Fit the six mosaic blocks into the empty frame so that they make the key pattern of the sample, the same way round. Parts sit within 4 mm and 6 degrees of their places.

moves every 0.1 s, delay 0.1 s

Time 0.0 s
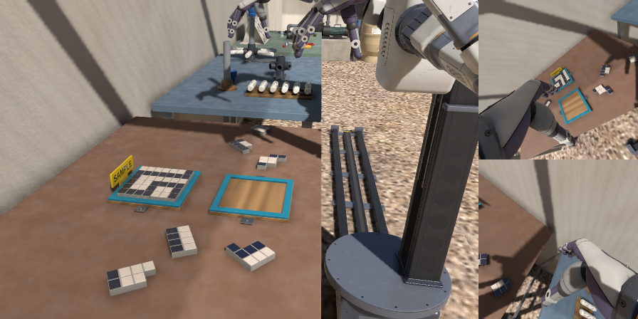C524 R509537573500600500401500517096t515488623i521606624m504606625r487607622l472604602e561504647 L545531455500600500599500483096t515512623i521394624m504394625r487393622l472396602e617539416

hold
B500505499
B500517496
B501533491
B501546487
B500554486
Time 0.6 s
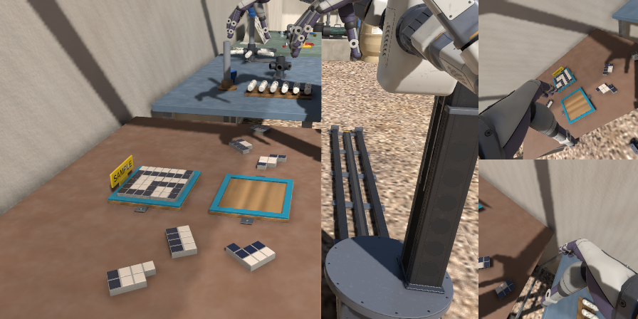C524 R508537568500600499402500519096t515488623i521606624m504606625r487607622l472604602e560504641 L542530449500600499598500481096t515512623i521394624m504394625r487393622l472396602e614539409

B500556486
B499551487
B499540489
B499525493
hold
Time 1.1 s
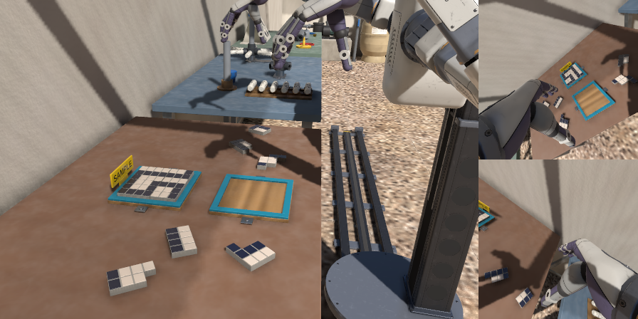C524 R503537546500600500403500523096t515488623i521606624m504606625r487607622l472604602e560504618 L532531426500600500597500477096t515512623i521394624m504394625r487393622l472396602e602539384

hold
hold
hold
hold
hold
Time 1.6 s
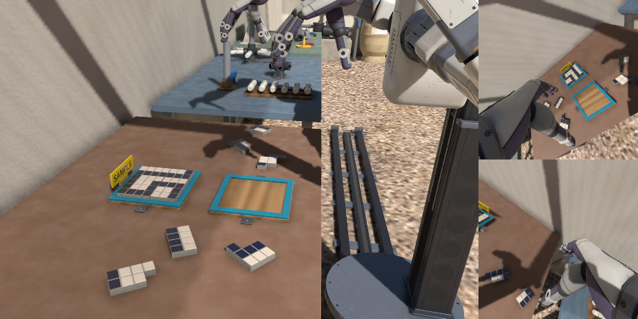C524 R504537547500600500403500523096t515488623i521606624m504606625r487607622l472604602e560504617 L532531427500600500597500476096t515512623i521394624m504394625r487393622l472396602e601539382

hold
hold
hold
hold
hold
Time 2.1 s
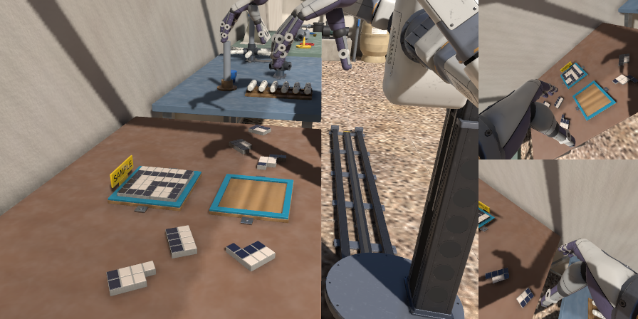C524 R504537547500600500403500523096t515488623i521606624m504606625r487607622l472604602e560504617 L532531426500600500597500476096t515512623i521394624m504394625r487393622l472396602e601539382

hold
Li501500500r500511501l500502501
Li502500500m501500500r500542494l502524507
Lm502500500r502564467l506554496
Li502500500r503552448l507562468
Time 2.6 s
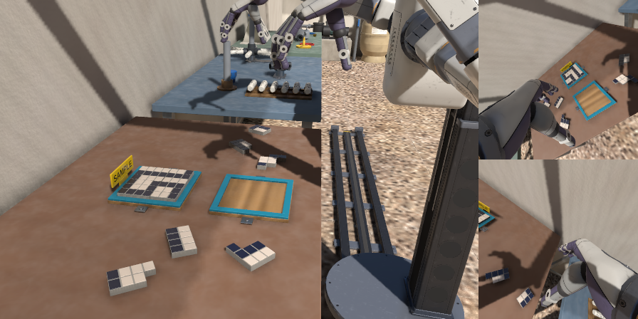C524 R504537546500600500403500523096t515488623i521606624m504606625r487607622l472604602e560504617 L532531426500600500597500476096t515512623i522395624m504394625r487422620l473410608e601539382

Lr502525456l504538454
Ll502512462
Lr500500495l500500484
Lr500499495l501500494
R502500504 Ll500500498
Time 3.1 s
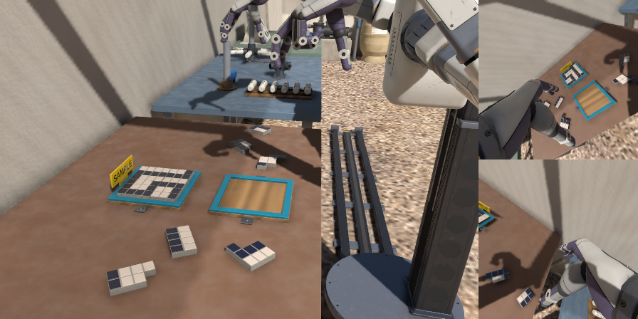C524 R504537546500600500403500523096t515488623i521606624m504606625r487607622l472604602e560504617 L532531426500600500597500476096t515512623i524395624m506394625r490461569l479462561e601539382

R504500510
R508500523
R513500537
R518500548
R520500553
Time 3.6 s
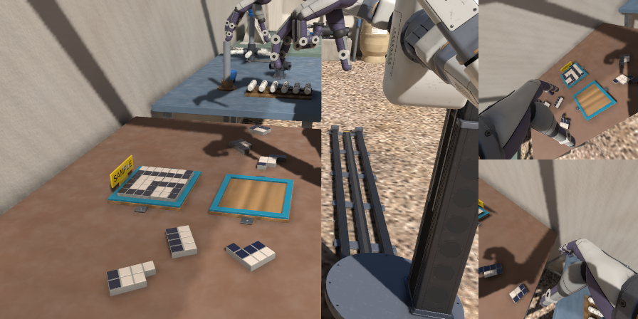C524 R508537558500600500403500523096t515488623i521606624m504606625r487607622l472604602e565505625 L532531426500600500597500476096t515512623i524395624m506394625r490460566l478461560e601539382

R521500555
R521500555
R521500555
R520500555
R520500556
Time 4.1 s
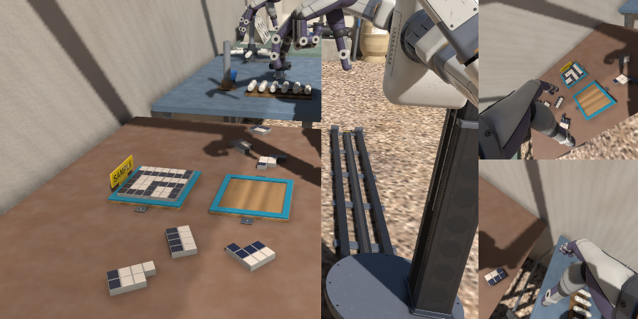C524 R519537586500600500403500523096t515488623i521606624m504606625r487607622l472604602e586510646 L532531426500600500597500476096t515512623i524395624m506394625r490460566l478461560e601539382

R521500556
R520500553
R518500549
R514500539
R510499527
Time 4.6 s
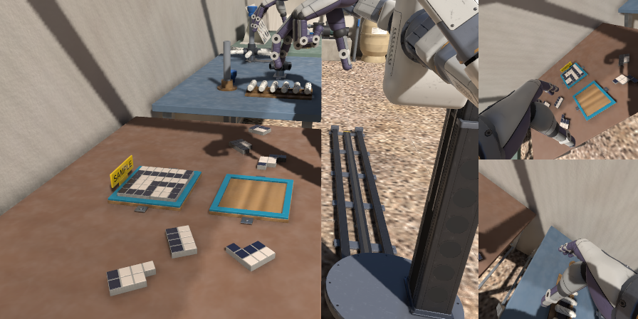C524 R529537613500600500403500523096t515488623i521606624m504606625r487607622l472604602e611517658 L532531426500600500597500476096t515512623i524395624m506394625r490460566l478461560e601539382

R505500514
hold
hold
R500500500
hold
hold
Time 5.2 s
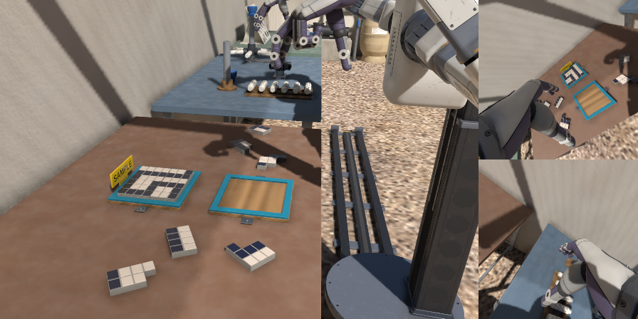C524 R531537619500600500403500523096t515488623i521606624m504606625r487607622l472604602e618519659 L532531426500600500597500476096t515512623i524395624m506394625r490460566l478461560e601539382

hold
L500501499
L499503499501501499500
L499505499501502499500
L498506498502503498500e498507501
L498508498502503498500e497508502
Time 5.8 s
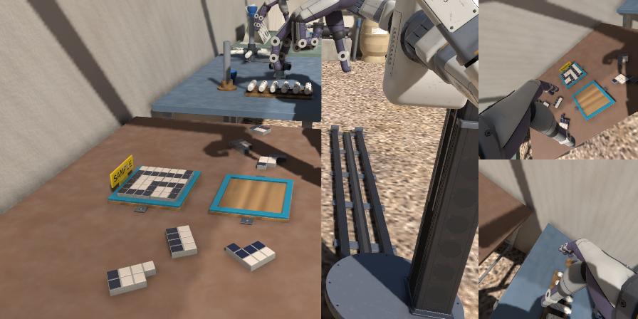C524 R531537619500600500403500523096t515488623i521606624m504606625r487607622l472604602e618519659 L532532426501600501597499475096t515512623i524395624m506394625r490460566l478461560e602539382

L497510498502504498500e498509502
L497512498503505498500e501510502
L497512498504506498500e501512502
L496514499504506497500e500512502
L495516500504507497500e497514503
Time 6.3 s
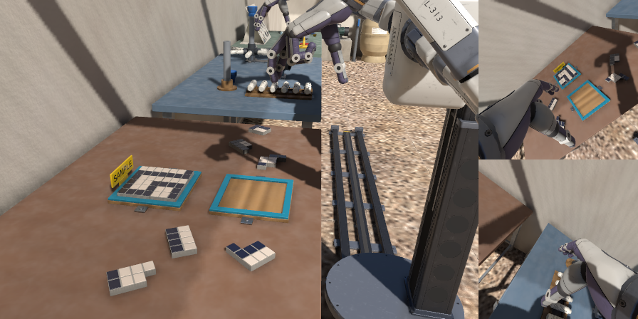C524 R531537619500600500403500523096t515488623i521606624m504606625r487607622l472604602e618519659 L531537425505600505594497467096t515512623i524395624m506394625r490460566l478461560e601545383

L494518501505508498500e495516505
L494519503506509498500e496517505
L493520504506510498500e494518506
L492522507506512498500e493518506
L490523509507513498500e491519507
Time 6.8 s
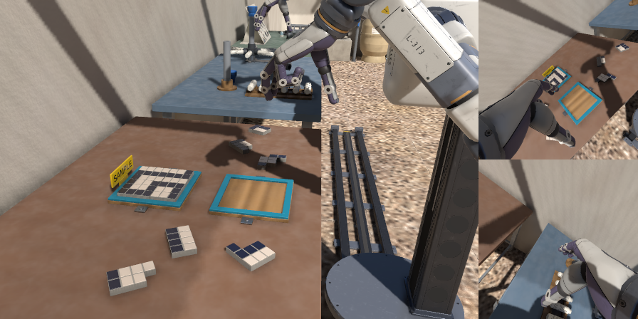C524 R531537619500600500403500523096t515488623i521606624m504606625r487607622l472604602e618519659 L528546426511598513588496453096t515512623i524395624m506394625r490460566l478461560e599553385

L489524512508513499500e489520509
L489524516508514500500e487521510
L488524520508515500500e485520511
L487524523508516501500e482520512
L486523527508517502500e480519513
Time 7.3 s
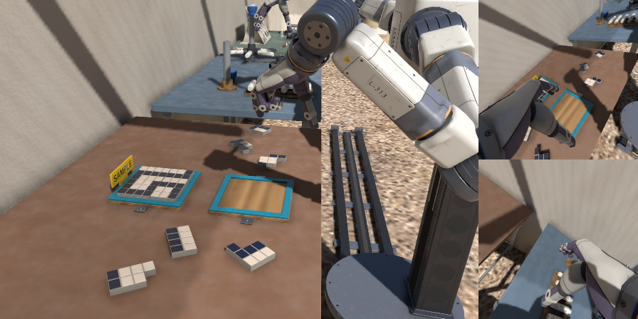C524 R531537619500600500403500523096t515488623i521606624m504606625r487607622l472604602e618519659 L522560435519595524571503430096t515512623i524395624m506394625r490460566l478461560e591565391

L486523531509518502500e478519515
L486521534509518502500e476516516
L486520538508519503500e474515517
L486518541508520504500e472514519
L487516543508520505500e471511519
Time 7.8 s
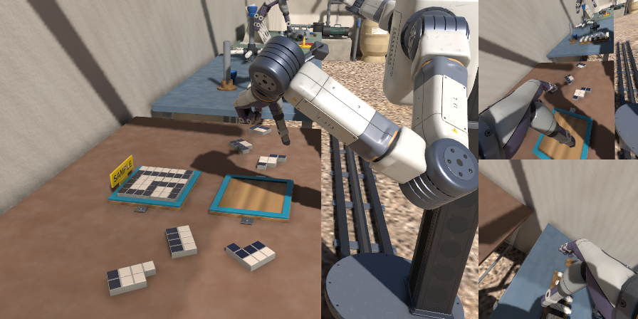C524 R531537619500600500403500523096t515488623i521606624m504606625r487607622l472604602e618519659 L516570451524592530547516413096t515512623i524395624m506394625r490460566l478461560e581571398

L489515545507520505500e471508520
L491513547506520506500e470505520
L492510548506520506500e469501521
L493509548505520507500e468499521
L494508548505520507500e468496521
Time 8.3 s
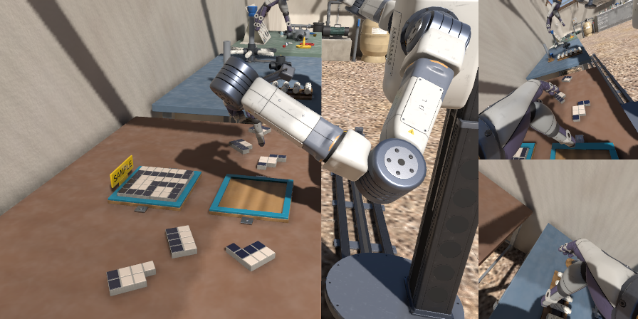C524 R531537619500600500403500523096t515488623i521606624m504606625r487607622l472604602e618519659 L511577475527591532511530405096t515512623i524395624m506394625r490460566l478461560e565575408

L497508546504520507500e469493521
L498507543502520507500e470489521
L499506540501519508500e471487520
L500506538501518508500e472485520
L500506534500517508500e474484519
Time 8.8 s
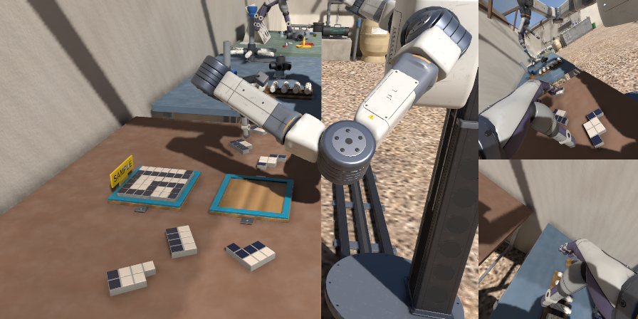C524 R531537619500600500403500523096t515488623i521606624m504606625r487607622l472604602e618519659 L509582500526593526468534411096t515512623i524395624m506394625r490460566l478461560e545569422

L500506530499516508500e476481518
L501506527499515507500e477480518
L500506523498515507500e479479517
L499506519497514507500e481478516
L497506516497512507500e483478515
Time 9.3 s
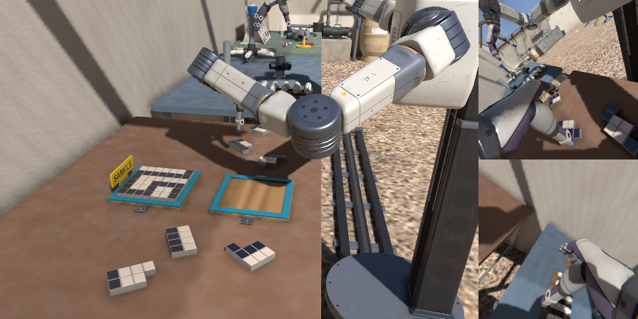C524 R531537619500600500403500523096t515488623i521606624m504606625r487607622l472604602e618519659 L509585513520596518443527422096t515512623i524395624m506394625r490460566l478461560e536561430

L497506512497511507500e486478512
L496505509497511507500e487478512
L495504507497510507500e489479511
L495504505496508506500e490481511
L495504503496507505500e492482509
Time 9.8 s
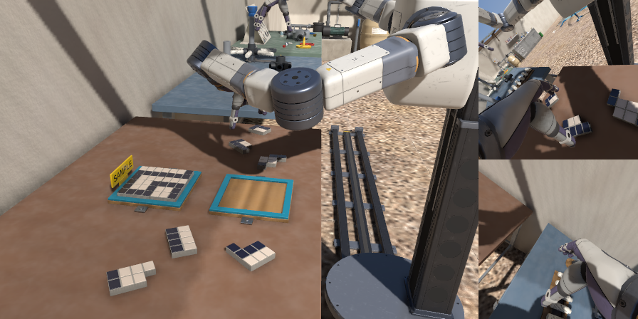C524 R531537619500600500403500523096t515488623i521606624m504606625r487607622l472604602e618519659 L507588519511599509425514435096t515512623i524395624m506394625r490460566l478461560e528549437

L494503501497506505500e493483508
L494502500497505505500e495486506
L495501500497505504500e495487507
L496501500498504503500e496490506
L496501499498503502500e497490504
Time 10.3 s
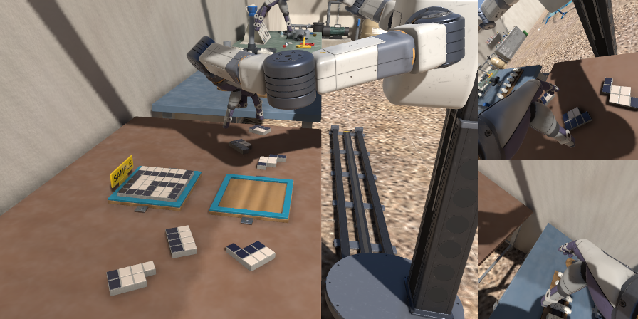C524 R531537619500600500403500523096t515488623i521606624m504606625r487607622l472604602e618519659 L504589520503600502418504443096t515512623i524395624m506394625r490460566l478461560e525541441

L497501499498502502500e498493503
L498500499
hold
hold
Lt500499500i500501500m500501500
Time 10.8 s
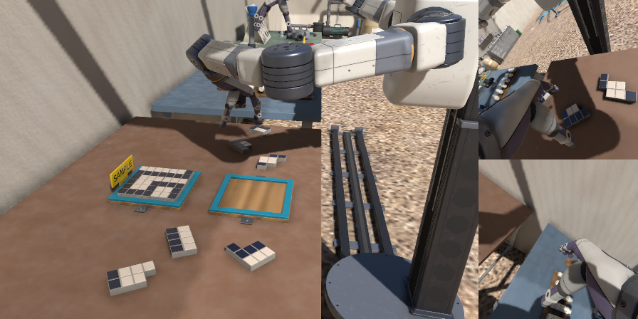C524 R531537619500600500403500523096t515488623i521606624m504606625r487607622l472604602e618519659 L502590519500600500416500446096t515512623i524395624m506394625r490460566l478461560e524538443

Lt500488501i500515501m500512500
hold
Lt500486501i500513500m500512500
Lt500490500i500504500m500510500
Lt500494500i500504500m500505500
Lt500497500i500502500m500504500
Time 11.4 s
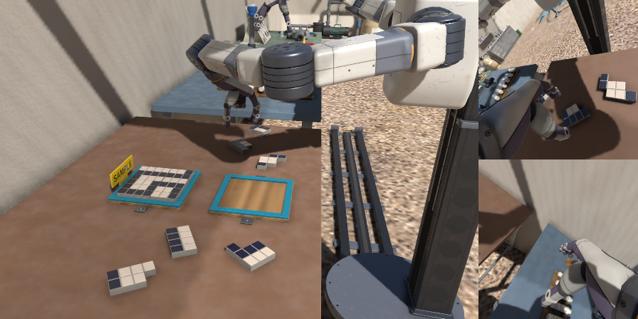C524 R531537619500600500403500523096t515488623i521606624m504606625r487607622l472604602e618519659 L502590519500600500416500446071t515497624i524411625m506409625r490460566l478461560e524538443

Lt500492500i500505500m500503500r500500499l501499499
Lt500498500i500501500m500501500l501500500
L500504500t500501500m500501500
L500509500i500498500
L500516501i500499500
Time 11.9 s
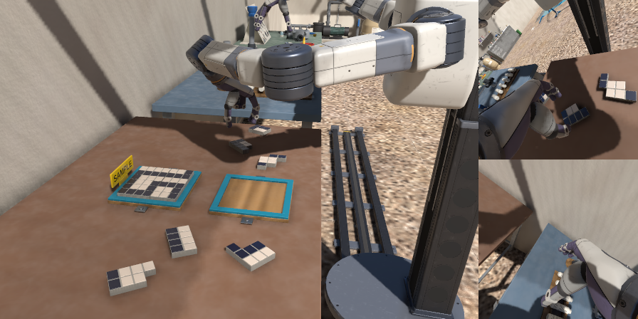C524 R531537619500600500403500523096t515488623i521606624m504606625r487607622l472604602e618519659 L502591519500600500416500446063t515492624i524414625m506413625r490460566l479461559e524538443

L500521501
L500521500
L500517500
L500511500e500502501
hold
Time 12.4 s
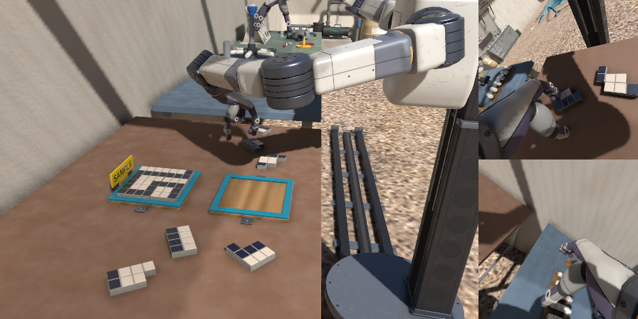C524 R531537619500600500403500523096t515488623i521606624m504606625r487607622l472604602e618519659 L502600519500600500416500446065t515493624i524413625m506413625r490460566l479461560e524543444

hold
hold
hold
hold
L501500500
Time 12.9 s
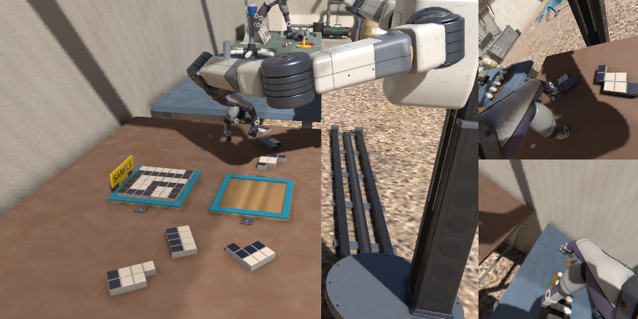C524 R531537619500600500403500523096t515488623i521606624m504606625r487607622l472604602e618519659 L502600519500600500416500446065t515493624i524413625m506413625r490460566l479461560e524543444

L505500502
L512500504500501500500
L524500507
L534500509500501500500
L539500510500501500500
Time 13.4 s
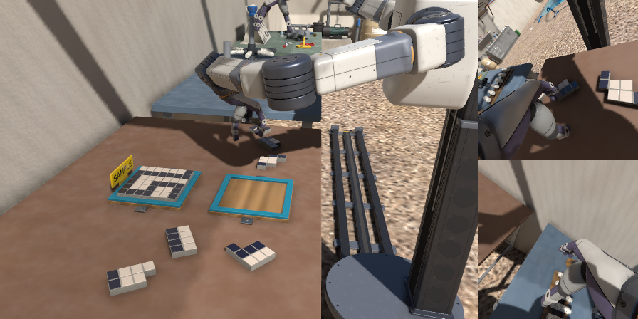C524 R531537619500600500403500523096t515488623i521606624m504606625r487607622l472604602e618519659 L509601521500600500415500447065t515493624i524413625m506413625r490460566l479461560e525543442

L538500510501502500500e502500494
L529500508
L518500506
L509500503
hold
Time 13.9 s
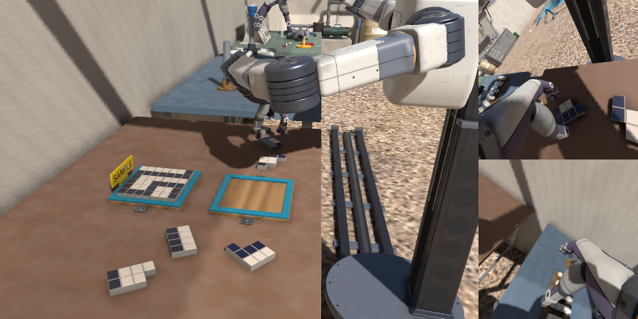C524 R531537619500600500403500523096t515488623i521606624m504606625r487607622l472604602e618519659 L524600526500600501414500448065t515493624i524413625m506413625r490460566l479461560e526544439

hold
hold
L500504500
L500508500
L499513500
L499515500500501500500
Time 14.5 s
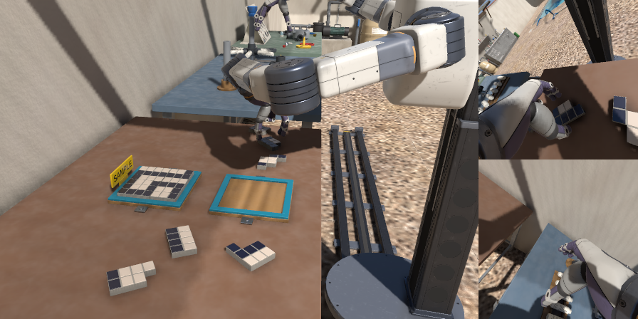C524 R531537619500600500403500523096t515488623i521606624m504606625r487607622l472604602e618519659 L524603526500600501414500449065t515493624i524413625m506413625r490460566l479461560e526545440

L500516500
L501514500
L500510500
L499509500
Lt500499500
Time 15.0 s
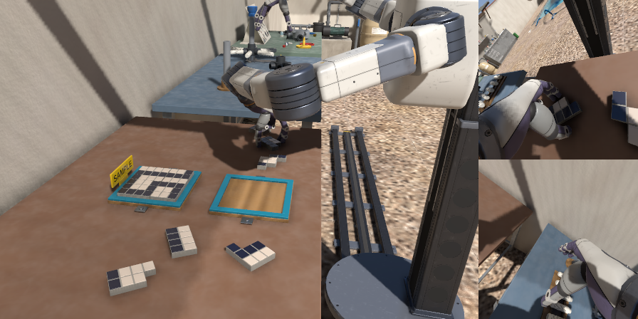C524 R532537619500600500403500523096t515488623i521606624m504606625r487607622l472604602e618519659 L524608526500600501414500449065t515494624i524414625m506414625r490460566l479461560e526548440

hold
L499509499m500498501
Lt499498500
Li499499500
L499506499t499496500i499502500m500501500
L499500499t500492500i499504500m500503500r500499499l500499499
L499497499t500488500i500506500m500506500r500500497l500500497
L500497500t501487500i500507500m500507500l501500497
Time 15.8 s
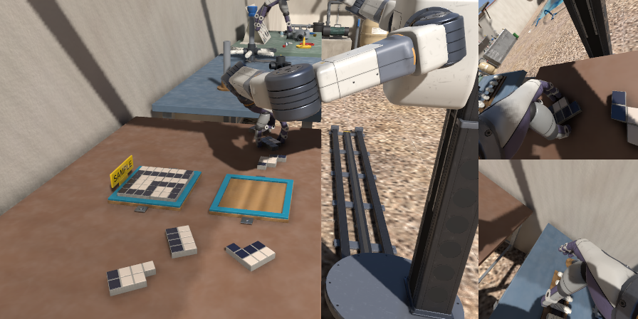C524 R531537619500600500403500523096t515488623i521606624m504606625r487607622l472604602e618519659 L524607525500600501414500449056t515488624i523417625m506417625r490460565l479461558e526548440

L500495500t500489499i500507500m500507499r500500497l501500497
L500493500t500491499i500507500m500507499r500500497l501499497e498493501
L499488496500499500500t500492499i500507500m500507500r500500497
L497483490500497500500t500492499i500507499m500506500r500500497l500500498
L494482477500493500500t500493499i500506499m500506499r500499497l500500498
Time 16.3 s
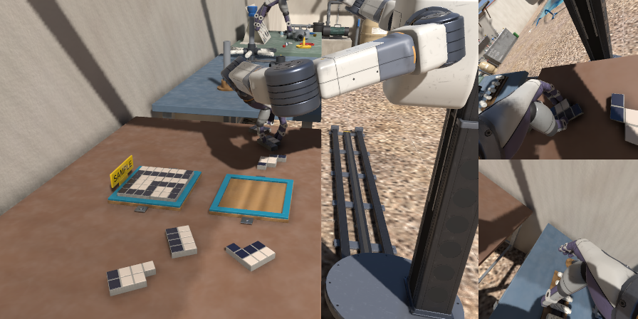C524 R531537619500600500403500523096t515488623i521606624m504606625r487607622l472604602e618519659 L524603524500600501414500448034t516475623i523426625m506426624r490460561l479460554e526546440

L490485462500490500500t500494499i500506499m500505499l500500498
L487490452500487500500t499501502i500502501m500503501r500500507l500501506
L491496466500491499500t499502502i500502501m500502502l500501507e515492470
L497499487t499501501i500502501m500502501e505495490
Lt500496500i500505500m500505500
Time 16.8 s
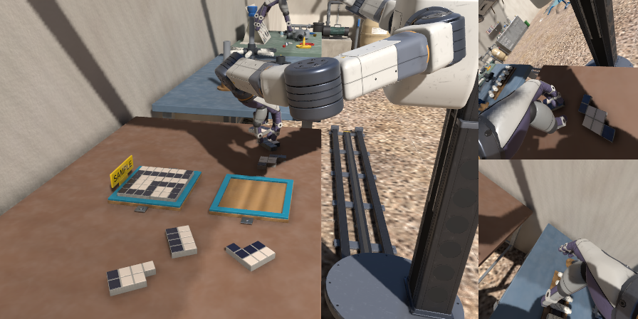C524 R531537618500600500403500523096t515488623i521606624m504606625r487607622l472604602e618519659 L519598507500600501424501435025t515472624i524432625m506432625r490460565l479461559e533541423

L500501502499500500500i500505500m500505500
Lt500496500i500505500m500505500
Lt500496500i500505500m500505500
Li500505500m500505500
Lt500496500i500505500m500505500
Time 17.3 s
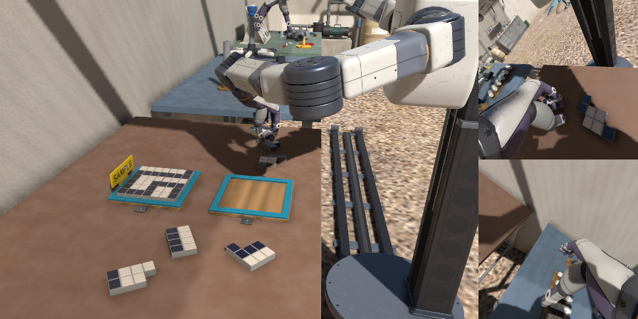C524 R531537619500600500403500523096t515488623i521606624m504606625r487607622l472604602e618519659 L519598508500600500424500435012t515467624i524439626m506439625r490460566l479461560e533541423

Lt500496500i500505500m500505500
Lt500496500i500506500m500505500
Lt500496500i500506500m500505500
Lt500509500i500492500m500490500
L501500503500501500500t500522500i500480500m500477500
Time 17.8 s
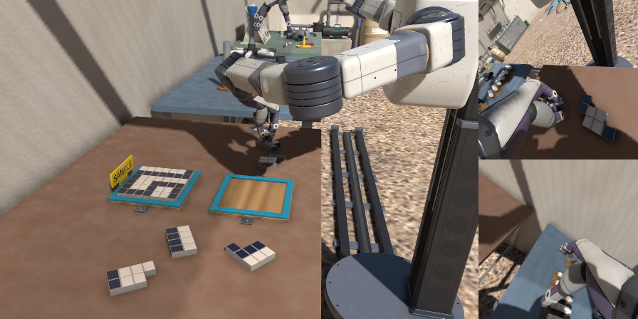C524 R531537619500600500403500523096t515488623i521606624m504606625r487607622l472604602e618519659 L519598508500600500424500435002t515462624i524446626m506445625r490460566l479461560e533541423

L502500506500502500500t500531500i501468500m500471500
L503500511500503500500i500475500m500477500
L504500515500504500500i500485499
L505500518500505500500
L505500519500505500500
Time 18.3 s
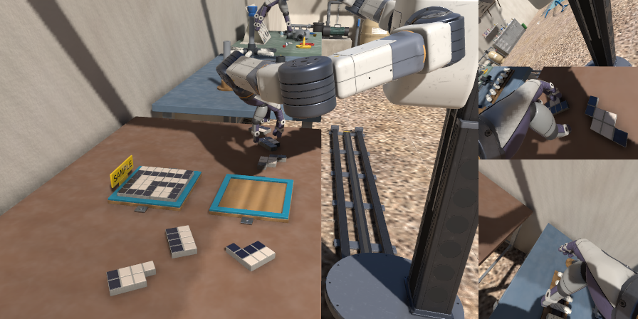C524 R531537619500600500403500523096t515488623i521606624m504606625r487607622l472604602e618519659 L521598513500600500420500439063t515492624i524414626m506414626r490460566l479461560e531542426

L506501520500505500500
L506502519500505500500
L505503518500505500500
L504503516500504500500e494500515
L503503511500503500500
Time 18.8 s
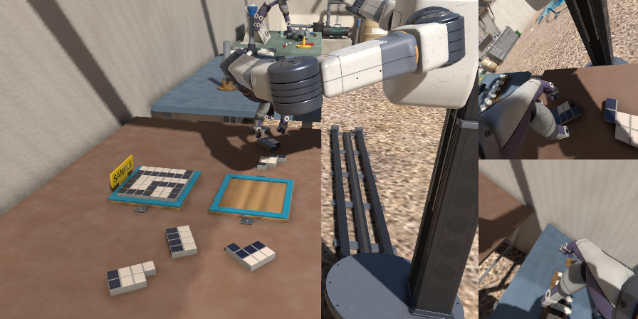C524 R531537619500600500403500523096t515488623i521606624m504606625r487607622l472604602e618519659 L524599523500600500415500447065t515493624i524413625m506413626r490460566l479461560e527544436

L501502507
hold
hold
hold
L500503500
L499507500
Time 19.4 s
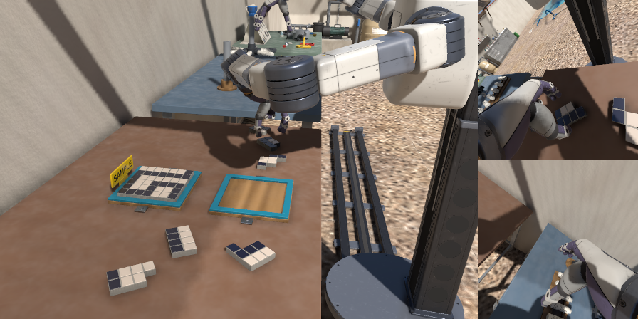C524 R531537619500600500403500523096t515488623i521606624m504606625r487607622l472604602e618519659 L524600525500600500414500448065t515493624i524413625m506413626r490460566l479461560e526544440

L499512500
L499516500
L499517499
L500514500
L500510500
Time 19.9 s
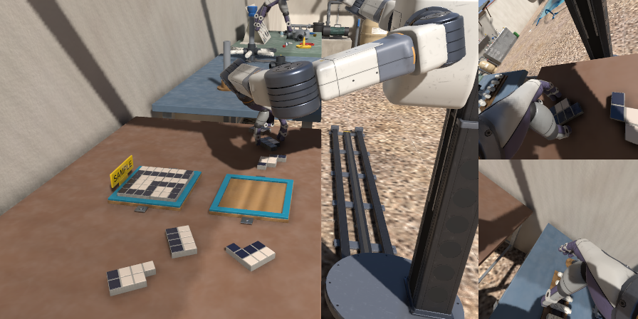C524 R531537619500600500403500523096t515488623i521606624m504606625r487607622l472604602e618519659 L524606525500600500414500448065t515493624i524413625m506413626r490460566l479461560e526547440

L500506500
hold
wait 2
L499500500t500496500i500502500m500501500
L499497499t500491500i499504500m500503500r500500498l500500499
L499496500t500487500i499506500m500506500r500500497l501500497
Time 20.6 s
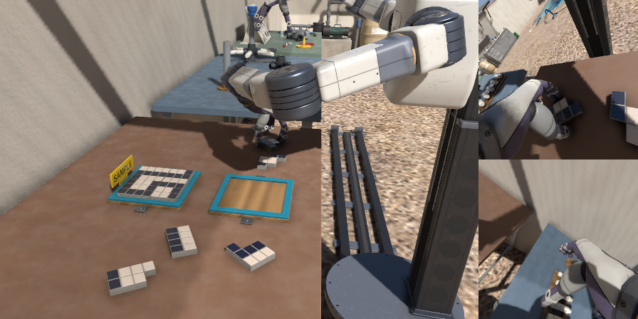C524 R531537619500600500403500523096t515488623i521606624m504606625r487607622l472604602e618519659 L524608525500600500414500449064t515493624i524413625m506414625r490460566l479461560e526548440

L500497500t500488499i499507500m500507499r500500497
Lt500490499i500507500m500507499r500500497l501499497
Lt500503500m500504500r500500503l500500502
Lt500503501i501500500m500499501
Lt500497500i500501500m500500501r500500502
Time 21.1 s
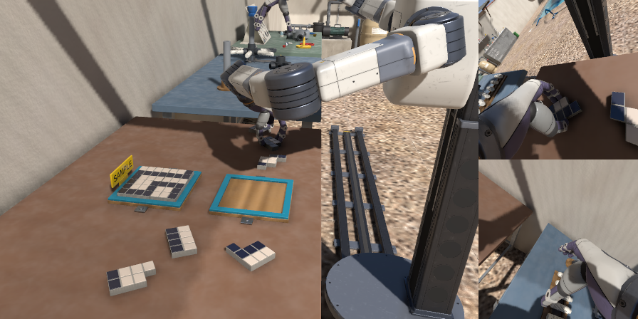C524 R531537619500600500403500523096t515488623i521606624m504606625r487607622l472604602e618519659 L524607525500600500414500448044t515481624i523422625m506421624r490460563l479461557e526547440

Lt500491499i500503500m500503500r500499498l500499499
Lt501488498i500506499m500506499r500500497l501500497
Lr500500497l501500497
Lt501489498i499507499m500506499r500500497l501500498
L500496500r500500497l500500498
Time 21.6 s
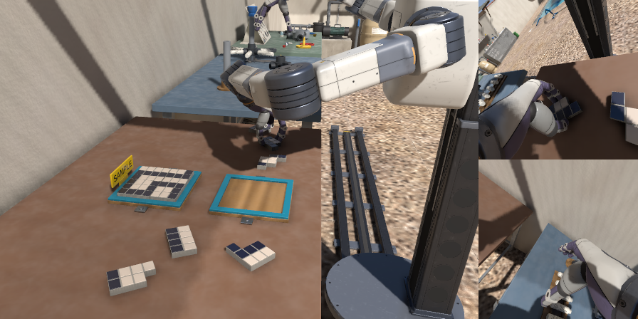C524 R531537619500600500403500523096t515488623i521606624m504606625r487607622l472604602e618519659 L524607525500600500414500448042t515480624i524423625m506422625r490460563l479461557e526547440

L500491499r500500497l500500498
L498485493500498500500r500500497l500500498e501489490
L496481484500495500500
L492483469500491500500r499499498l500499498
L489487456500489500500
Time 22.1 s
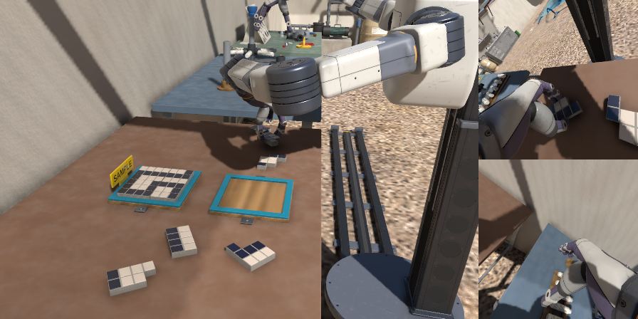C524 R531537619500600500403500523096t515488623i521606624m504606625r487607622l472604602e618519659 L523601522500600500416500446041t515480624i523423625m506423625r491460559l479461554e527544436

L486492446500486500500e525490451
L485497443500485500500r500499498l500499499e528490453
L485499441500484500500e532490454
L486500442500484500500
L485500441500484500500
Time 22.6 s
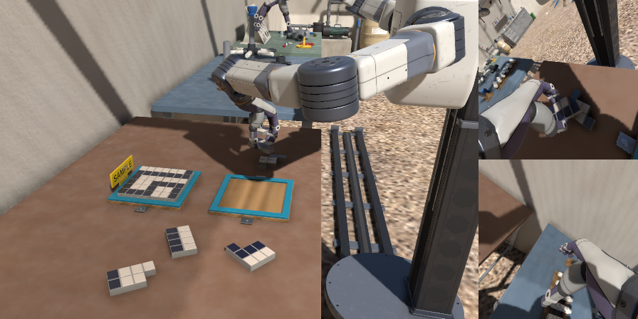C524 R531537619500600500403500523096t515488623i521606624m504606625r487607622l472604602e618519659 L516597496500600500432500427041t515480624i523423625m506423625r490459557l478459552e540539413

L485500442499485500500r500498499l500499499
L484500441499484500500
L484501441500484499500
L485502442500484500500
L485503442499485500500e522490485
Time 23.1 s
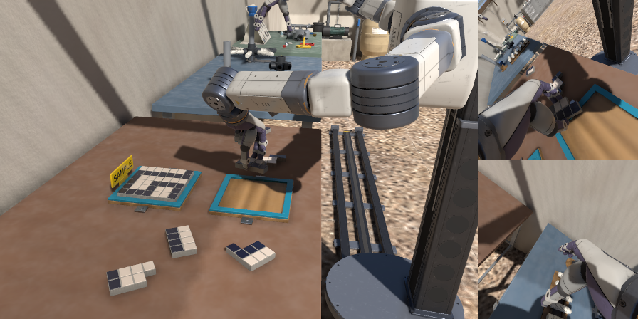C524 R531537619500600500403500523096t515488623i521606624m504606625r487607622l472604602e618519659 L507597465500600500456500410041t515480624i523423625m506423625r490457555l478458551e557536396

L485505445499486500500
L487506450500487500500
L491507463500490500500
L494505477500493500500
L497502490
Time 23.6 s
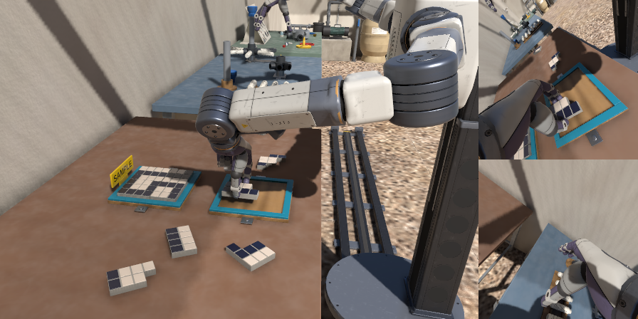C524 R531537619500600500403500523096t515488623i521606624m504606625r487607622l472604602e618519659 L500600437500600501480501402041t515480624i523423625m506423625r490457555l478458551e566533390

hold
L500500500
hold
hold
L499501500499499501500
L498502500500498502500
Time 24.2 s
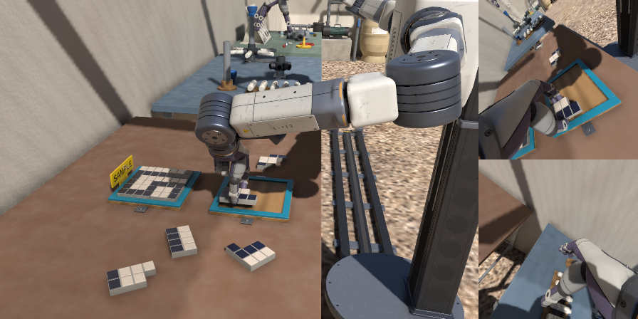C524 R531537619500600500403500523096t515488623i521606624m504606625r487607622l472604602e618519659 L500601436500600500482500402041t515480624i523423625m506423625r490457555l478458551e566533390

L499503500500498501500
L500503500
L500504500
L500505500
L500505500
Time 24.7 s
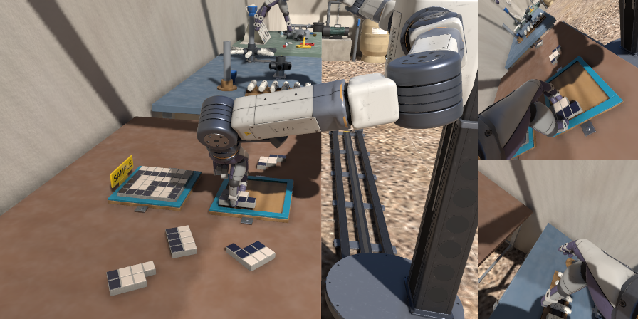C524 R531537619500600500403500523096t515488623i521606624m504606625r487607622l472604602e618519659 L499603435499600500484500401041t515480624i523423625m506423625r490457555l478458551e567533390

L500503500
L498502499
L497501498
L497501498
L499501499
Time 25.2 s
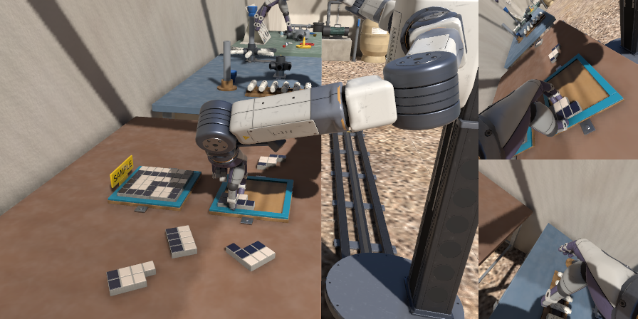C524 R531537619500600500403500523096t515488623i521606624m504606625r487607622l472604602e618519659 L498604435499600500484500401041t515479624i523423625m506423625r490457555l478458551e566534391

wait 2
Lt500495499i500503499m500503499
Lt500501500i500501500m500501500
Lt500502500i500498500m500498500
Lt500504500i500496500m500496500
Lt500504500i500496500m500496500
Lt500504500
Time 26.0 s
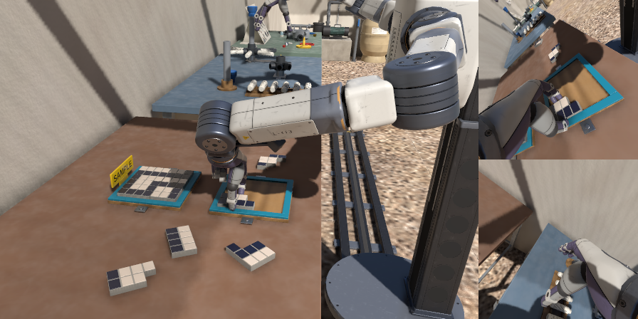C524 R531537619500600500403500523096t515488623i521606624m504606625r487607622l472604602e618519659 L498604435499600500484500401045t515481624i524420625m507420626r490457555l478458551e566534391

L500500500t500504500i499500500m500499500
L500499500t500504500i500501500m500501500
L500493500r500501502l500501501
L500487501t500503500i500499500m500499500r500502506l501502505
L502484505500504500500r500502504l500502504
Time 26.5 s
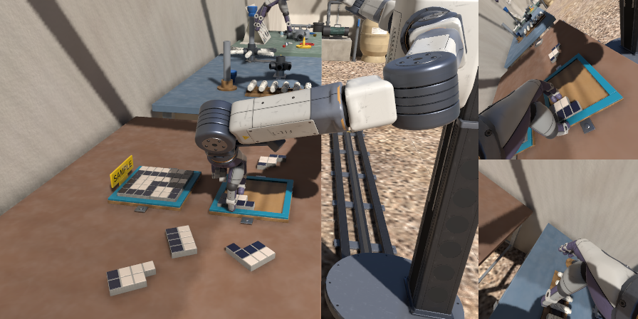C524 R531537619500600500403500523096t515488623i521606624m504606625r487607622l472604602e618519659 L498603435499600500484500401053t515486624i524419625m507418625r490457556l478458551e566534391

L505485512500510500500r500501507l501502506
L508488523500518500500t500501500r500501505
L511492533500526500500l501501504
L514495539500531500500r500500502
L516497542499534499500e471504519
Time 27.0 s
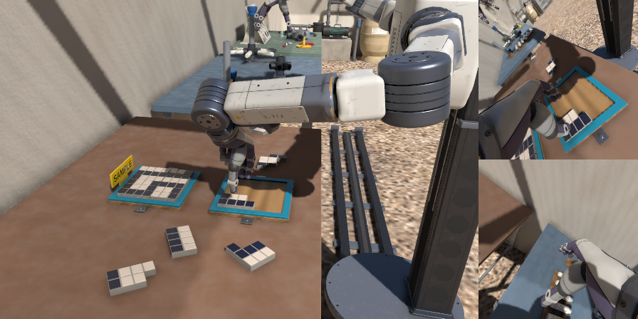C524 R531537619500600500403500523096t515488623i521606624m504606625r487607622l472604602e618519659 L502596446498600500455500411056t515489624i523418625m507417625r490460565l479461559e560535394

L516499543499535499500r500500501e469503522
L516500543500535499500
L516500544500535499500
L516500544500535500500
L516502543500535500500
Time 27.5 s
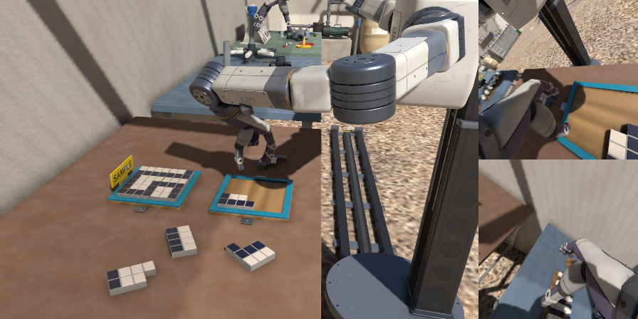C524 R531537619500600500403500523096t515488623i521606624m504606625r487607622l472604602e618519659 L510596466499600500414500449056t515489624i523418625m507417625r490460566l479461559e547537404

L516504542500534500500e469505538
L515506540500532499500
L514506537500529500500
L511506528500522500500
L506504517500514500500
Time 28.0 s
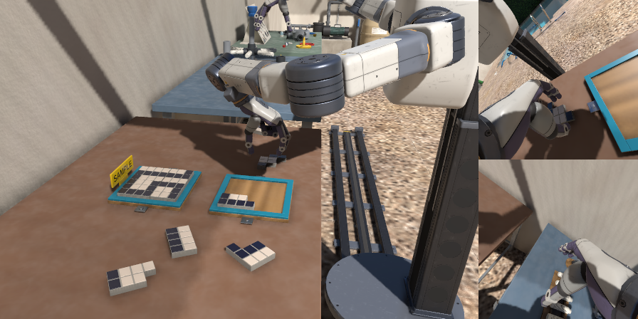C524 R531537619500600500403500523096t515488623i521606624m504606625r487607622l472604602e618519659 L518598487500600500400500507056t515489624i523418625m507417625r490460566l479461559e532540423

L503502508
hold
L500500500500500500500
hold
hold
L499506500
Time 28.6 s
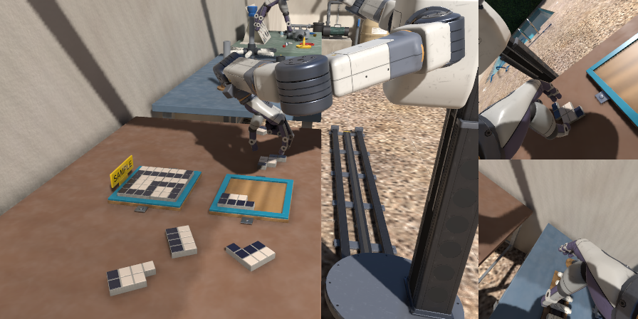C524 R531537619500600500403500523096t515488623i521606624m504606625r487607622l472604602e618519659 L520599492500600500402500520056t515489624i523418625m507417625r490460566l479461559e530541429

L499511500
L500515500
L501515500t500499500
L500513500t500495500i500502500m500503499
L500508500i500505500m500505500
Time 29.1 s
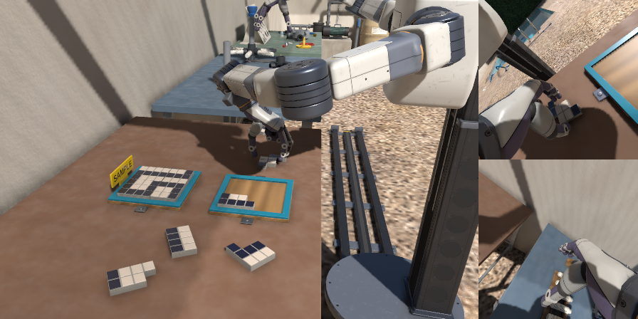C524 R531537619500600500403500523096t515488623i521606624m504606625r487607622l472604602e618519659 L520604492500600500402500520056t515489624i523418625m507417625r490460566l479461559e530544429

L500504500t500495500
Lt500496500i500505500m500505500
Lt500496500i500505500m500505500
Lm500505500
Lt500501500i501500500m499500500
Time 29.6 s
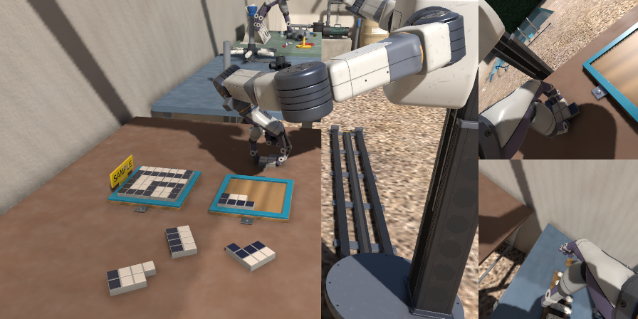C524 R531537619500600500403500523096t515488623i521606624m504606625r487607622l472604602e618519659 L520607492500600500402500520044t515483624i523424625m507423625r490460566l479461559e530545430

Lt500496500i500501500m500501500r500500499
Lt501490499i500503500m500503499r500500497l500499498
L500499500t501488498i499505499m500505498l501500497
L500496500r500500497l501500497
L500491499t500489498i499507499m500507498r500500497l501499497
L500485494500496500500l500500497e502490492
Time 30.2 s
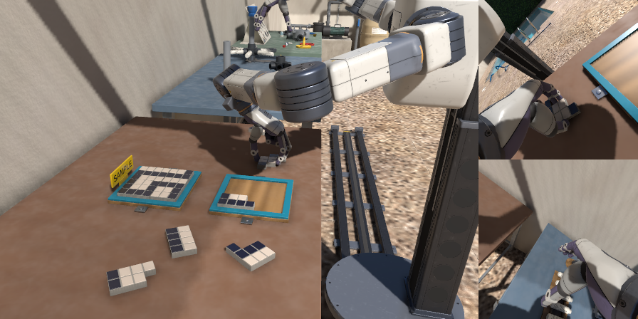C524 R531537619500600500403500523096t515488623i521606624m504606625r487607622l472604602e618519659 L520606492500600500402500520042t515481624i523424625m506424625r490460563l479461557e530545429

L499481488500491500500m500506499r500500497l500500498
L498482477500482500500r500500497l500500498
L497487467500474500500
L497493459500469499500
L497497456500467500500i500506499r499499498l500499499
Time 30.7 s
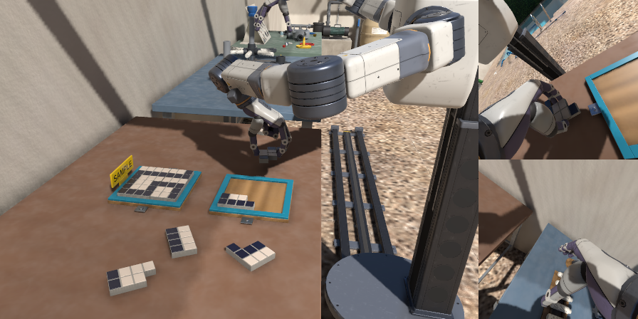C524 R531537619500600500403500523096t515488623i521606624m504606625r487607622l472604602e618519659 L519598483500600500400500496041t515481624i523425625m507425625r491460559l479461553e536540418

L496499455500466500500
L496499456500466500500
L496500456500466500500r500499499l500499499
L497500456500466500500
L496501455500465500500
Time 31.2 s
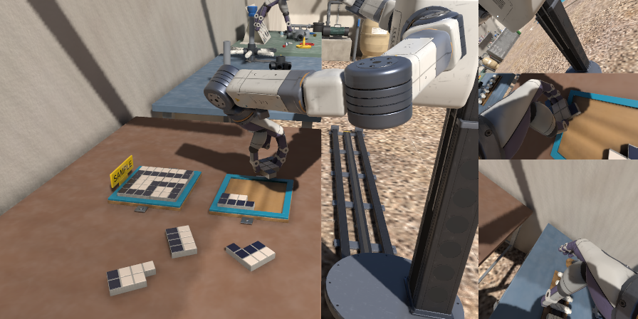C524 R531537619500600500403500523096t515488623i521606624m504606625r487607622l472604602e618519659 L517597460500600500421500439041t515481624i524425625m507425625r490459557l478459552e556536397

L496502455500466500500t501488498r500498499
L496503457500467500500
L497504462500471501500
L498504472500478501500
L499503483500487500500
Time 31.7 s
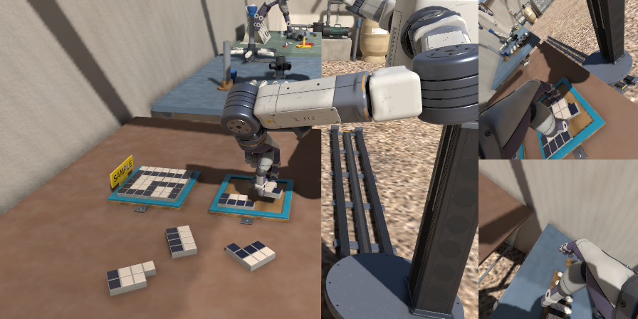C524 R531537619500600500403500523096t515488623i521606624m504606625r487607622l472604602e618519659 L515599438500600500469500405041t515481624i524425625m507425625r490457556l478459551e576530386

L499502492500494500500
hold
hold
hold
L501503500500500500500
L501507501500499499500
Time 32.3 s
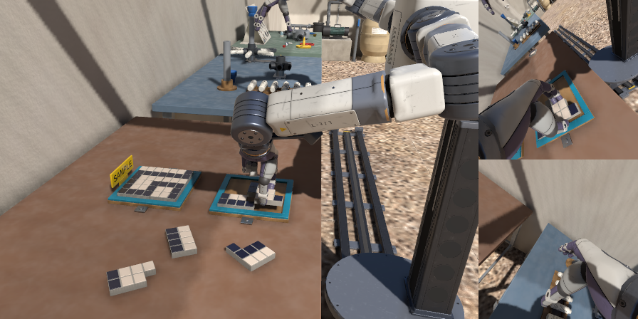C524 R531537619500600500403500523096t515488623i521606624m504606625r487607622l472604602e618519659 L514600433500600500481500402041t515481624i524425625m507425625r490457556l478459551e579528385

L500508501
L499505500
hold
L499501500t502488498i499506499
L499503501
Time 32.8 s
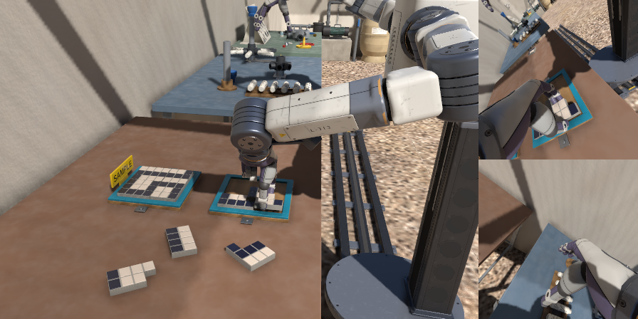C524 R531537619500600500403500523096t515488623i521606624m504606625r487607622l472604602e618519659 L514602433501600500482500402041t515481624i524425625m507425625r490457556l478459551e579529385

L500505500
L502504499
L502502497
hold
L501501498
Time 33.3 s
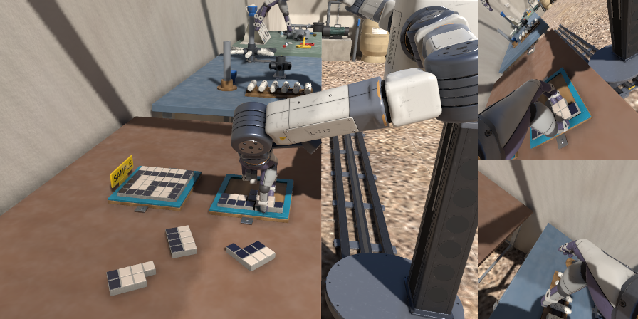C524 R531537619500600500403500523096t515488623i521606624m504606625r487607622l472604602e618519659 L515604433501600500482500402041t516481624i523425625m507425625r490457556l478459551e578529385

hold
hold
hold
Lt501495500i500503500m500503500
L501500499t500501500i500501500m500501500
Lt500502500i500498500m500498500
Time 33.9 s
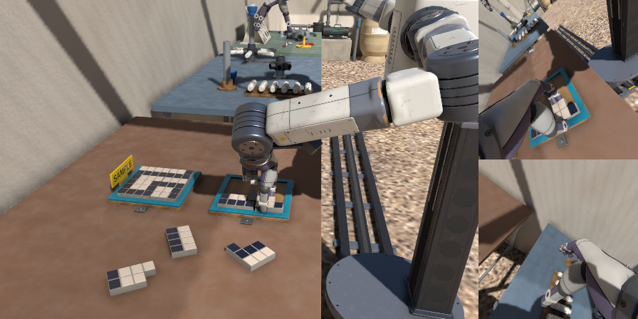C524 R531537619500600500403500523096t515488623i521606624m504606625r487607622l472604602e618519659 L515604432501600500482500402042t515481624i523424625m507424625r490457556l478459551e578529385

Lt500504500i500496500m500496500
Lt500504500i500495500m500495500
hold
Lt500503500i500499500r500502504l500501502
Lr500501503l501502505
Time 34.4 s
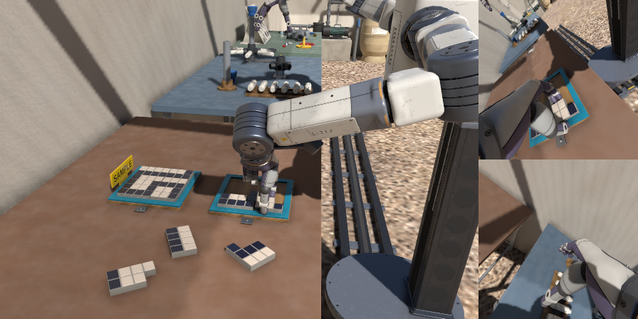C524 R531537619500600500403500523096t515488623i521606624m504606625r487607622l472604602e618519659 L515604432501600500482500402052t515486624i523419625m507419626r490457556l478459551e579529385

Lr500502507
L499499500r500500504l500501503
L499493500r500500504l500500502
L499488500500499500500t500506500i500494500m500495499r500500502l500500502
L497485497500496500500t500517500i500483500m500483499r500500502
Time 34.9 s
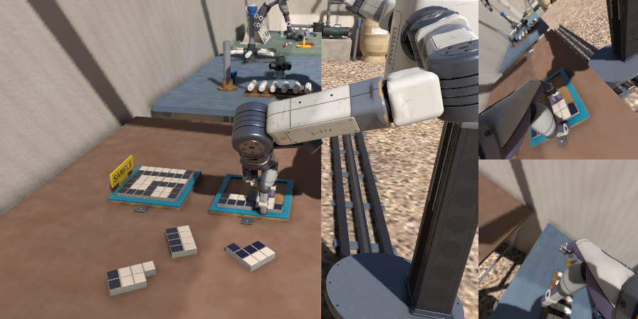C524 R531537619500600500403500523096t515488623i521606624m504606625r487607622l472604602e618519659 L515603432501600500482500402053t515487624i523419625m507418626r490459563l478461556e579529385

L492485492500491500500m500484500l500500502
L483488484500482500500r500501502
L475492477500474500500
L470495472500468500500i500499500l501500501
L467498470500465500500
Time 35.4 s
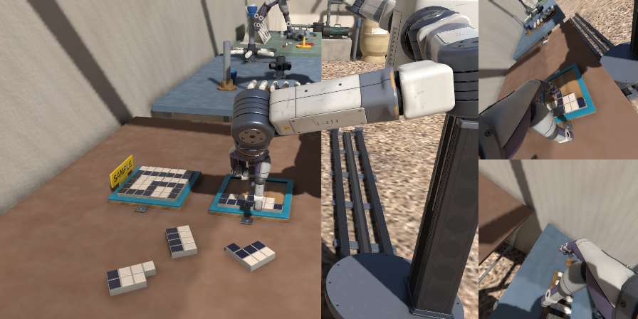C524 R531537619500600500403500523096t515488623i521606624m504606625r487607622l472604602e618519659 L508597426501600500506500400087t514504624i523403626m507402626r490459566l478461559e582527384

L466499469500464500500
L467500470500465501500
L467500470499465501500
L467500469499465500500
L467500470499465500500
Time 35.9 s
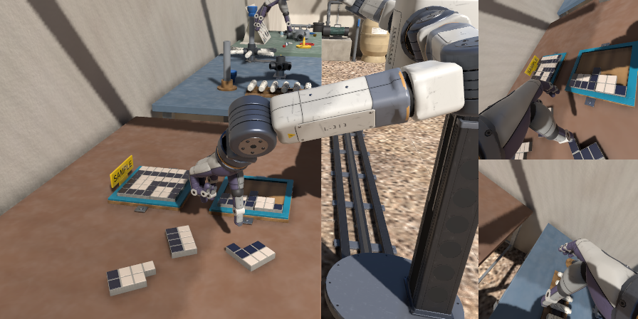C524 R531537619500600500403500523096t515488623i521606624m504606625r487607622l472604602e618519659 L491596410501600501565500424088t514505624i524402626m507401626r490460566l479461560e582527384

L466501470499464501500
L466501470499464501500
L466500470500464501500
Re500500499 L466501470500464500500e478506508
L466503470499465500500
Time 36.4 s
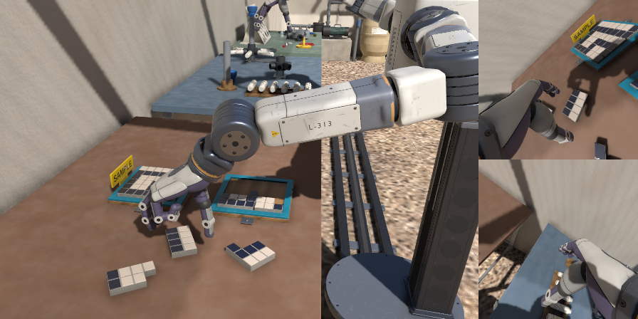C524 R531537619500600500403500523096t515488623i521606624m504606625r487607622l472604602e618519659 L473596394500600501598500478088t514505624i524402626m507401626r490460566l479461560e576530386

L467505471498467500500
L472508474499470500500
L479507481499477500500
L487505488499486500500
L493503495499493500500
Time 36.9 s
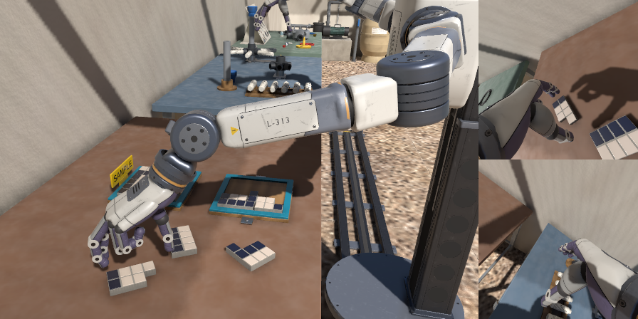C524 R531537619500600500403500523096t515488623i521606624m504606625r487607622l472604602e618519659 L458599381500600501595499533088t514505624i524402626m507401626r490460566l479461560e562534393

L498501499
hold
hold
L500505500
L500511500
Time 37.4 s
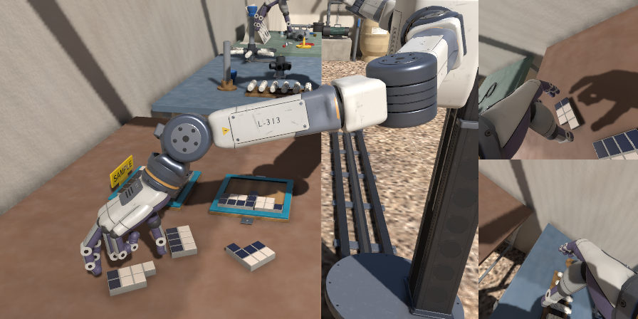C524 R531537619500600500403500523096t515488623i521606624m504606625r487607622l472604602e618519659 L457599379500600501592500538088t514505624i524402626m507401626r490460566l479461560e560534394

L499515501
L499516501t501497500i500503500m500503500
L500512500t501494501i500502500m500502500
L501508499t500495500i500504500m500504500
Lt500495500i500504500m500504500
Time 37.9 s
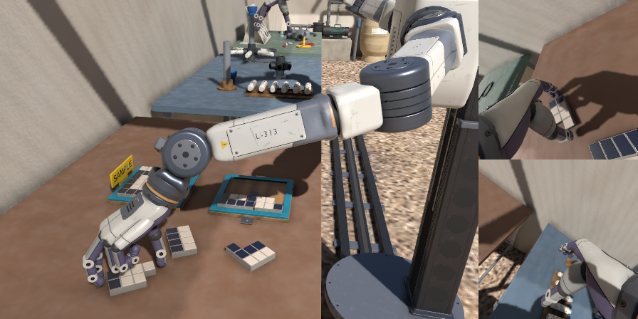C524 R531537619500600500403500523096t515488623i521606624m504606625r487607622l472604602e618519659 L456606380500600500592499538083t515502624i523404626m507403626r490460566l479461560e559537395

Lt500496500i500504500m500504500
Lt500495500i500504500m500505500
Lt500499500i500499500m500505500
Li500499500m499500500
Lt500494500i500502500m500501499r500500499l500500499
Lt500489500i500505500m500503499r500500497l500500497
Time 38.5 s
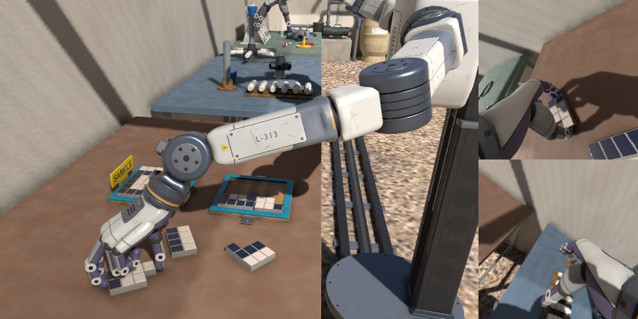C524 R531537619500600500403500523096t515488623i521606624m504606625r487607622l472604602e618519659 L456607379500600500592500538075t515498624i523407626m506408626r490460566l479461560e559537395

Lt500487500i500506500m500506499
L500496500m500506500r500500497l501500497
L500491501t500487500i500508500m500508500r500500497l501499498
L504485507500502500500l501499498
L510481514499504500500t501487500r500500497l500500498
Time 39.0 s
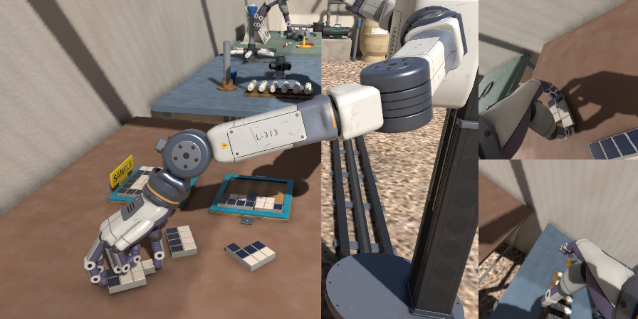C524 R531537619500600500403500523096t515488623i521606624m504606625r487607622l472604602e618519659 L456605380500600501592500538072t515496624i524408625m506408625r490460562l479461556e559536395

L518482527500506500500
L525486539500509501500i499506501r500500497l500500498
L531493548500511500500
L534497552500513500500
L535499554501513499500r499499498l500499498
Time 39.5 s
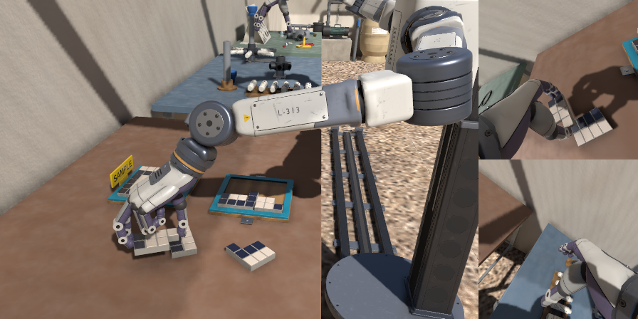C524 R531537619500600500403500523096t515488623i521606624m504606625r487607622l472604602e618519659 L467598395499600499596501526072t515496624i524409625m507409625r491460558l479460553e570531388

L535500554501513499500
L535500554501513500500
L535501554501513500500r500498499l500499499
L534501553500513499500
L535503553500513499500
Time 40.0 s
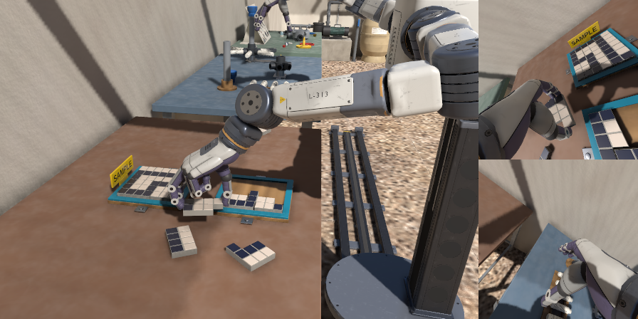C524 R531537619500600500403500523096t515488623i521606624m504606625r487607622l472604602e618519659 L485597422499600500600501503072t515496624i524409626m507409625r490459556l478459551e580528385

L533504550501512499500
L530504545501511500500
L522504533500508500500
L514504521500505499500
L506502510
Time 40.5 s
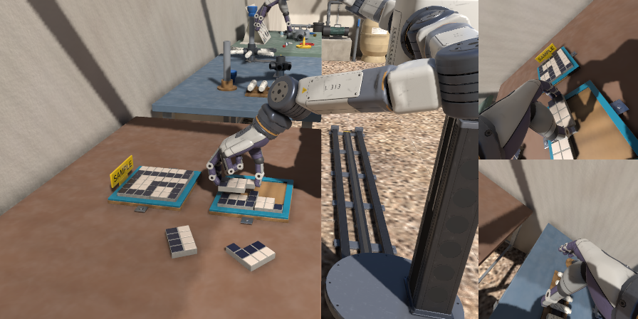C524 R531537619500600500403500523096t515488623i521606624m504606625r487607622l472604602e618519659 L501599446499600500599501483072t515496624i524409626m507409625r490457556l478458550e581528384

hold
hold
hold
L499504499501500500500
L499508499502500500500
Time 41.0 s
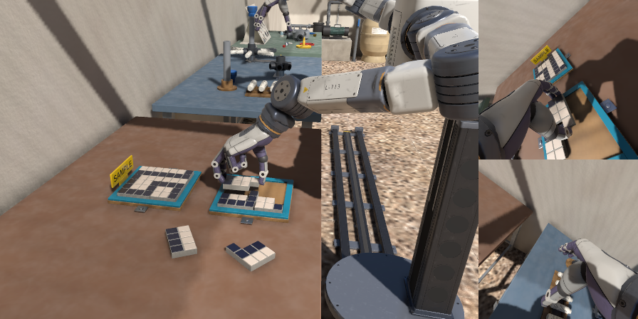C524 R531537619500600500403500523096t515488623i521606624m504606625r487607622l472604602e618519659 L502600449500600500598500482072t515496624i524409626m507409625r490457556l478458550e580528385

L500509499
L500505500
L501502500
hold
L501503499
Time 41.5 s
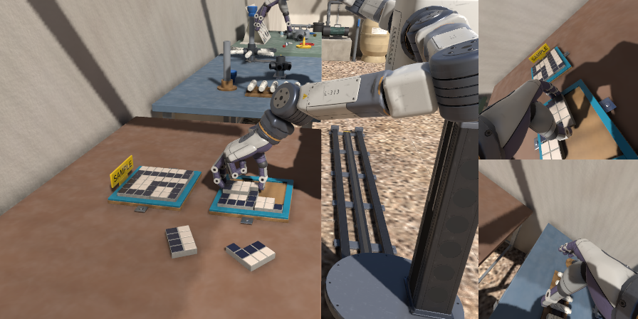C524 R531537619500600500403500523096t515488623i521606624m504606625r487607622l472604602e618519659 L503603449500600502598500482072t515496624i524409626m507409625r490457556l478458550e580528385

L500505499
L499504499
L498501498
L498501499
L499501499
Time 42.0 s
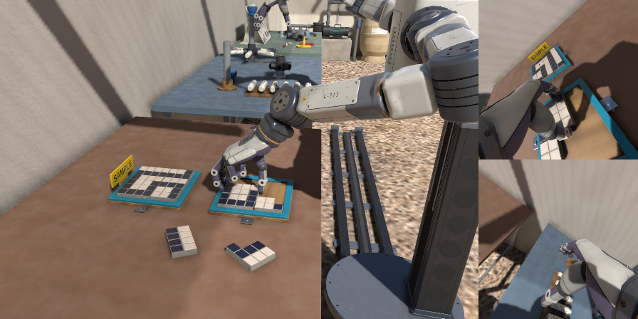C524 R531537619500600500403500523096t515488623i521606624m504606625r487607622l472604602e618519659 L502604448500600502598500482072t515496624i524409626m507409625r490457556l478458550e580529385

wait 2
Lt500493500i500503500m500503500
L499500500t500499500i499500500m499500500
Lt500502500i500498500m500498500
Lt500504500i500496500m500496500
Lt500506500i500494500m500494500r500501502l500501501
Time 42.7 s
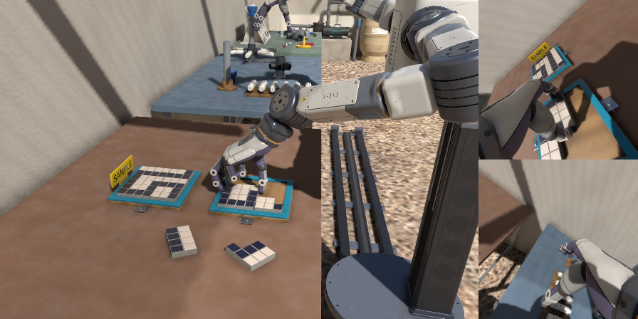C524 R531537619500600500403500523096t515488623i521606624m504606625r487607622l472604602e618519659 L502604448500600502598500482076t515499624i523408626m506408625r490457556l478458550e580529385

L500500500i500497500m500493500r500503503l501502505
Lt500502500r500502506l500501504
L500499500m500499500r500501504l501502504
L500494500m500502500r500500503l500501504
L500488499500501500500t500501500i500498500m500501500r500500502l501501504
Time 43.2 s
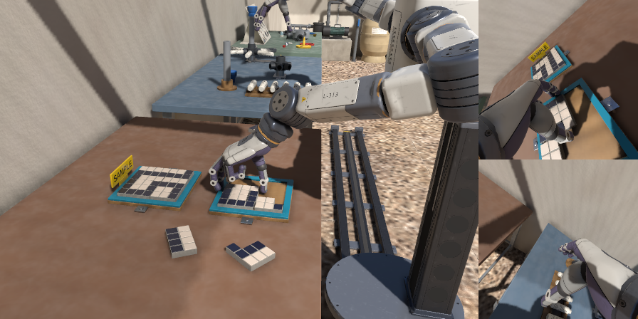C524 R531537619500600500403500523096t515488623i521606624m504606625r487607622l472604602e618519659 L502604448500600502598500482086t515504624i524404626m507401625r490460561l479461555e580529385

L497484494500505500500r500500502
L492485487500509500500m500499500r500500502
L486489478500515500500r500500502l500500501
L482492470500519500500r500500502
L479495467500522500500r500500502
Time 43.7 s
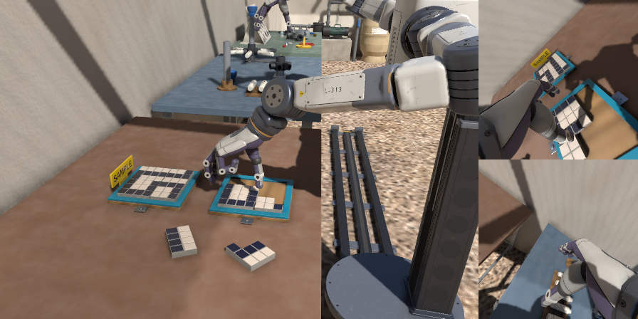C524 R531537619500600500403500523096t515488623i521606624m504606625r487607622l472604602e618519659 L498597441501600501594500466088t515505624i524402626m507402625r490460564l479461559e583526384

L479497466500523501500
L479499466500524501500
L478500465499525501500
L475502462499527501500
L474503459500529501500
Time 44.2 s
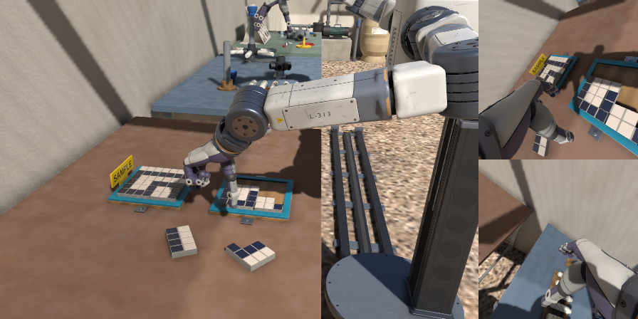C524 R531537619500600500403500523096t515488623i521606624m504606625r487607622l472604602e618519659 L486596423501600500572500431088t515505624i524402626m507402625r490460566l479461559e580528385

L475505461500528500500
L476505463499526501500
L481506470499520501500
L487505478499515500500e465508523
L493503487499509500500
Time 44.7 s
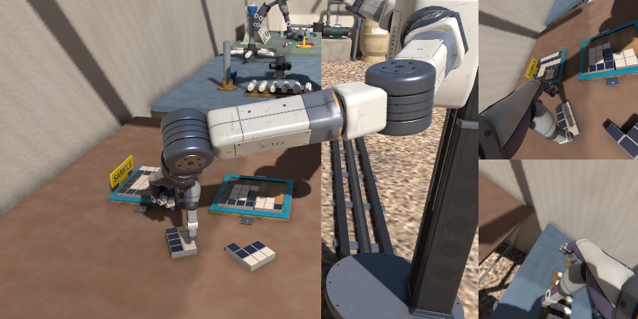C524 R531537619500600500403500523096t515488623i521606624m504606625r487607622l472604602e618519659 L475599405500600501536501407088t515505624i524402626m507402625r490460566l479461559e560537395

hold
hold
hold
hold
L500506499
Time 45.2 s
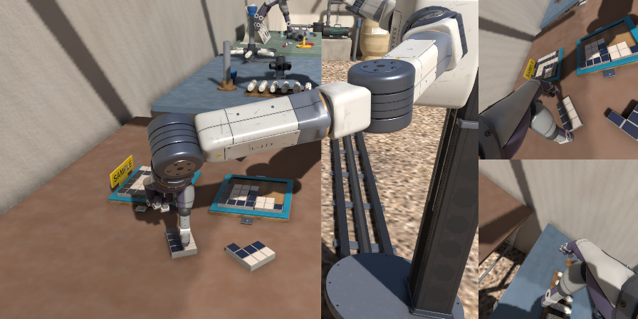C524 R531537619500600500403500523096t515488623i521606624m504606625r487607622l472604602e618519659 L474599403500600500531500405088t515505624i524402626m507402625r490460566l479461559e554538399

L500511499
L500515500
L500515500t500498501i500501500
L500513500t500493501i500502500m500503500r500500499
L500508500t500494500i500504500m500505500r500499500
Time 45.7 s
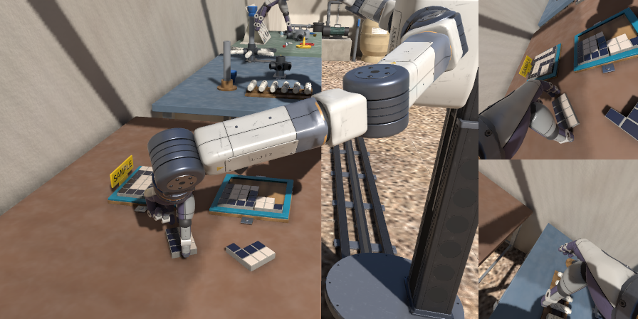C524 R531537619500600500403500523096t515488623i521606624m504606625r487607622l472604602e618519659 L474605403500600500531500405087t515504624i524402626m507402625r490460566l479461559e553540400

Li500504500m500505500
L500501500t500497500i500504500m500505500r500500501
Lt500495500i500504500m500505500
Lt500495500i500504500m500505500
Lt499500500i500499500m500501500
Lt500496500i500501500m500502500r500500499
Lt500490501i500503501m500504500r500500497l500499498
Lt501487501i500505501m500506500l501500497
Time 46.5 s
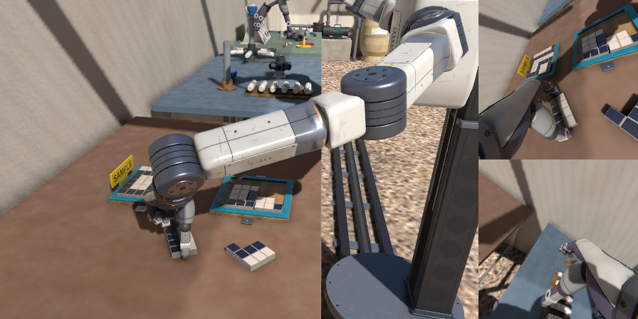C524 R531537619500600500403500523096t515488623i521606624m504606625r487607622l472604602e618519659 L473607403500600500531500405075t515498624i524408626m506408625r490460566l479461559e553541400

L500496500r500500497l501499497
L501492501i500506500m500507500r500500497l501499497
L503485506500497500500t500489500r500500497
L507481512500493500500r500500497l500500498
L513482523500487500500r500500497l500500498
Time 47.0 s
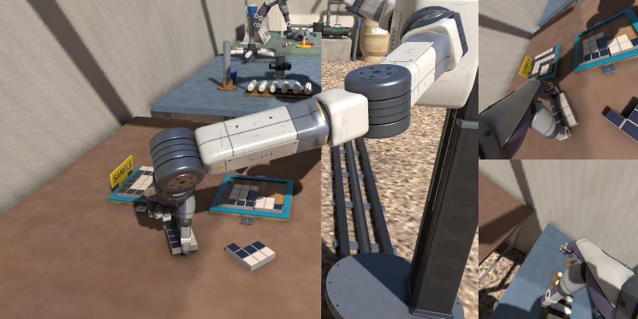C524 R531537619500600500403500523096t515488623i521606624m504606625r487607622l472604602e618519659 L474604404500600500532500405072t515496625i524409626m507409625r490460561l479460555e555540398

L519486533500482500500
L523492541500477500500r500499497l500499498
L526496546500474500500
L527499548501474500500
L525499546501476500500t501488500r499499499l500499499
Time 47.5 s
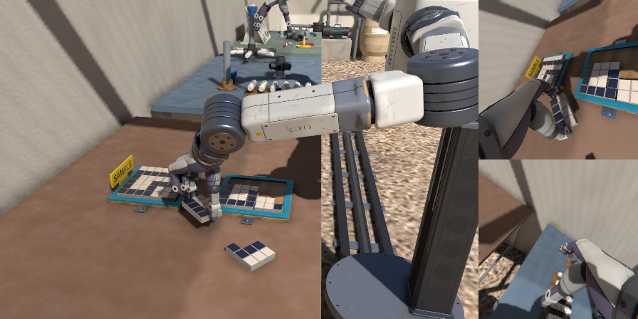C524 R531537619500600500403500523096t515488623i521606624m504606625r487607622l472604602e618519659 L484598421500600498562499422072t515497625i524409626m507409625r491459557l479459552e574531387

L523500544501478500500
L522500542501478500500
L522501540501478500500r500499499
L522503540501478500500
L522504542501477500500
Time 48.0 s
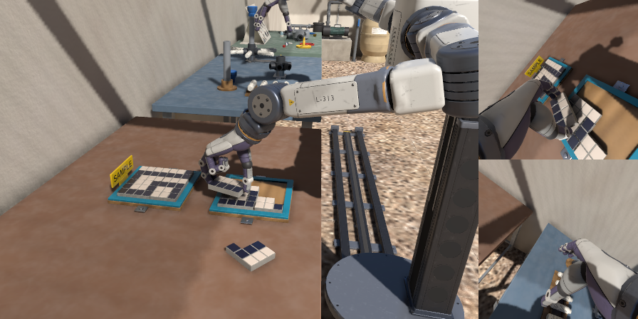C524 R531537619500600500403500523096t515488623i521606624m504606625r487607622l472604602e618519659 L496598443500600499588499453072t515496625i524409626m507409625r490458557l478458551e581527384

L518503536501479500500
L512502524501485500500
L506501513500492500500
L502501505500497500500
L501500501
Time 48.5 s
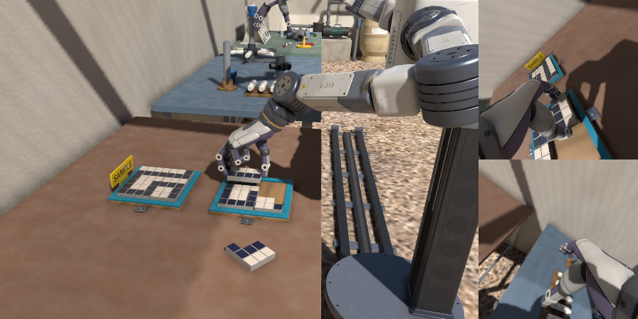C524 R531537619500600500403500523096t515488623i521606624m504606625r487607622l472604602e618519659 L505599458500600500598500481072t516496625i524409626m507409625r490458556l478458551e575531386

hold
hold
L500504500499500500500
L500508500498500499500
L500508500498500499500
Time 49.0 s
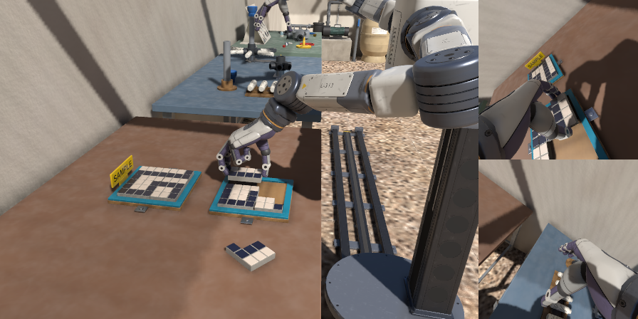C524 R531537619500600500403500523096t515488623i521606624m504606625r487607622l472604602e618519659 L505600459500600500598500481072t516496625i524409626m507409625r490458556l478458551e574532387

L500505500
L500502499
L500501499
L500503499
L500505500
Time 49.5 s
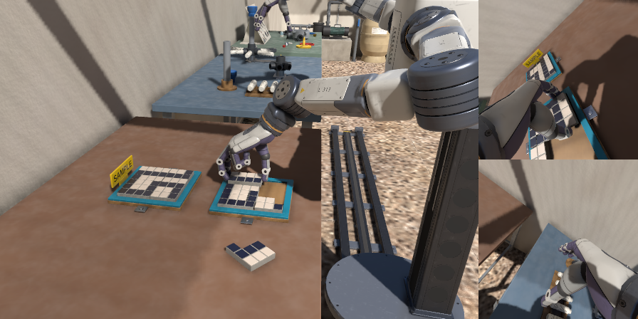C524 R531537619500600500403500523096t515488623i521606624m504606625r487607622l472604602e618519659 L505602458501600498598499481072t516496625i524409626m507409625r490458556l478458551e574533387

L498504501
L497501503
L498500502
L499501501
L500501500
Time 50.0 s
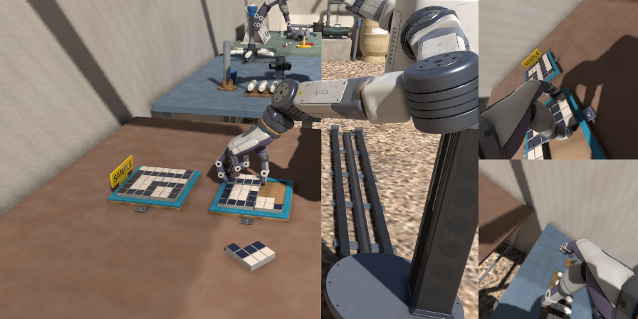C524 R531537619500600500403500523096t515488623i521606624m504606625r487607622l472604602e618519659 L504604459501600498598499481072t515497625i524409626m507409625r490458556l478458551e573534388

hold
L500501500
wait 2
Lt500494500i500502500m500503500
L500500500t500501500i500501500m500501500
Lt500502500i500498500m500498500
Lt500504500i500496500m500496500
Lt500503500i500495500m500495500
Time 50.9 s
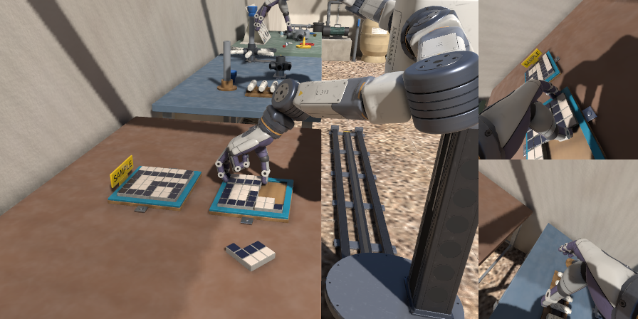C524 R531537619500600500403500523096t515488623i521606624m504606625r487607622l472604602e618519659 L504604459501600498598499481076t515499624i524408626m507408625r490458556l478458551e573534388

Li500497500
Lm500497500
L500499500
L500494500
L500488501t500494500i500505500m500506500r500502510l501503508
L501484507500498500500t500488500i500511500m500512500e495497502
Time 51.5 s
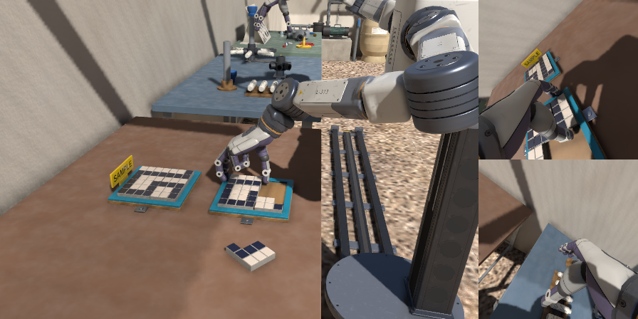C524 R531537619500600500403500523096t515488623i521606624m504606625r487607622l472604602e618519659 L504603459501600498598499481083t515502624i524404626m507403625r490458556l478458551e573534387

L502485516500495500500t500488500i500511500m500512500e487500505
L504488532500489501500t500498500i500499500m500501500e470513516
L506492547500484500500t500494500i500502500m500503500r500500499l500500499e454523526
L507496557500481500500t500499500i500501500m500501500r500500501l500500501e441530541
L507498562500480500500t500494500i500505500m499505500r500500499l500500499e436532556
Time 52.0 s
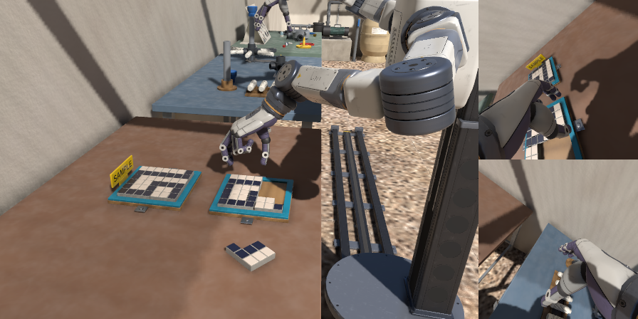C524 R531537619500600500403500523096t515488623i521606624m504606625r487607622l472604602e618519659 L506597471500600499600500496064t515492625i524412626m507413625r490460566l479461559e562537393

L508499563500479500500t499500500m500502500r500500501l500500501e439532567
L508499562500479500500t500497500i499500500m500502500e447531575
L509500562500479500500t500501500i500501500e454523581
L509501562500479500500e459503583
L509500562500480500500t500502500e463478583
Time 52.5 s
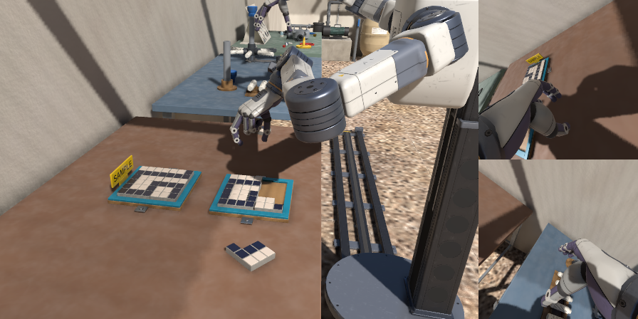C524 R531537619500600500403500523096t515488623i521606624m504606625r487607622l472604602e618519659 L510596503501600500595500533056t515487625i523416626m507417625r490460566l479461560e533553428

L509499563500480500500e470465584
L508501562500479500500e481465583
L508503562500479500500e493472583
L508505559500480500500e502478575
L508506553501482500500e509491565
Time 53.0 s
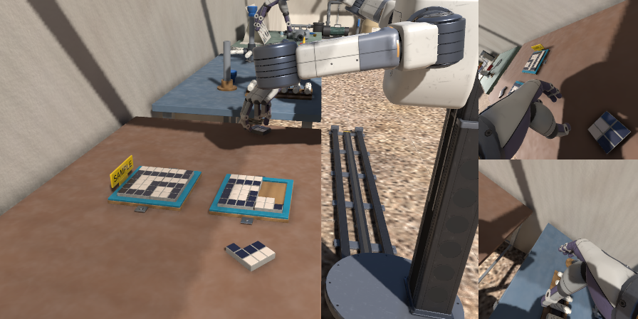C524 R531537619500600500403500523096t515488623i521606624m504606625r487607622l472604602e618519659 L515597535500600499576500565057t515489625i524417626m507417625r490460566l479461560e521539472

L505505539501487501500e510501544
L504504525501492500500
L501503511
hold
L500500500
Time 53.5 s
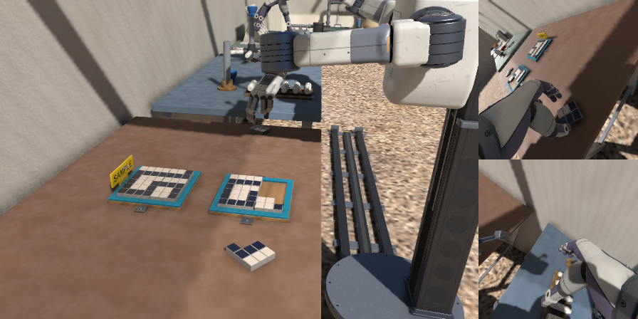C524 R531537619500600500403500523096t515488623i521606624m504606625r487607622l472604602e618519659 L517599553500600500561500579057t515489625i524417626m507417625r490460566l479461560e525538494

L501500499500500500500
L500500500
hold
hold
L500505500
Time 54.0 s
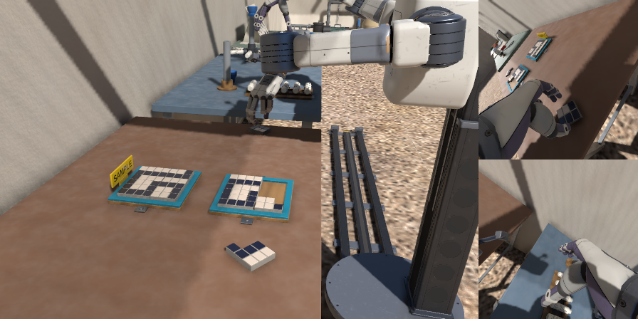C524 R531537619500600500403500523096t515488623i521606624m504606625r487607622l472604602e618519659 L517599553500600500561500579057t515489625i524417626m507417625r490460566l479461560e525538494

L500511501
L500515501
L500515500t500497500i500504500m500503500
L500513500t500496500i500502500m500502500r500500499
L500508500t500496500i500504500m500505500r499500500
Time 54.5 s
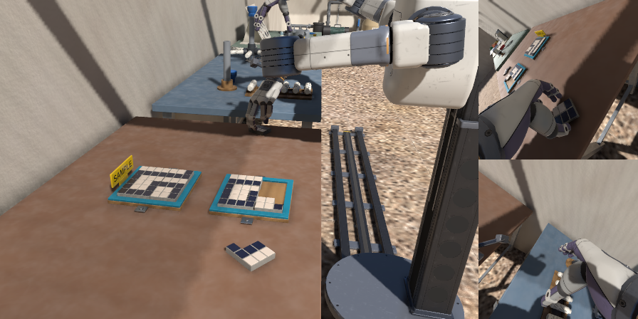C524 R531537619500600500403500523096t515488623i521606624m504606625r487607622l472604602e618519659 L517604554500600500561500579056t515489625i524417626m506418625r490460566l479461560e526541494

L500504500t500496500i500505500m500505500r499500500
Lt500496500m500505500r500500501
Lt500496500i500506500m500505500r501500500
Lt500496500i500506500m500505500
Lt500501500i500503500m500501500
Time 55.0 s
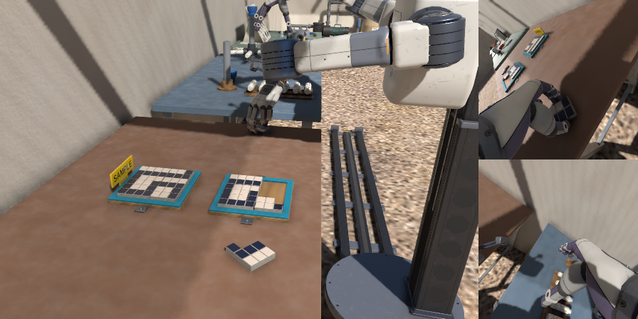C524 R531537619500600500403500523096t515488623i521606624m504606625r487607622l472604602e618519659 L518607554500600500561500579044t515484625i524425626m506425626r490460566l479461560e526542494

Lt500495499i500502499m500502499
Lt500490499i499504499m500503499r500500497l500499498
L500499500t501486498i499505499m500505499l501500497
L500496500r500500497l501500497
L500491499500501500500t501487498i499507499m500507498r500500497l501499497
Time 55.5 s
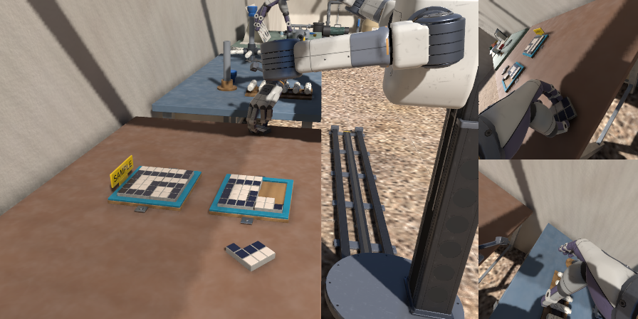C524 R531537619500600500403500523096t515488623i521606624m504606625r487607622l472604602e618519659 L518607554500600500561500579042t515483625i524426626m507425626r490460564l479461558e526542494

L500485495500504500500l501500498e495482493
L501481488500509500500r500500497l500500498e491468485
L501482476500518500500r500500497l500500498e489459474
Re501498500 L502487465500526500500e488462458
L501492457500532500500r499499497l500499498e490470445
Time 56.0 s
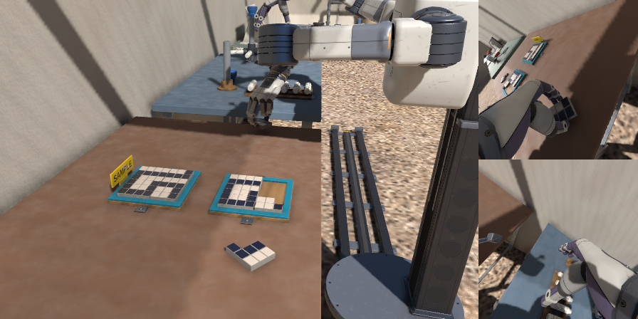C524 R531537619500600500403500523096t515488623i521606624m504606625r487607622l472604602e618518659 L518600549500600500571500570041t515482624i524426626m507426625r491460560l479460554e523531488

L502497454500535500500e494478437
L502498454500536499500e499482430
L503500454499536499500r500499499l500499499e506492427
L503500454500535500500e514493423
L502500455500535500500e522489420
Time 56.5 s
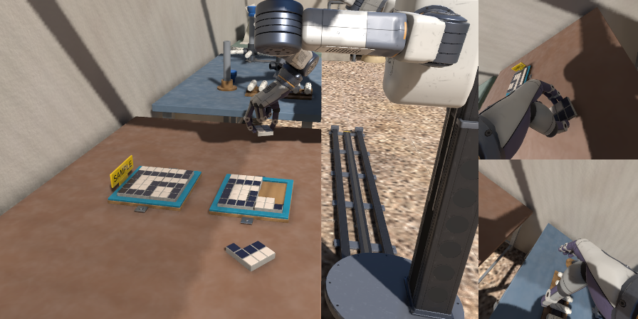C524 R531537619500600500403500523096t515488623i521606624m504606625r487607622l472604602e619518659 L518597525500600500599500516041t515482624i524426626m507426625r490459557l478459552e521520455

L502499454500536500500i500507499r500499499l500499499e533488418
L503500454500536500500e544494417
L504500454500535499500e556508417
L503500455500535499500e563512425
L501500459500531500500e557504445
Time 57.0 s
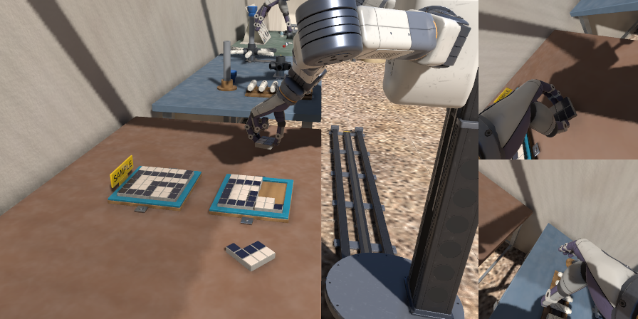C524 R531537619500600500403500523096t515488623i521606624m504606625r487607622l472604602e619518659 L520597502501600500588499453041t515482624i524426626m507426625r490458556l478458551e539518412

L500499465500527501500e547496462
L501499470500525500500
L501500471500524500500
L501500472500522500500e532513481
L501500473500521500500e527517486
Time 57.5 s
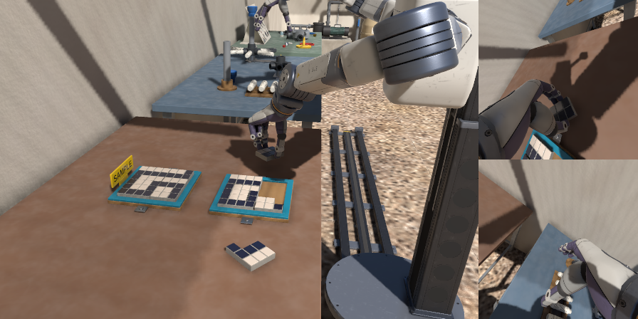C524 R531537619500600500403500523096t515488623i521606624m504606625r487607622l472604602e619518659 L520597483500600500556499417041t515482624i524426626m507426625r490458556l478458551e563519392

L501501471500523500500e523516488
L501501469500526500500e518511492
L502502467500528500500e513508494
L502503464500529500500e509505497
L502504464500529500500e504502499
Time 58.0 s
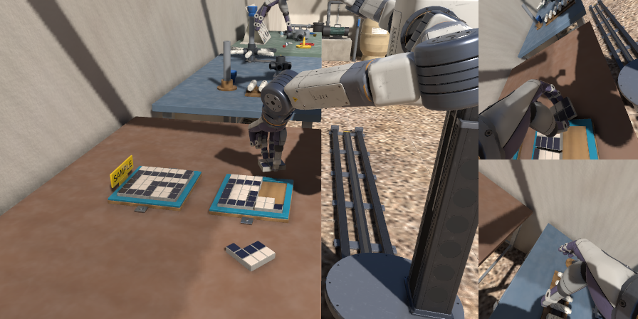C524 R531537619500600500403500523096t515488623i521606624m504606625r487607622l472604602e619518659 L521598467500600500516500401041t515482624i524426626m507426625r490458556l478458551e575526386

L502503472500523500500e499500500
L501503482500515500500e497499501
L500502492500508500500e497499501
Le498499501
hold
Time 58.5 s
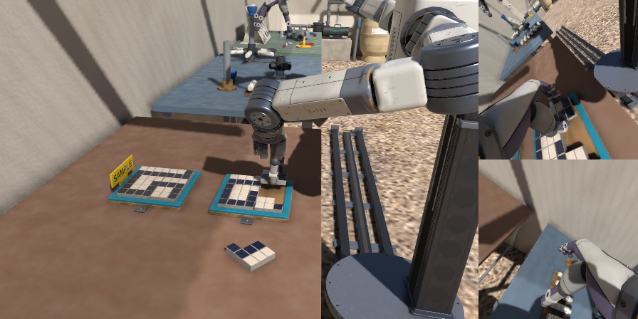C524 R531537619500600500403500523096t515488623i521606624m504606625r487607622l472604602e618518659 L521599455500600501482501402041t515482624i524426626m507426625r490458556l478458551e576526386

L500500500499500500500
hold
Lt502487498m499506499r500499500
L500500501
L501501502499500499500
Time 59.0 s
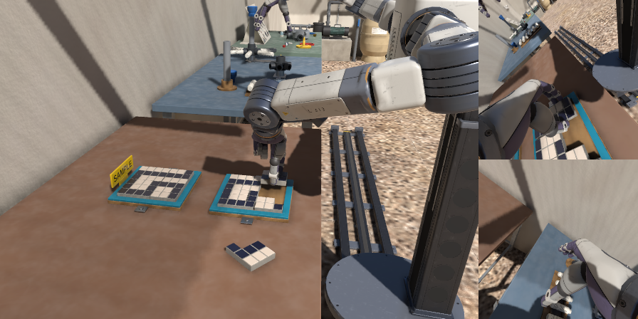C524 R531537619500600500403500523096t515488623i521606624m504606625r487607622l472604602e618518659 L521600455500600500481500402041t515482624i524426626m507426625r490458556l478458551e575526386

L501503501499500498500
L501506500
L500506500
L500505500
L499503500
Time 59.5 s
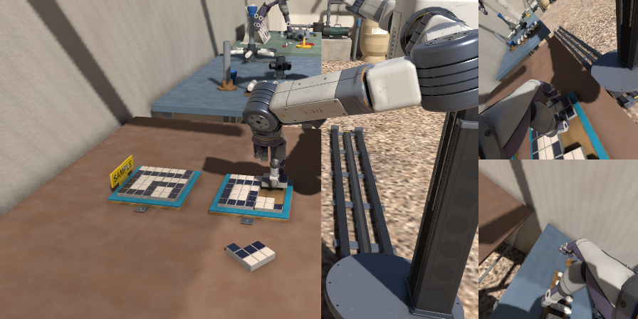C524 R531537619500600500403500523096t515488623i521606624m504606625r487607622l472604602e618518659 L522602455502600499481499402041t516482625i524426626m506426626r490457556l478458551e574526387

L498502501e498503500
L498502501
L499504500
L501504500
L503503502
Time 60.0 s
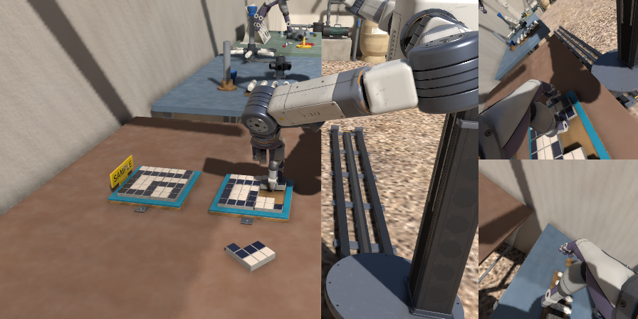C524 R531537619500600500403500523096t515488623i521606624m504606625r487607622l472604602e618519659 L521603455502600499481500402041t516482625i524426626m506426626r490457556l478458551e573527387

hold
L501501501
hold
L501501500
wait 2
Lt500494499i499503499m500503499
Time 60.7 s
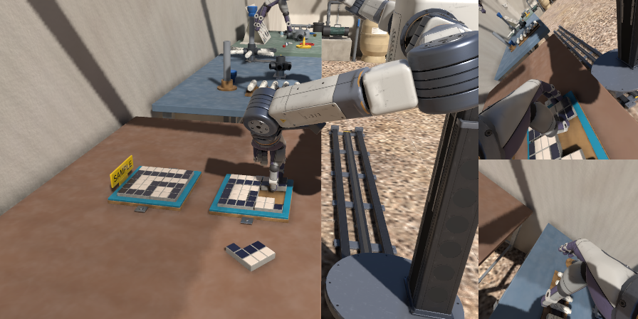C524 R531537619500600500403500523096t515488623i521606624m504606625r487607622l472604602e618519659 L522604456501600499481500402041t515482625i524426626m506426626r490457556l478458551e573527387

L501500500t501500500i501500500m501500500
Lt500502500i500498500m500498500
Lt501504500i500495500m500495500
Lt500506500i500492500m500492500r500501502l500501501
Lt500504500i500494500m500492500r500503503l501502504
Lt500501500i500497500m500494500r500502506l500501503
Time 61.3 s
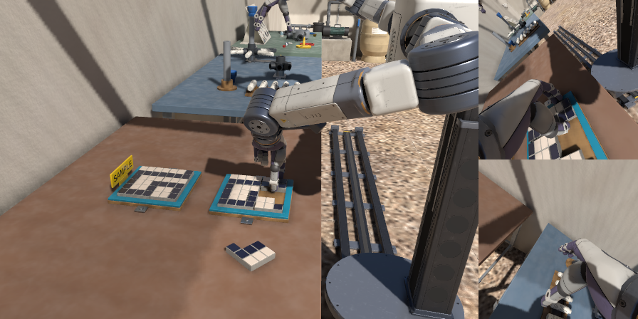C524 R531537619500600500403500523096t515488623i521606624m504606625r487607622l472604602e618519659 L522604456502600499481500402050t516487624i524421626m506422625r490457556l478458551e573527387

L499499500t500499500r500501504l501502505
L499494500r500500503l500500503
L499488499t500506500i500494500m500495500r500500502l500500503
L499484494500502500500t500507500i500493500m500495500r500500502l500500502
L497484485500505500500r500500502
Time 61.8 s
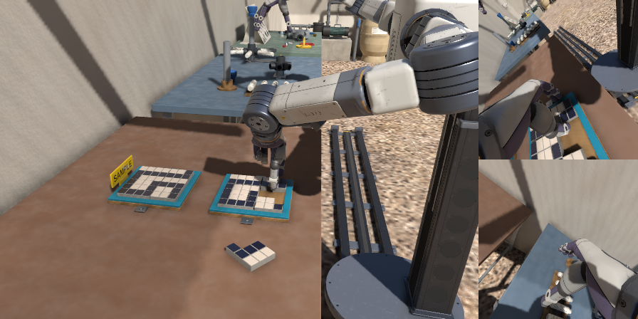C524 R531537619500600500403500523096t515488623i521606624m504606625r487607622l472604602e618519659 L522602456502600499481499402058t515489625i524417626m506415625r490460562l478460557e574527387

L493488471500509500500r500500502
L490492458500513500500r500500502l500500501
L488496449501516500500
L487499445500518500500
L487500444500518500500l501501501
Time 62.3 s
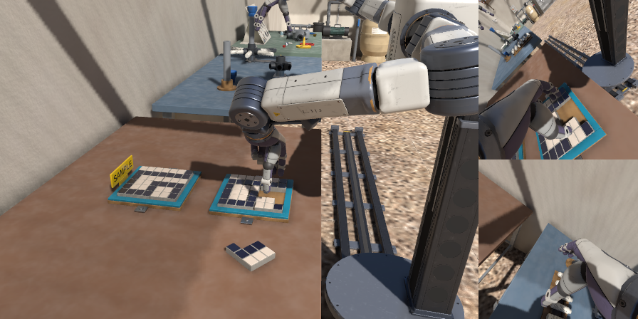C524 R531537619500600500403500523096t515488623i521606624m504606625r487607622l472604602e618519659 L518596439501600500464500407068t515495624i524411626m506411625r490460565l478460559e576527386

L486500444500518500500
L486502443500518500500
L486504444499519501500
L487506446499518501500
L489507452499516500500
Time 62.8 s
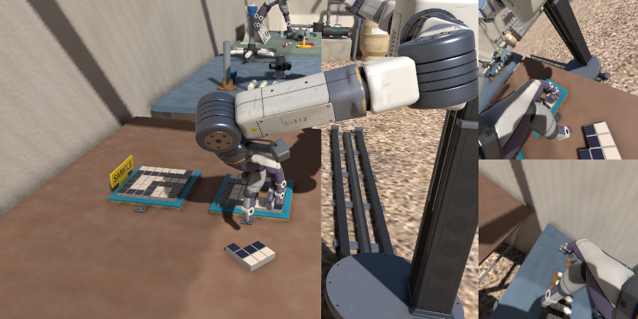C524 R531537619500600500403500523096t515488623i521606624m504606625r487607622l472604602e618519659 L511596410500600501436501423068t515495624i524411626m506411625r490460566l479461560e568526389

L492507464499512500500e478498512
L494506477499508500500
L497503489
hold
hold
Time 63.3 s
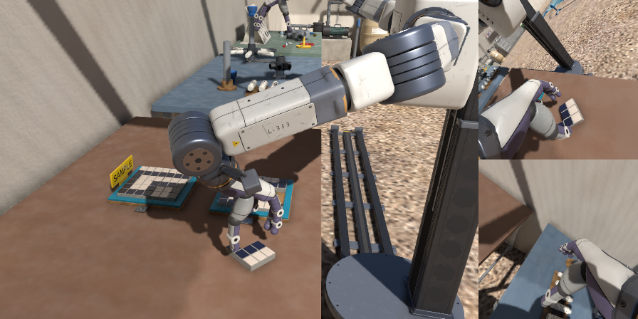C524 R531537619500600500403500523096t515488623i521606624m504606625r487607622l472604602e618518659 L507599394500600501423501436068t515495624i524411626m506411625r490460566l479461560e559526394

hold
L499506500
L500511500
L500515500
L500515500
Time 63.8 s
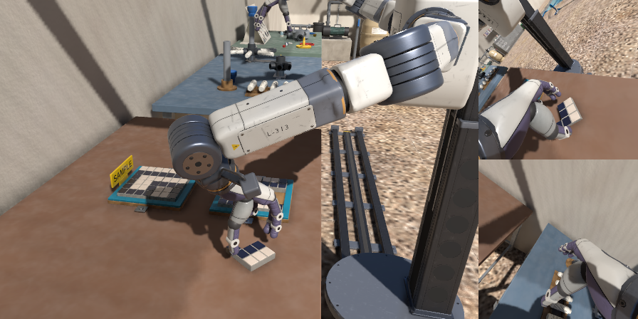C524 R531537619500600500403500523096t515488623i521606624m504606625r487607622l472604602e618519659 L507601394500600500423500436068t515495624i524411626m506411625r490460566l479461560e558526395

L500512500t500495500i499502500m500502500l500500499
L500508500t500496500i500504500m500505500l500499500
Lt500496500i500504500l500499500
Lt500496500i500504500m500505500l500500501
Lt500496500i500505500m500505500
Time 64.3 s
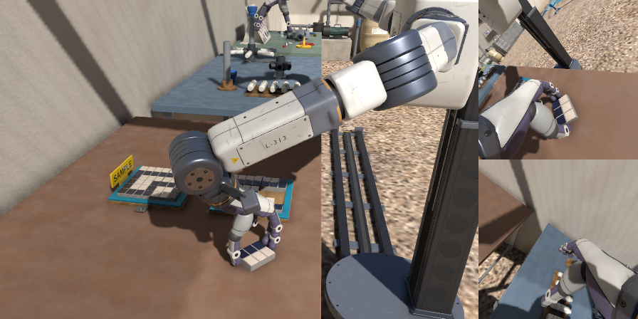C524 R531537619500600500403500523096t515488623i521606624m504606625r487607622l472604602e618519659 L507607394500600500423500436061t515491624i524415626m506415625r490460566l479460559e557528396

Lt500496500m500505500
Lt500496500i500505500m500502500
Lt500499500i500501500
Lt500495500i500502500m500502500l500500499
Lt500490499i499504499m500505499r500500497l500500497
Lt500488499m500506499l501500497
Li499505500
L500496500t501488499i500507500m500507499r500500497l501499497
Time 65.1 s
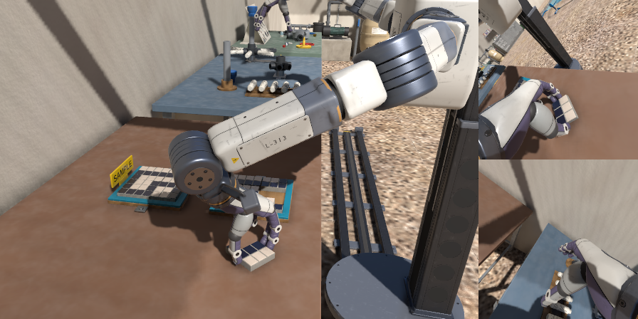C524 R531537619500600500403500523096t515488623i521606624m504606625r487607622l472604602e618519659 L507607394500600500423500436053t515488624i523419625m506419625r490460563l479461558e557528396

L500492501500499500500
L501485504500496500500r500500497
L503481507500490500500r499500497l500500498
L504482514500481500500
L505487521500472500500r500499497l500500498
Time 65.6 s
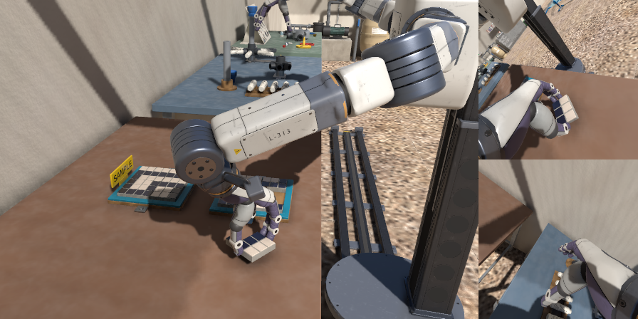C524 R531537619500600500403500523096t515488623i521606624m504606625r487607622l472604602e618519659 L507601395500600500427500431053t515488625i524420626m506420626r490460560l479460554e560527393

L507492525500466500500
L507496527500463500500l500499498
L507499528501462500500
L507499529501462500500r499499499
L507499528501462500500
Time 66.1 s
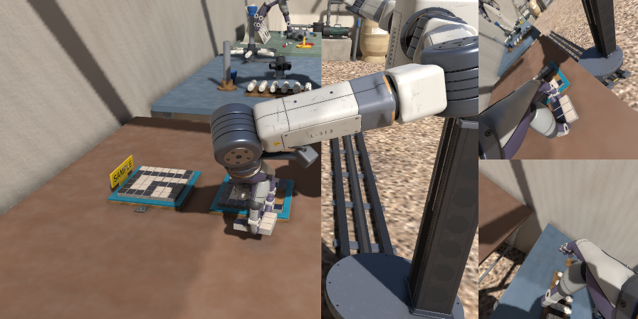C524 R531537619500600500403500523096t515488623i521606624m504606625r487607622l472604602e618519659 L510598408500600499478500402053t515488625i524420626m506420626r491459557l478459552e578528385

L507500528500462500500
L507501528500462501500e540509495
L508500529500462501500e537509497
L507500528500463501500
L507500527500464500500
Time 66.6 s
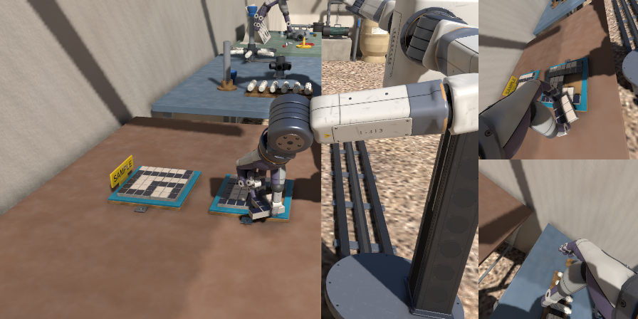C524 R531537619500600500403500523096t515488623i521606624m504606625r487607622l472604602e618518659 L515597424500600499550499414053t515488625i524420626m506420626r490458556l478459551e602532381

L506501525501467500500
L506501524501469500500
L506502522501470500500e504502501
L506503522500471500500e499506500
L504503520500472501500e491507501
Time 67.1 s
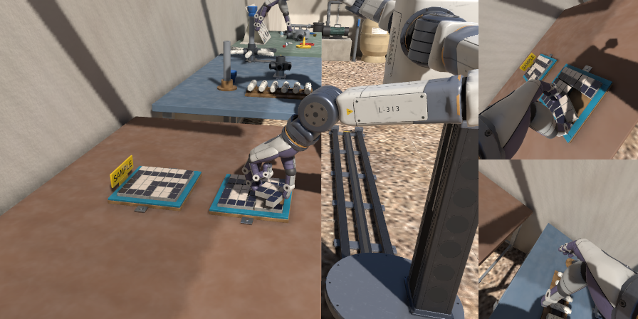C524 R531537619500600500403500523096t515488623i521606624m504606625r487607622l472604602e618518659 L518598435501600500587499450053t515488625i524420626m506420626r490458556l478459551e606530381

L502502515500478501500
L501502509501485501500
L500501505500493500500
hold
hold
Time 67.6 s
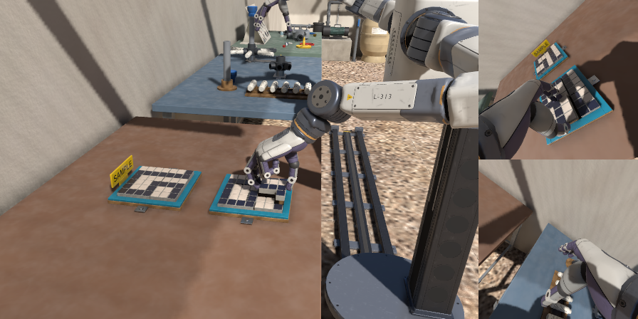C524 R531537619500600500403500523096t515488623i521606624m504606625r487607622l472604602e618518659 L519599442500600500598500481053t515488625i524420626m506420626r490458556l478459551e602532381

L500500499
L500503500501500499500
L500507500501499499500
L500507500
L499505500
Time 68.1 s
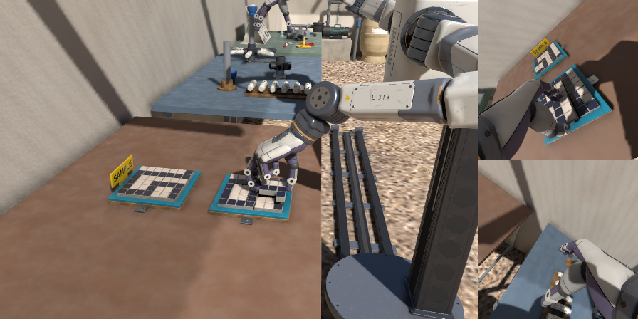C524 R531537619500600500403500523096t515488623i521606624m504606625r487607622l472604602e618518659 L519601442501600501598499482053t515488625i524420626m506420626r490458556l478459551e601532381

L498502500
L498501501
L499501500501500503500
L501502500501500506500
L502503499501500508500
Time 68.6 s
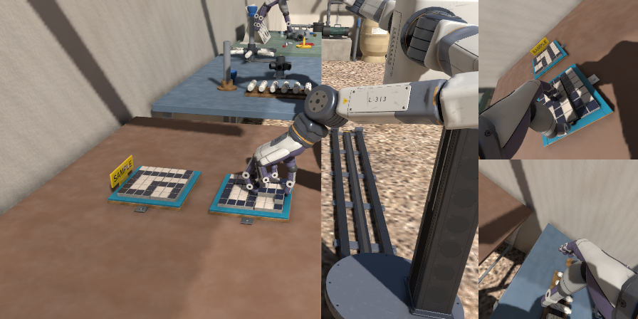C524 R531537619500600500403500523096t515488623i521606624m504606625r487607622l472604602e618518659 L518602443499600501598501482053t515488625i524420626m507420625r490458556l478459551e600532381

L502503500501500508500
L502502500501500505500
L502501500
L501501500
hold
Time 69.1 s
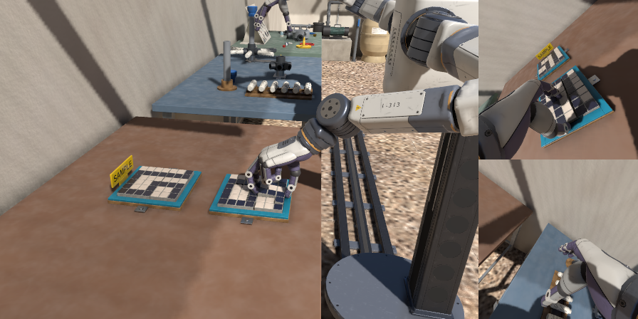C524 R531537619500600500403500523096t515488623i521606624m504606625r487607622l472604602e618518659 L519603442489599503598512482053t515488625i524420626m506420625r490458556l478459551e605533381

L500502500
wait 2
L500501500t501494500i500503500m500503500
L500500500t500501500i500501500m500501500
Lt500502500i500498500m500498500
Lt500504500i500496500m500495500
Lt500505500i500493500m500492500r500501502l500501502
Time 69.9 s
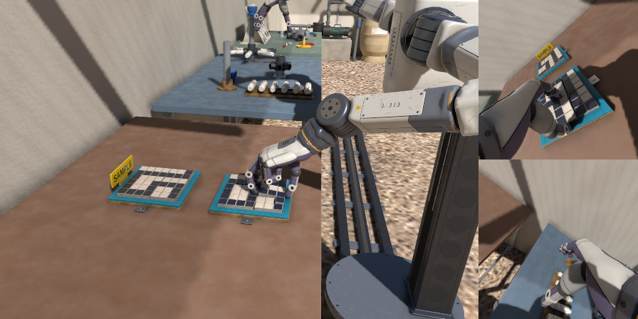C524 R531537619500600500403500523096t515488623i521606624m504606625r487607622l472604602e618518659 L519603442489599503598511482056t516490625i524419626m506419625r490458556l478459551e605533381

Lt500505500l501502503
Lt499505500m500497500r500501506l500501505
L500499500t499501500l500501503
L500494500t500499500m500501500l500500502
L500487500r500500502l501500502
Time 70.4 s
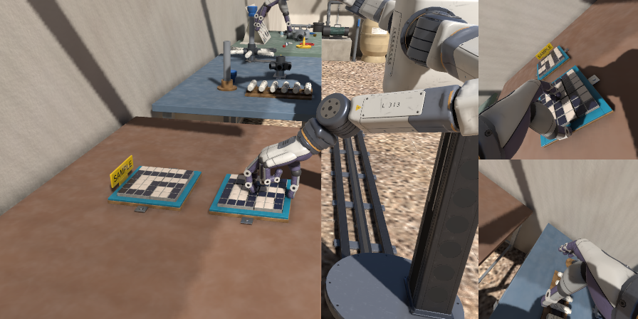C524 R531537619500600500403500523096t515488623i521606624m504606625r487607622l472604602e618518659 L519603442489599503598511482068t515496625i524413626m507412626r490460562l478461556e605533381

L501481500500500499500r500500502l501499503
L502477501500500498500t500499500r500500502l501500502
L504472503499500497500r500500502l500500502
L505468505499500495500r500500502
L506463505499500494500
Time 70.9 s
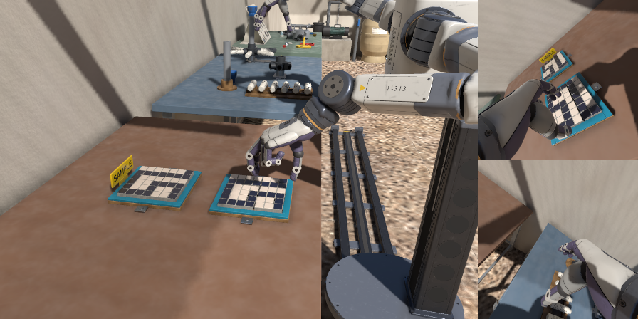C524 R531537619500600500403500523096t515488623i521606624m504606625r487607622l472604602e618518659 L520591443492600502598508482066t515494625i524413626m506413626r490460565l479461559e608532381

L506461505499500494500
L505469504499500496500
L504480503499501497500e495502500
L502491501e496504501
L500497500
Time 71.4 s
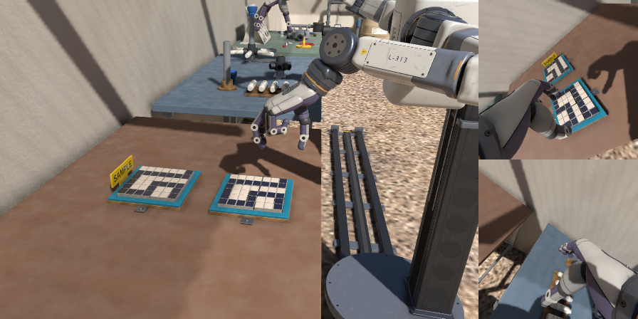C524 R531537619500600500403500523096t515488623i521606624m504606625r487607622l472604602e618518659 L523576445500600500598500481066t515494625i524413626m506413626r490460566l478461560e606531381

hold
hold
hold
hold
hold
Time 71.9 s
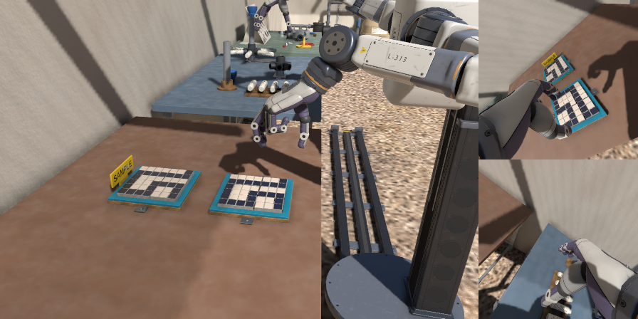C524 R531537619500600500403500523096t515488623i521606624m504606625r487607622l472604602e618519659 L523575445500600500598500481066t515494625i524413626m506413626r490460566l478461560e606532381

hold
hold
hold
hold
hold
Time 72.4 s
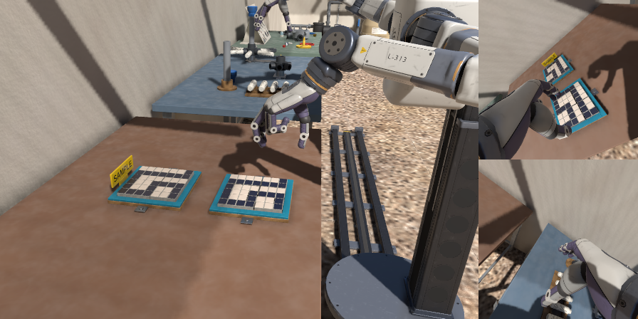C524 R531537619500600500403500523096t515488623i521606624m504606625r487607622l472604602e618519659 L523576445500600500598500481066t515494625i524413626m506413626r490460566l478461560e606532381

done
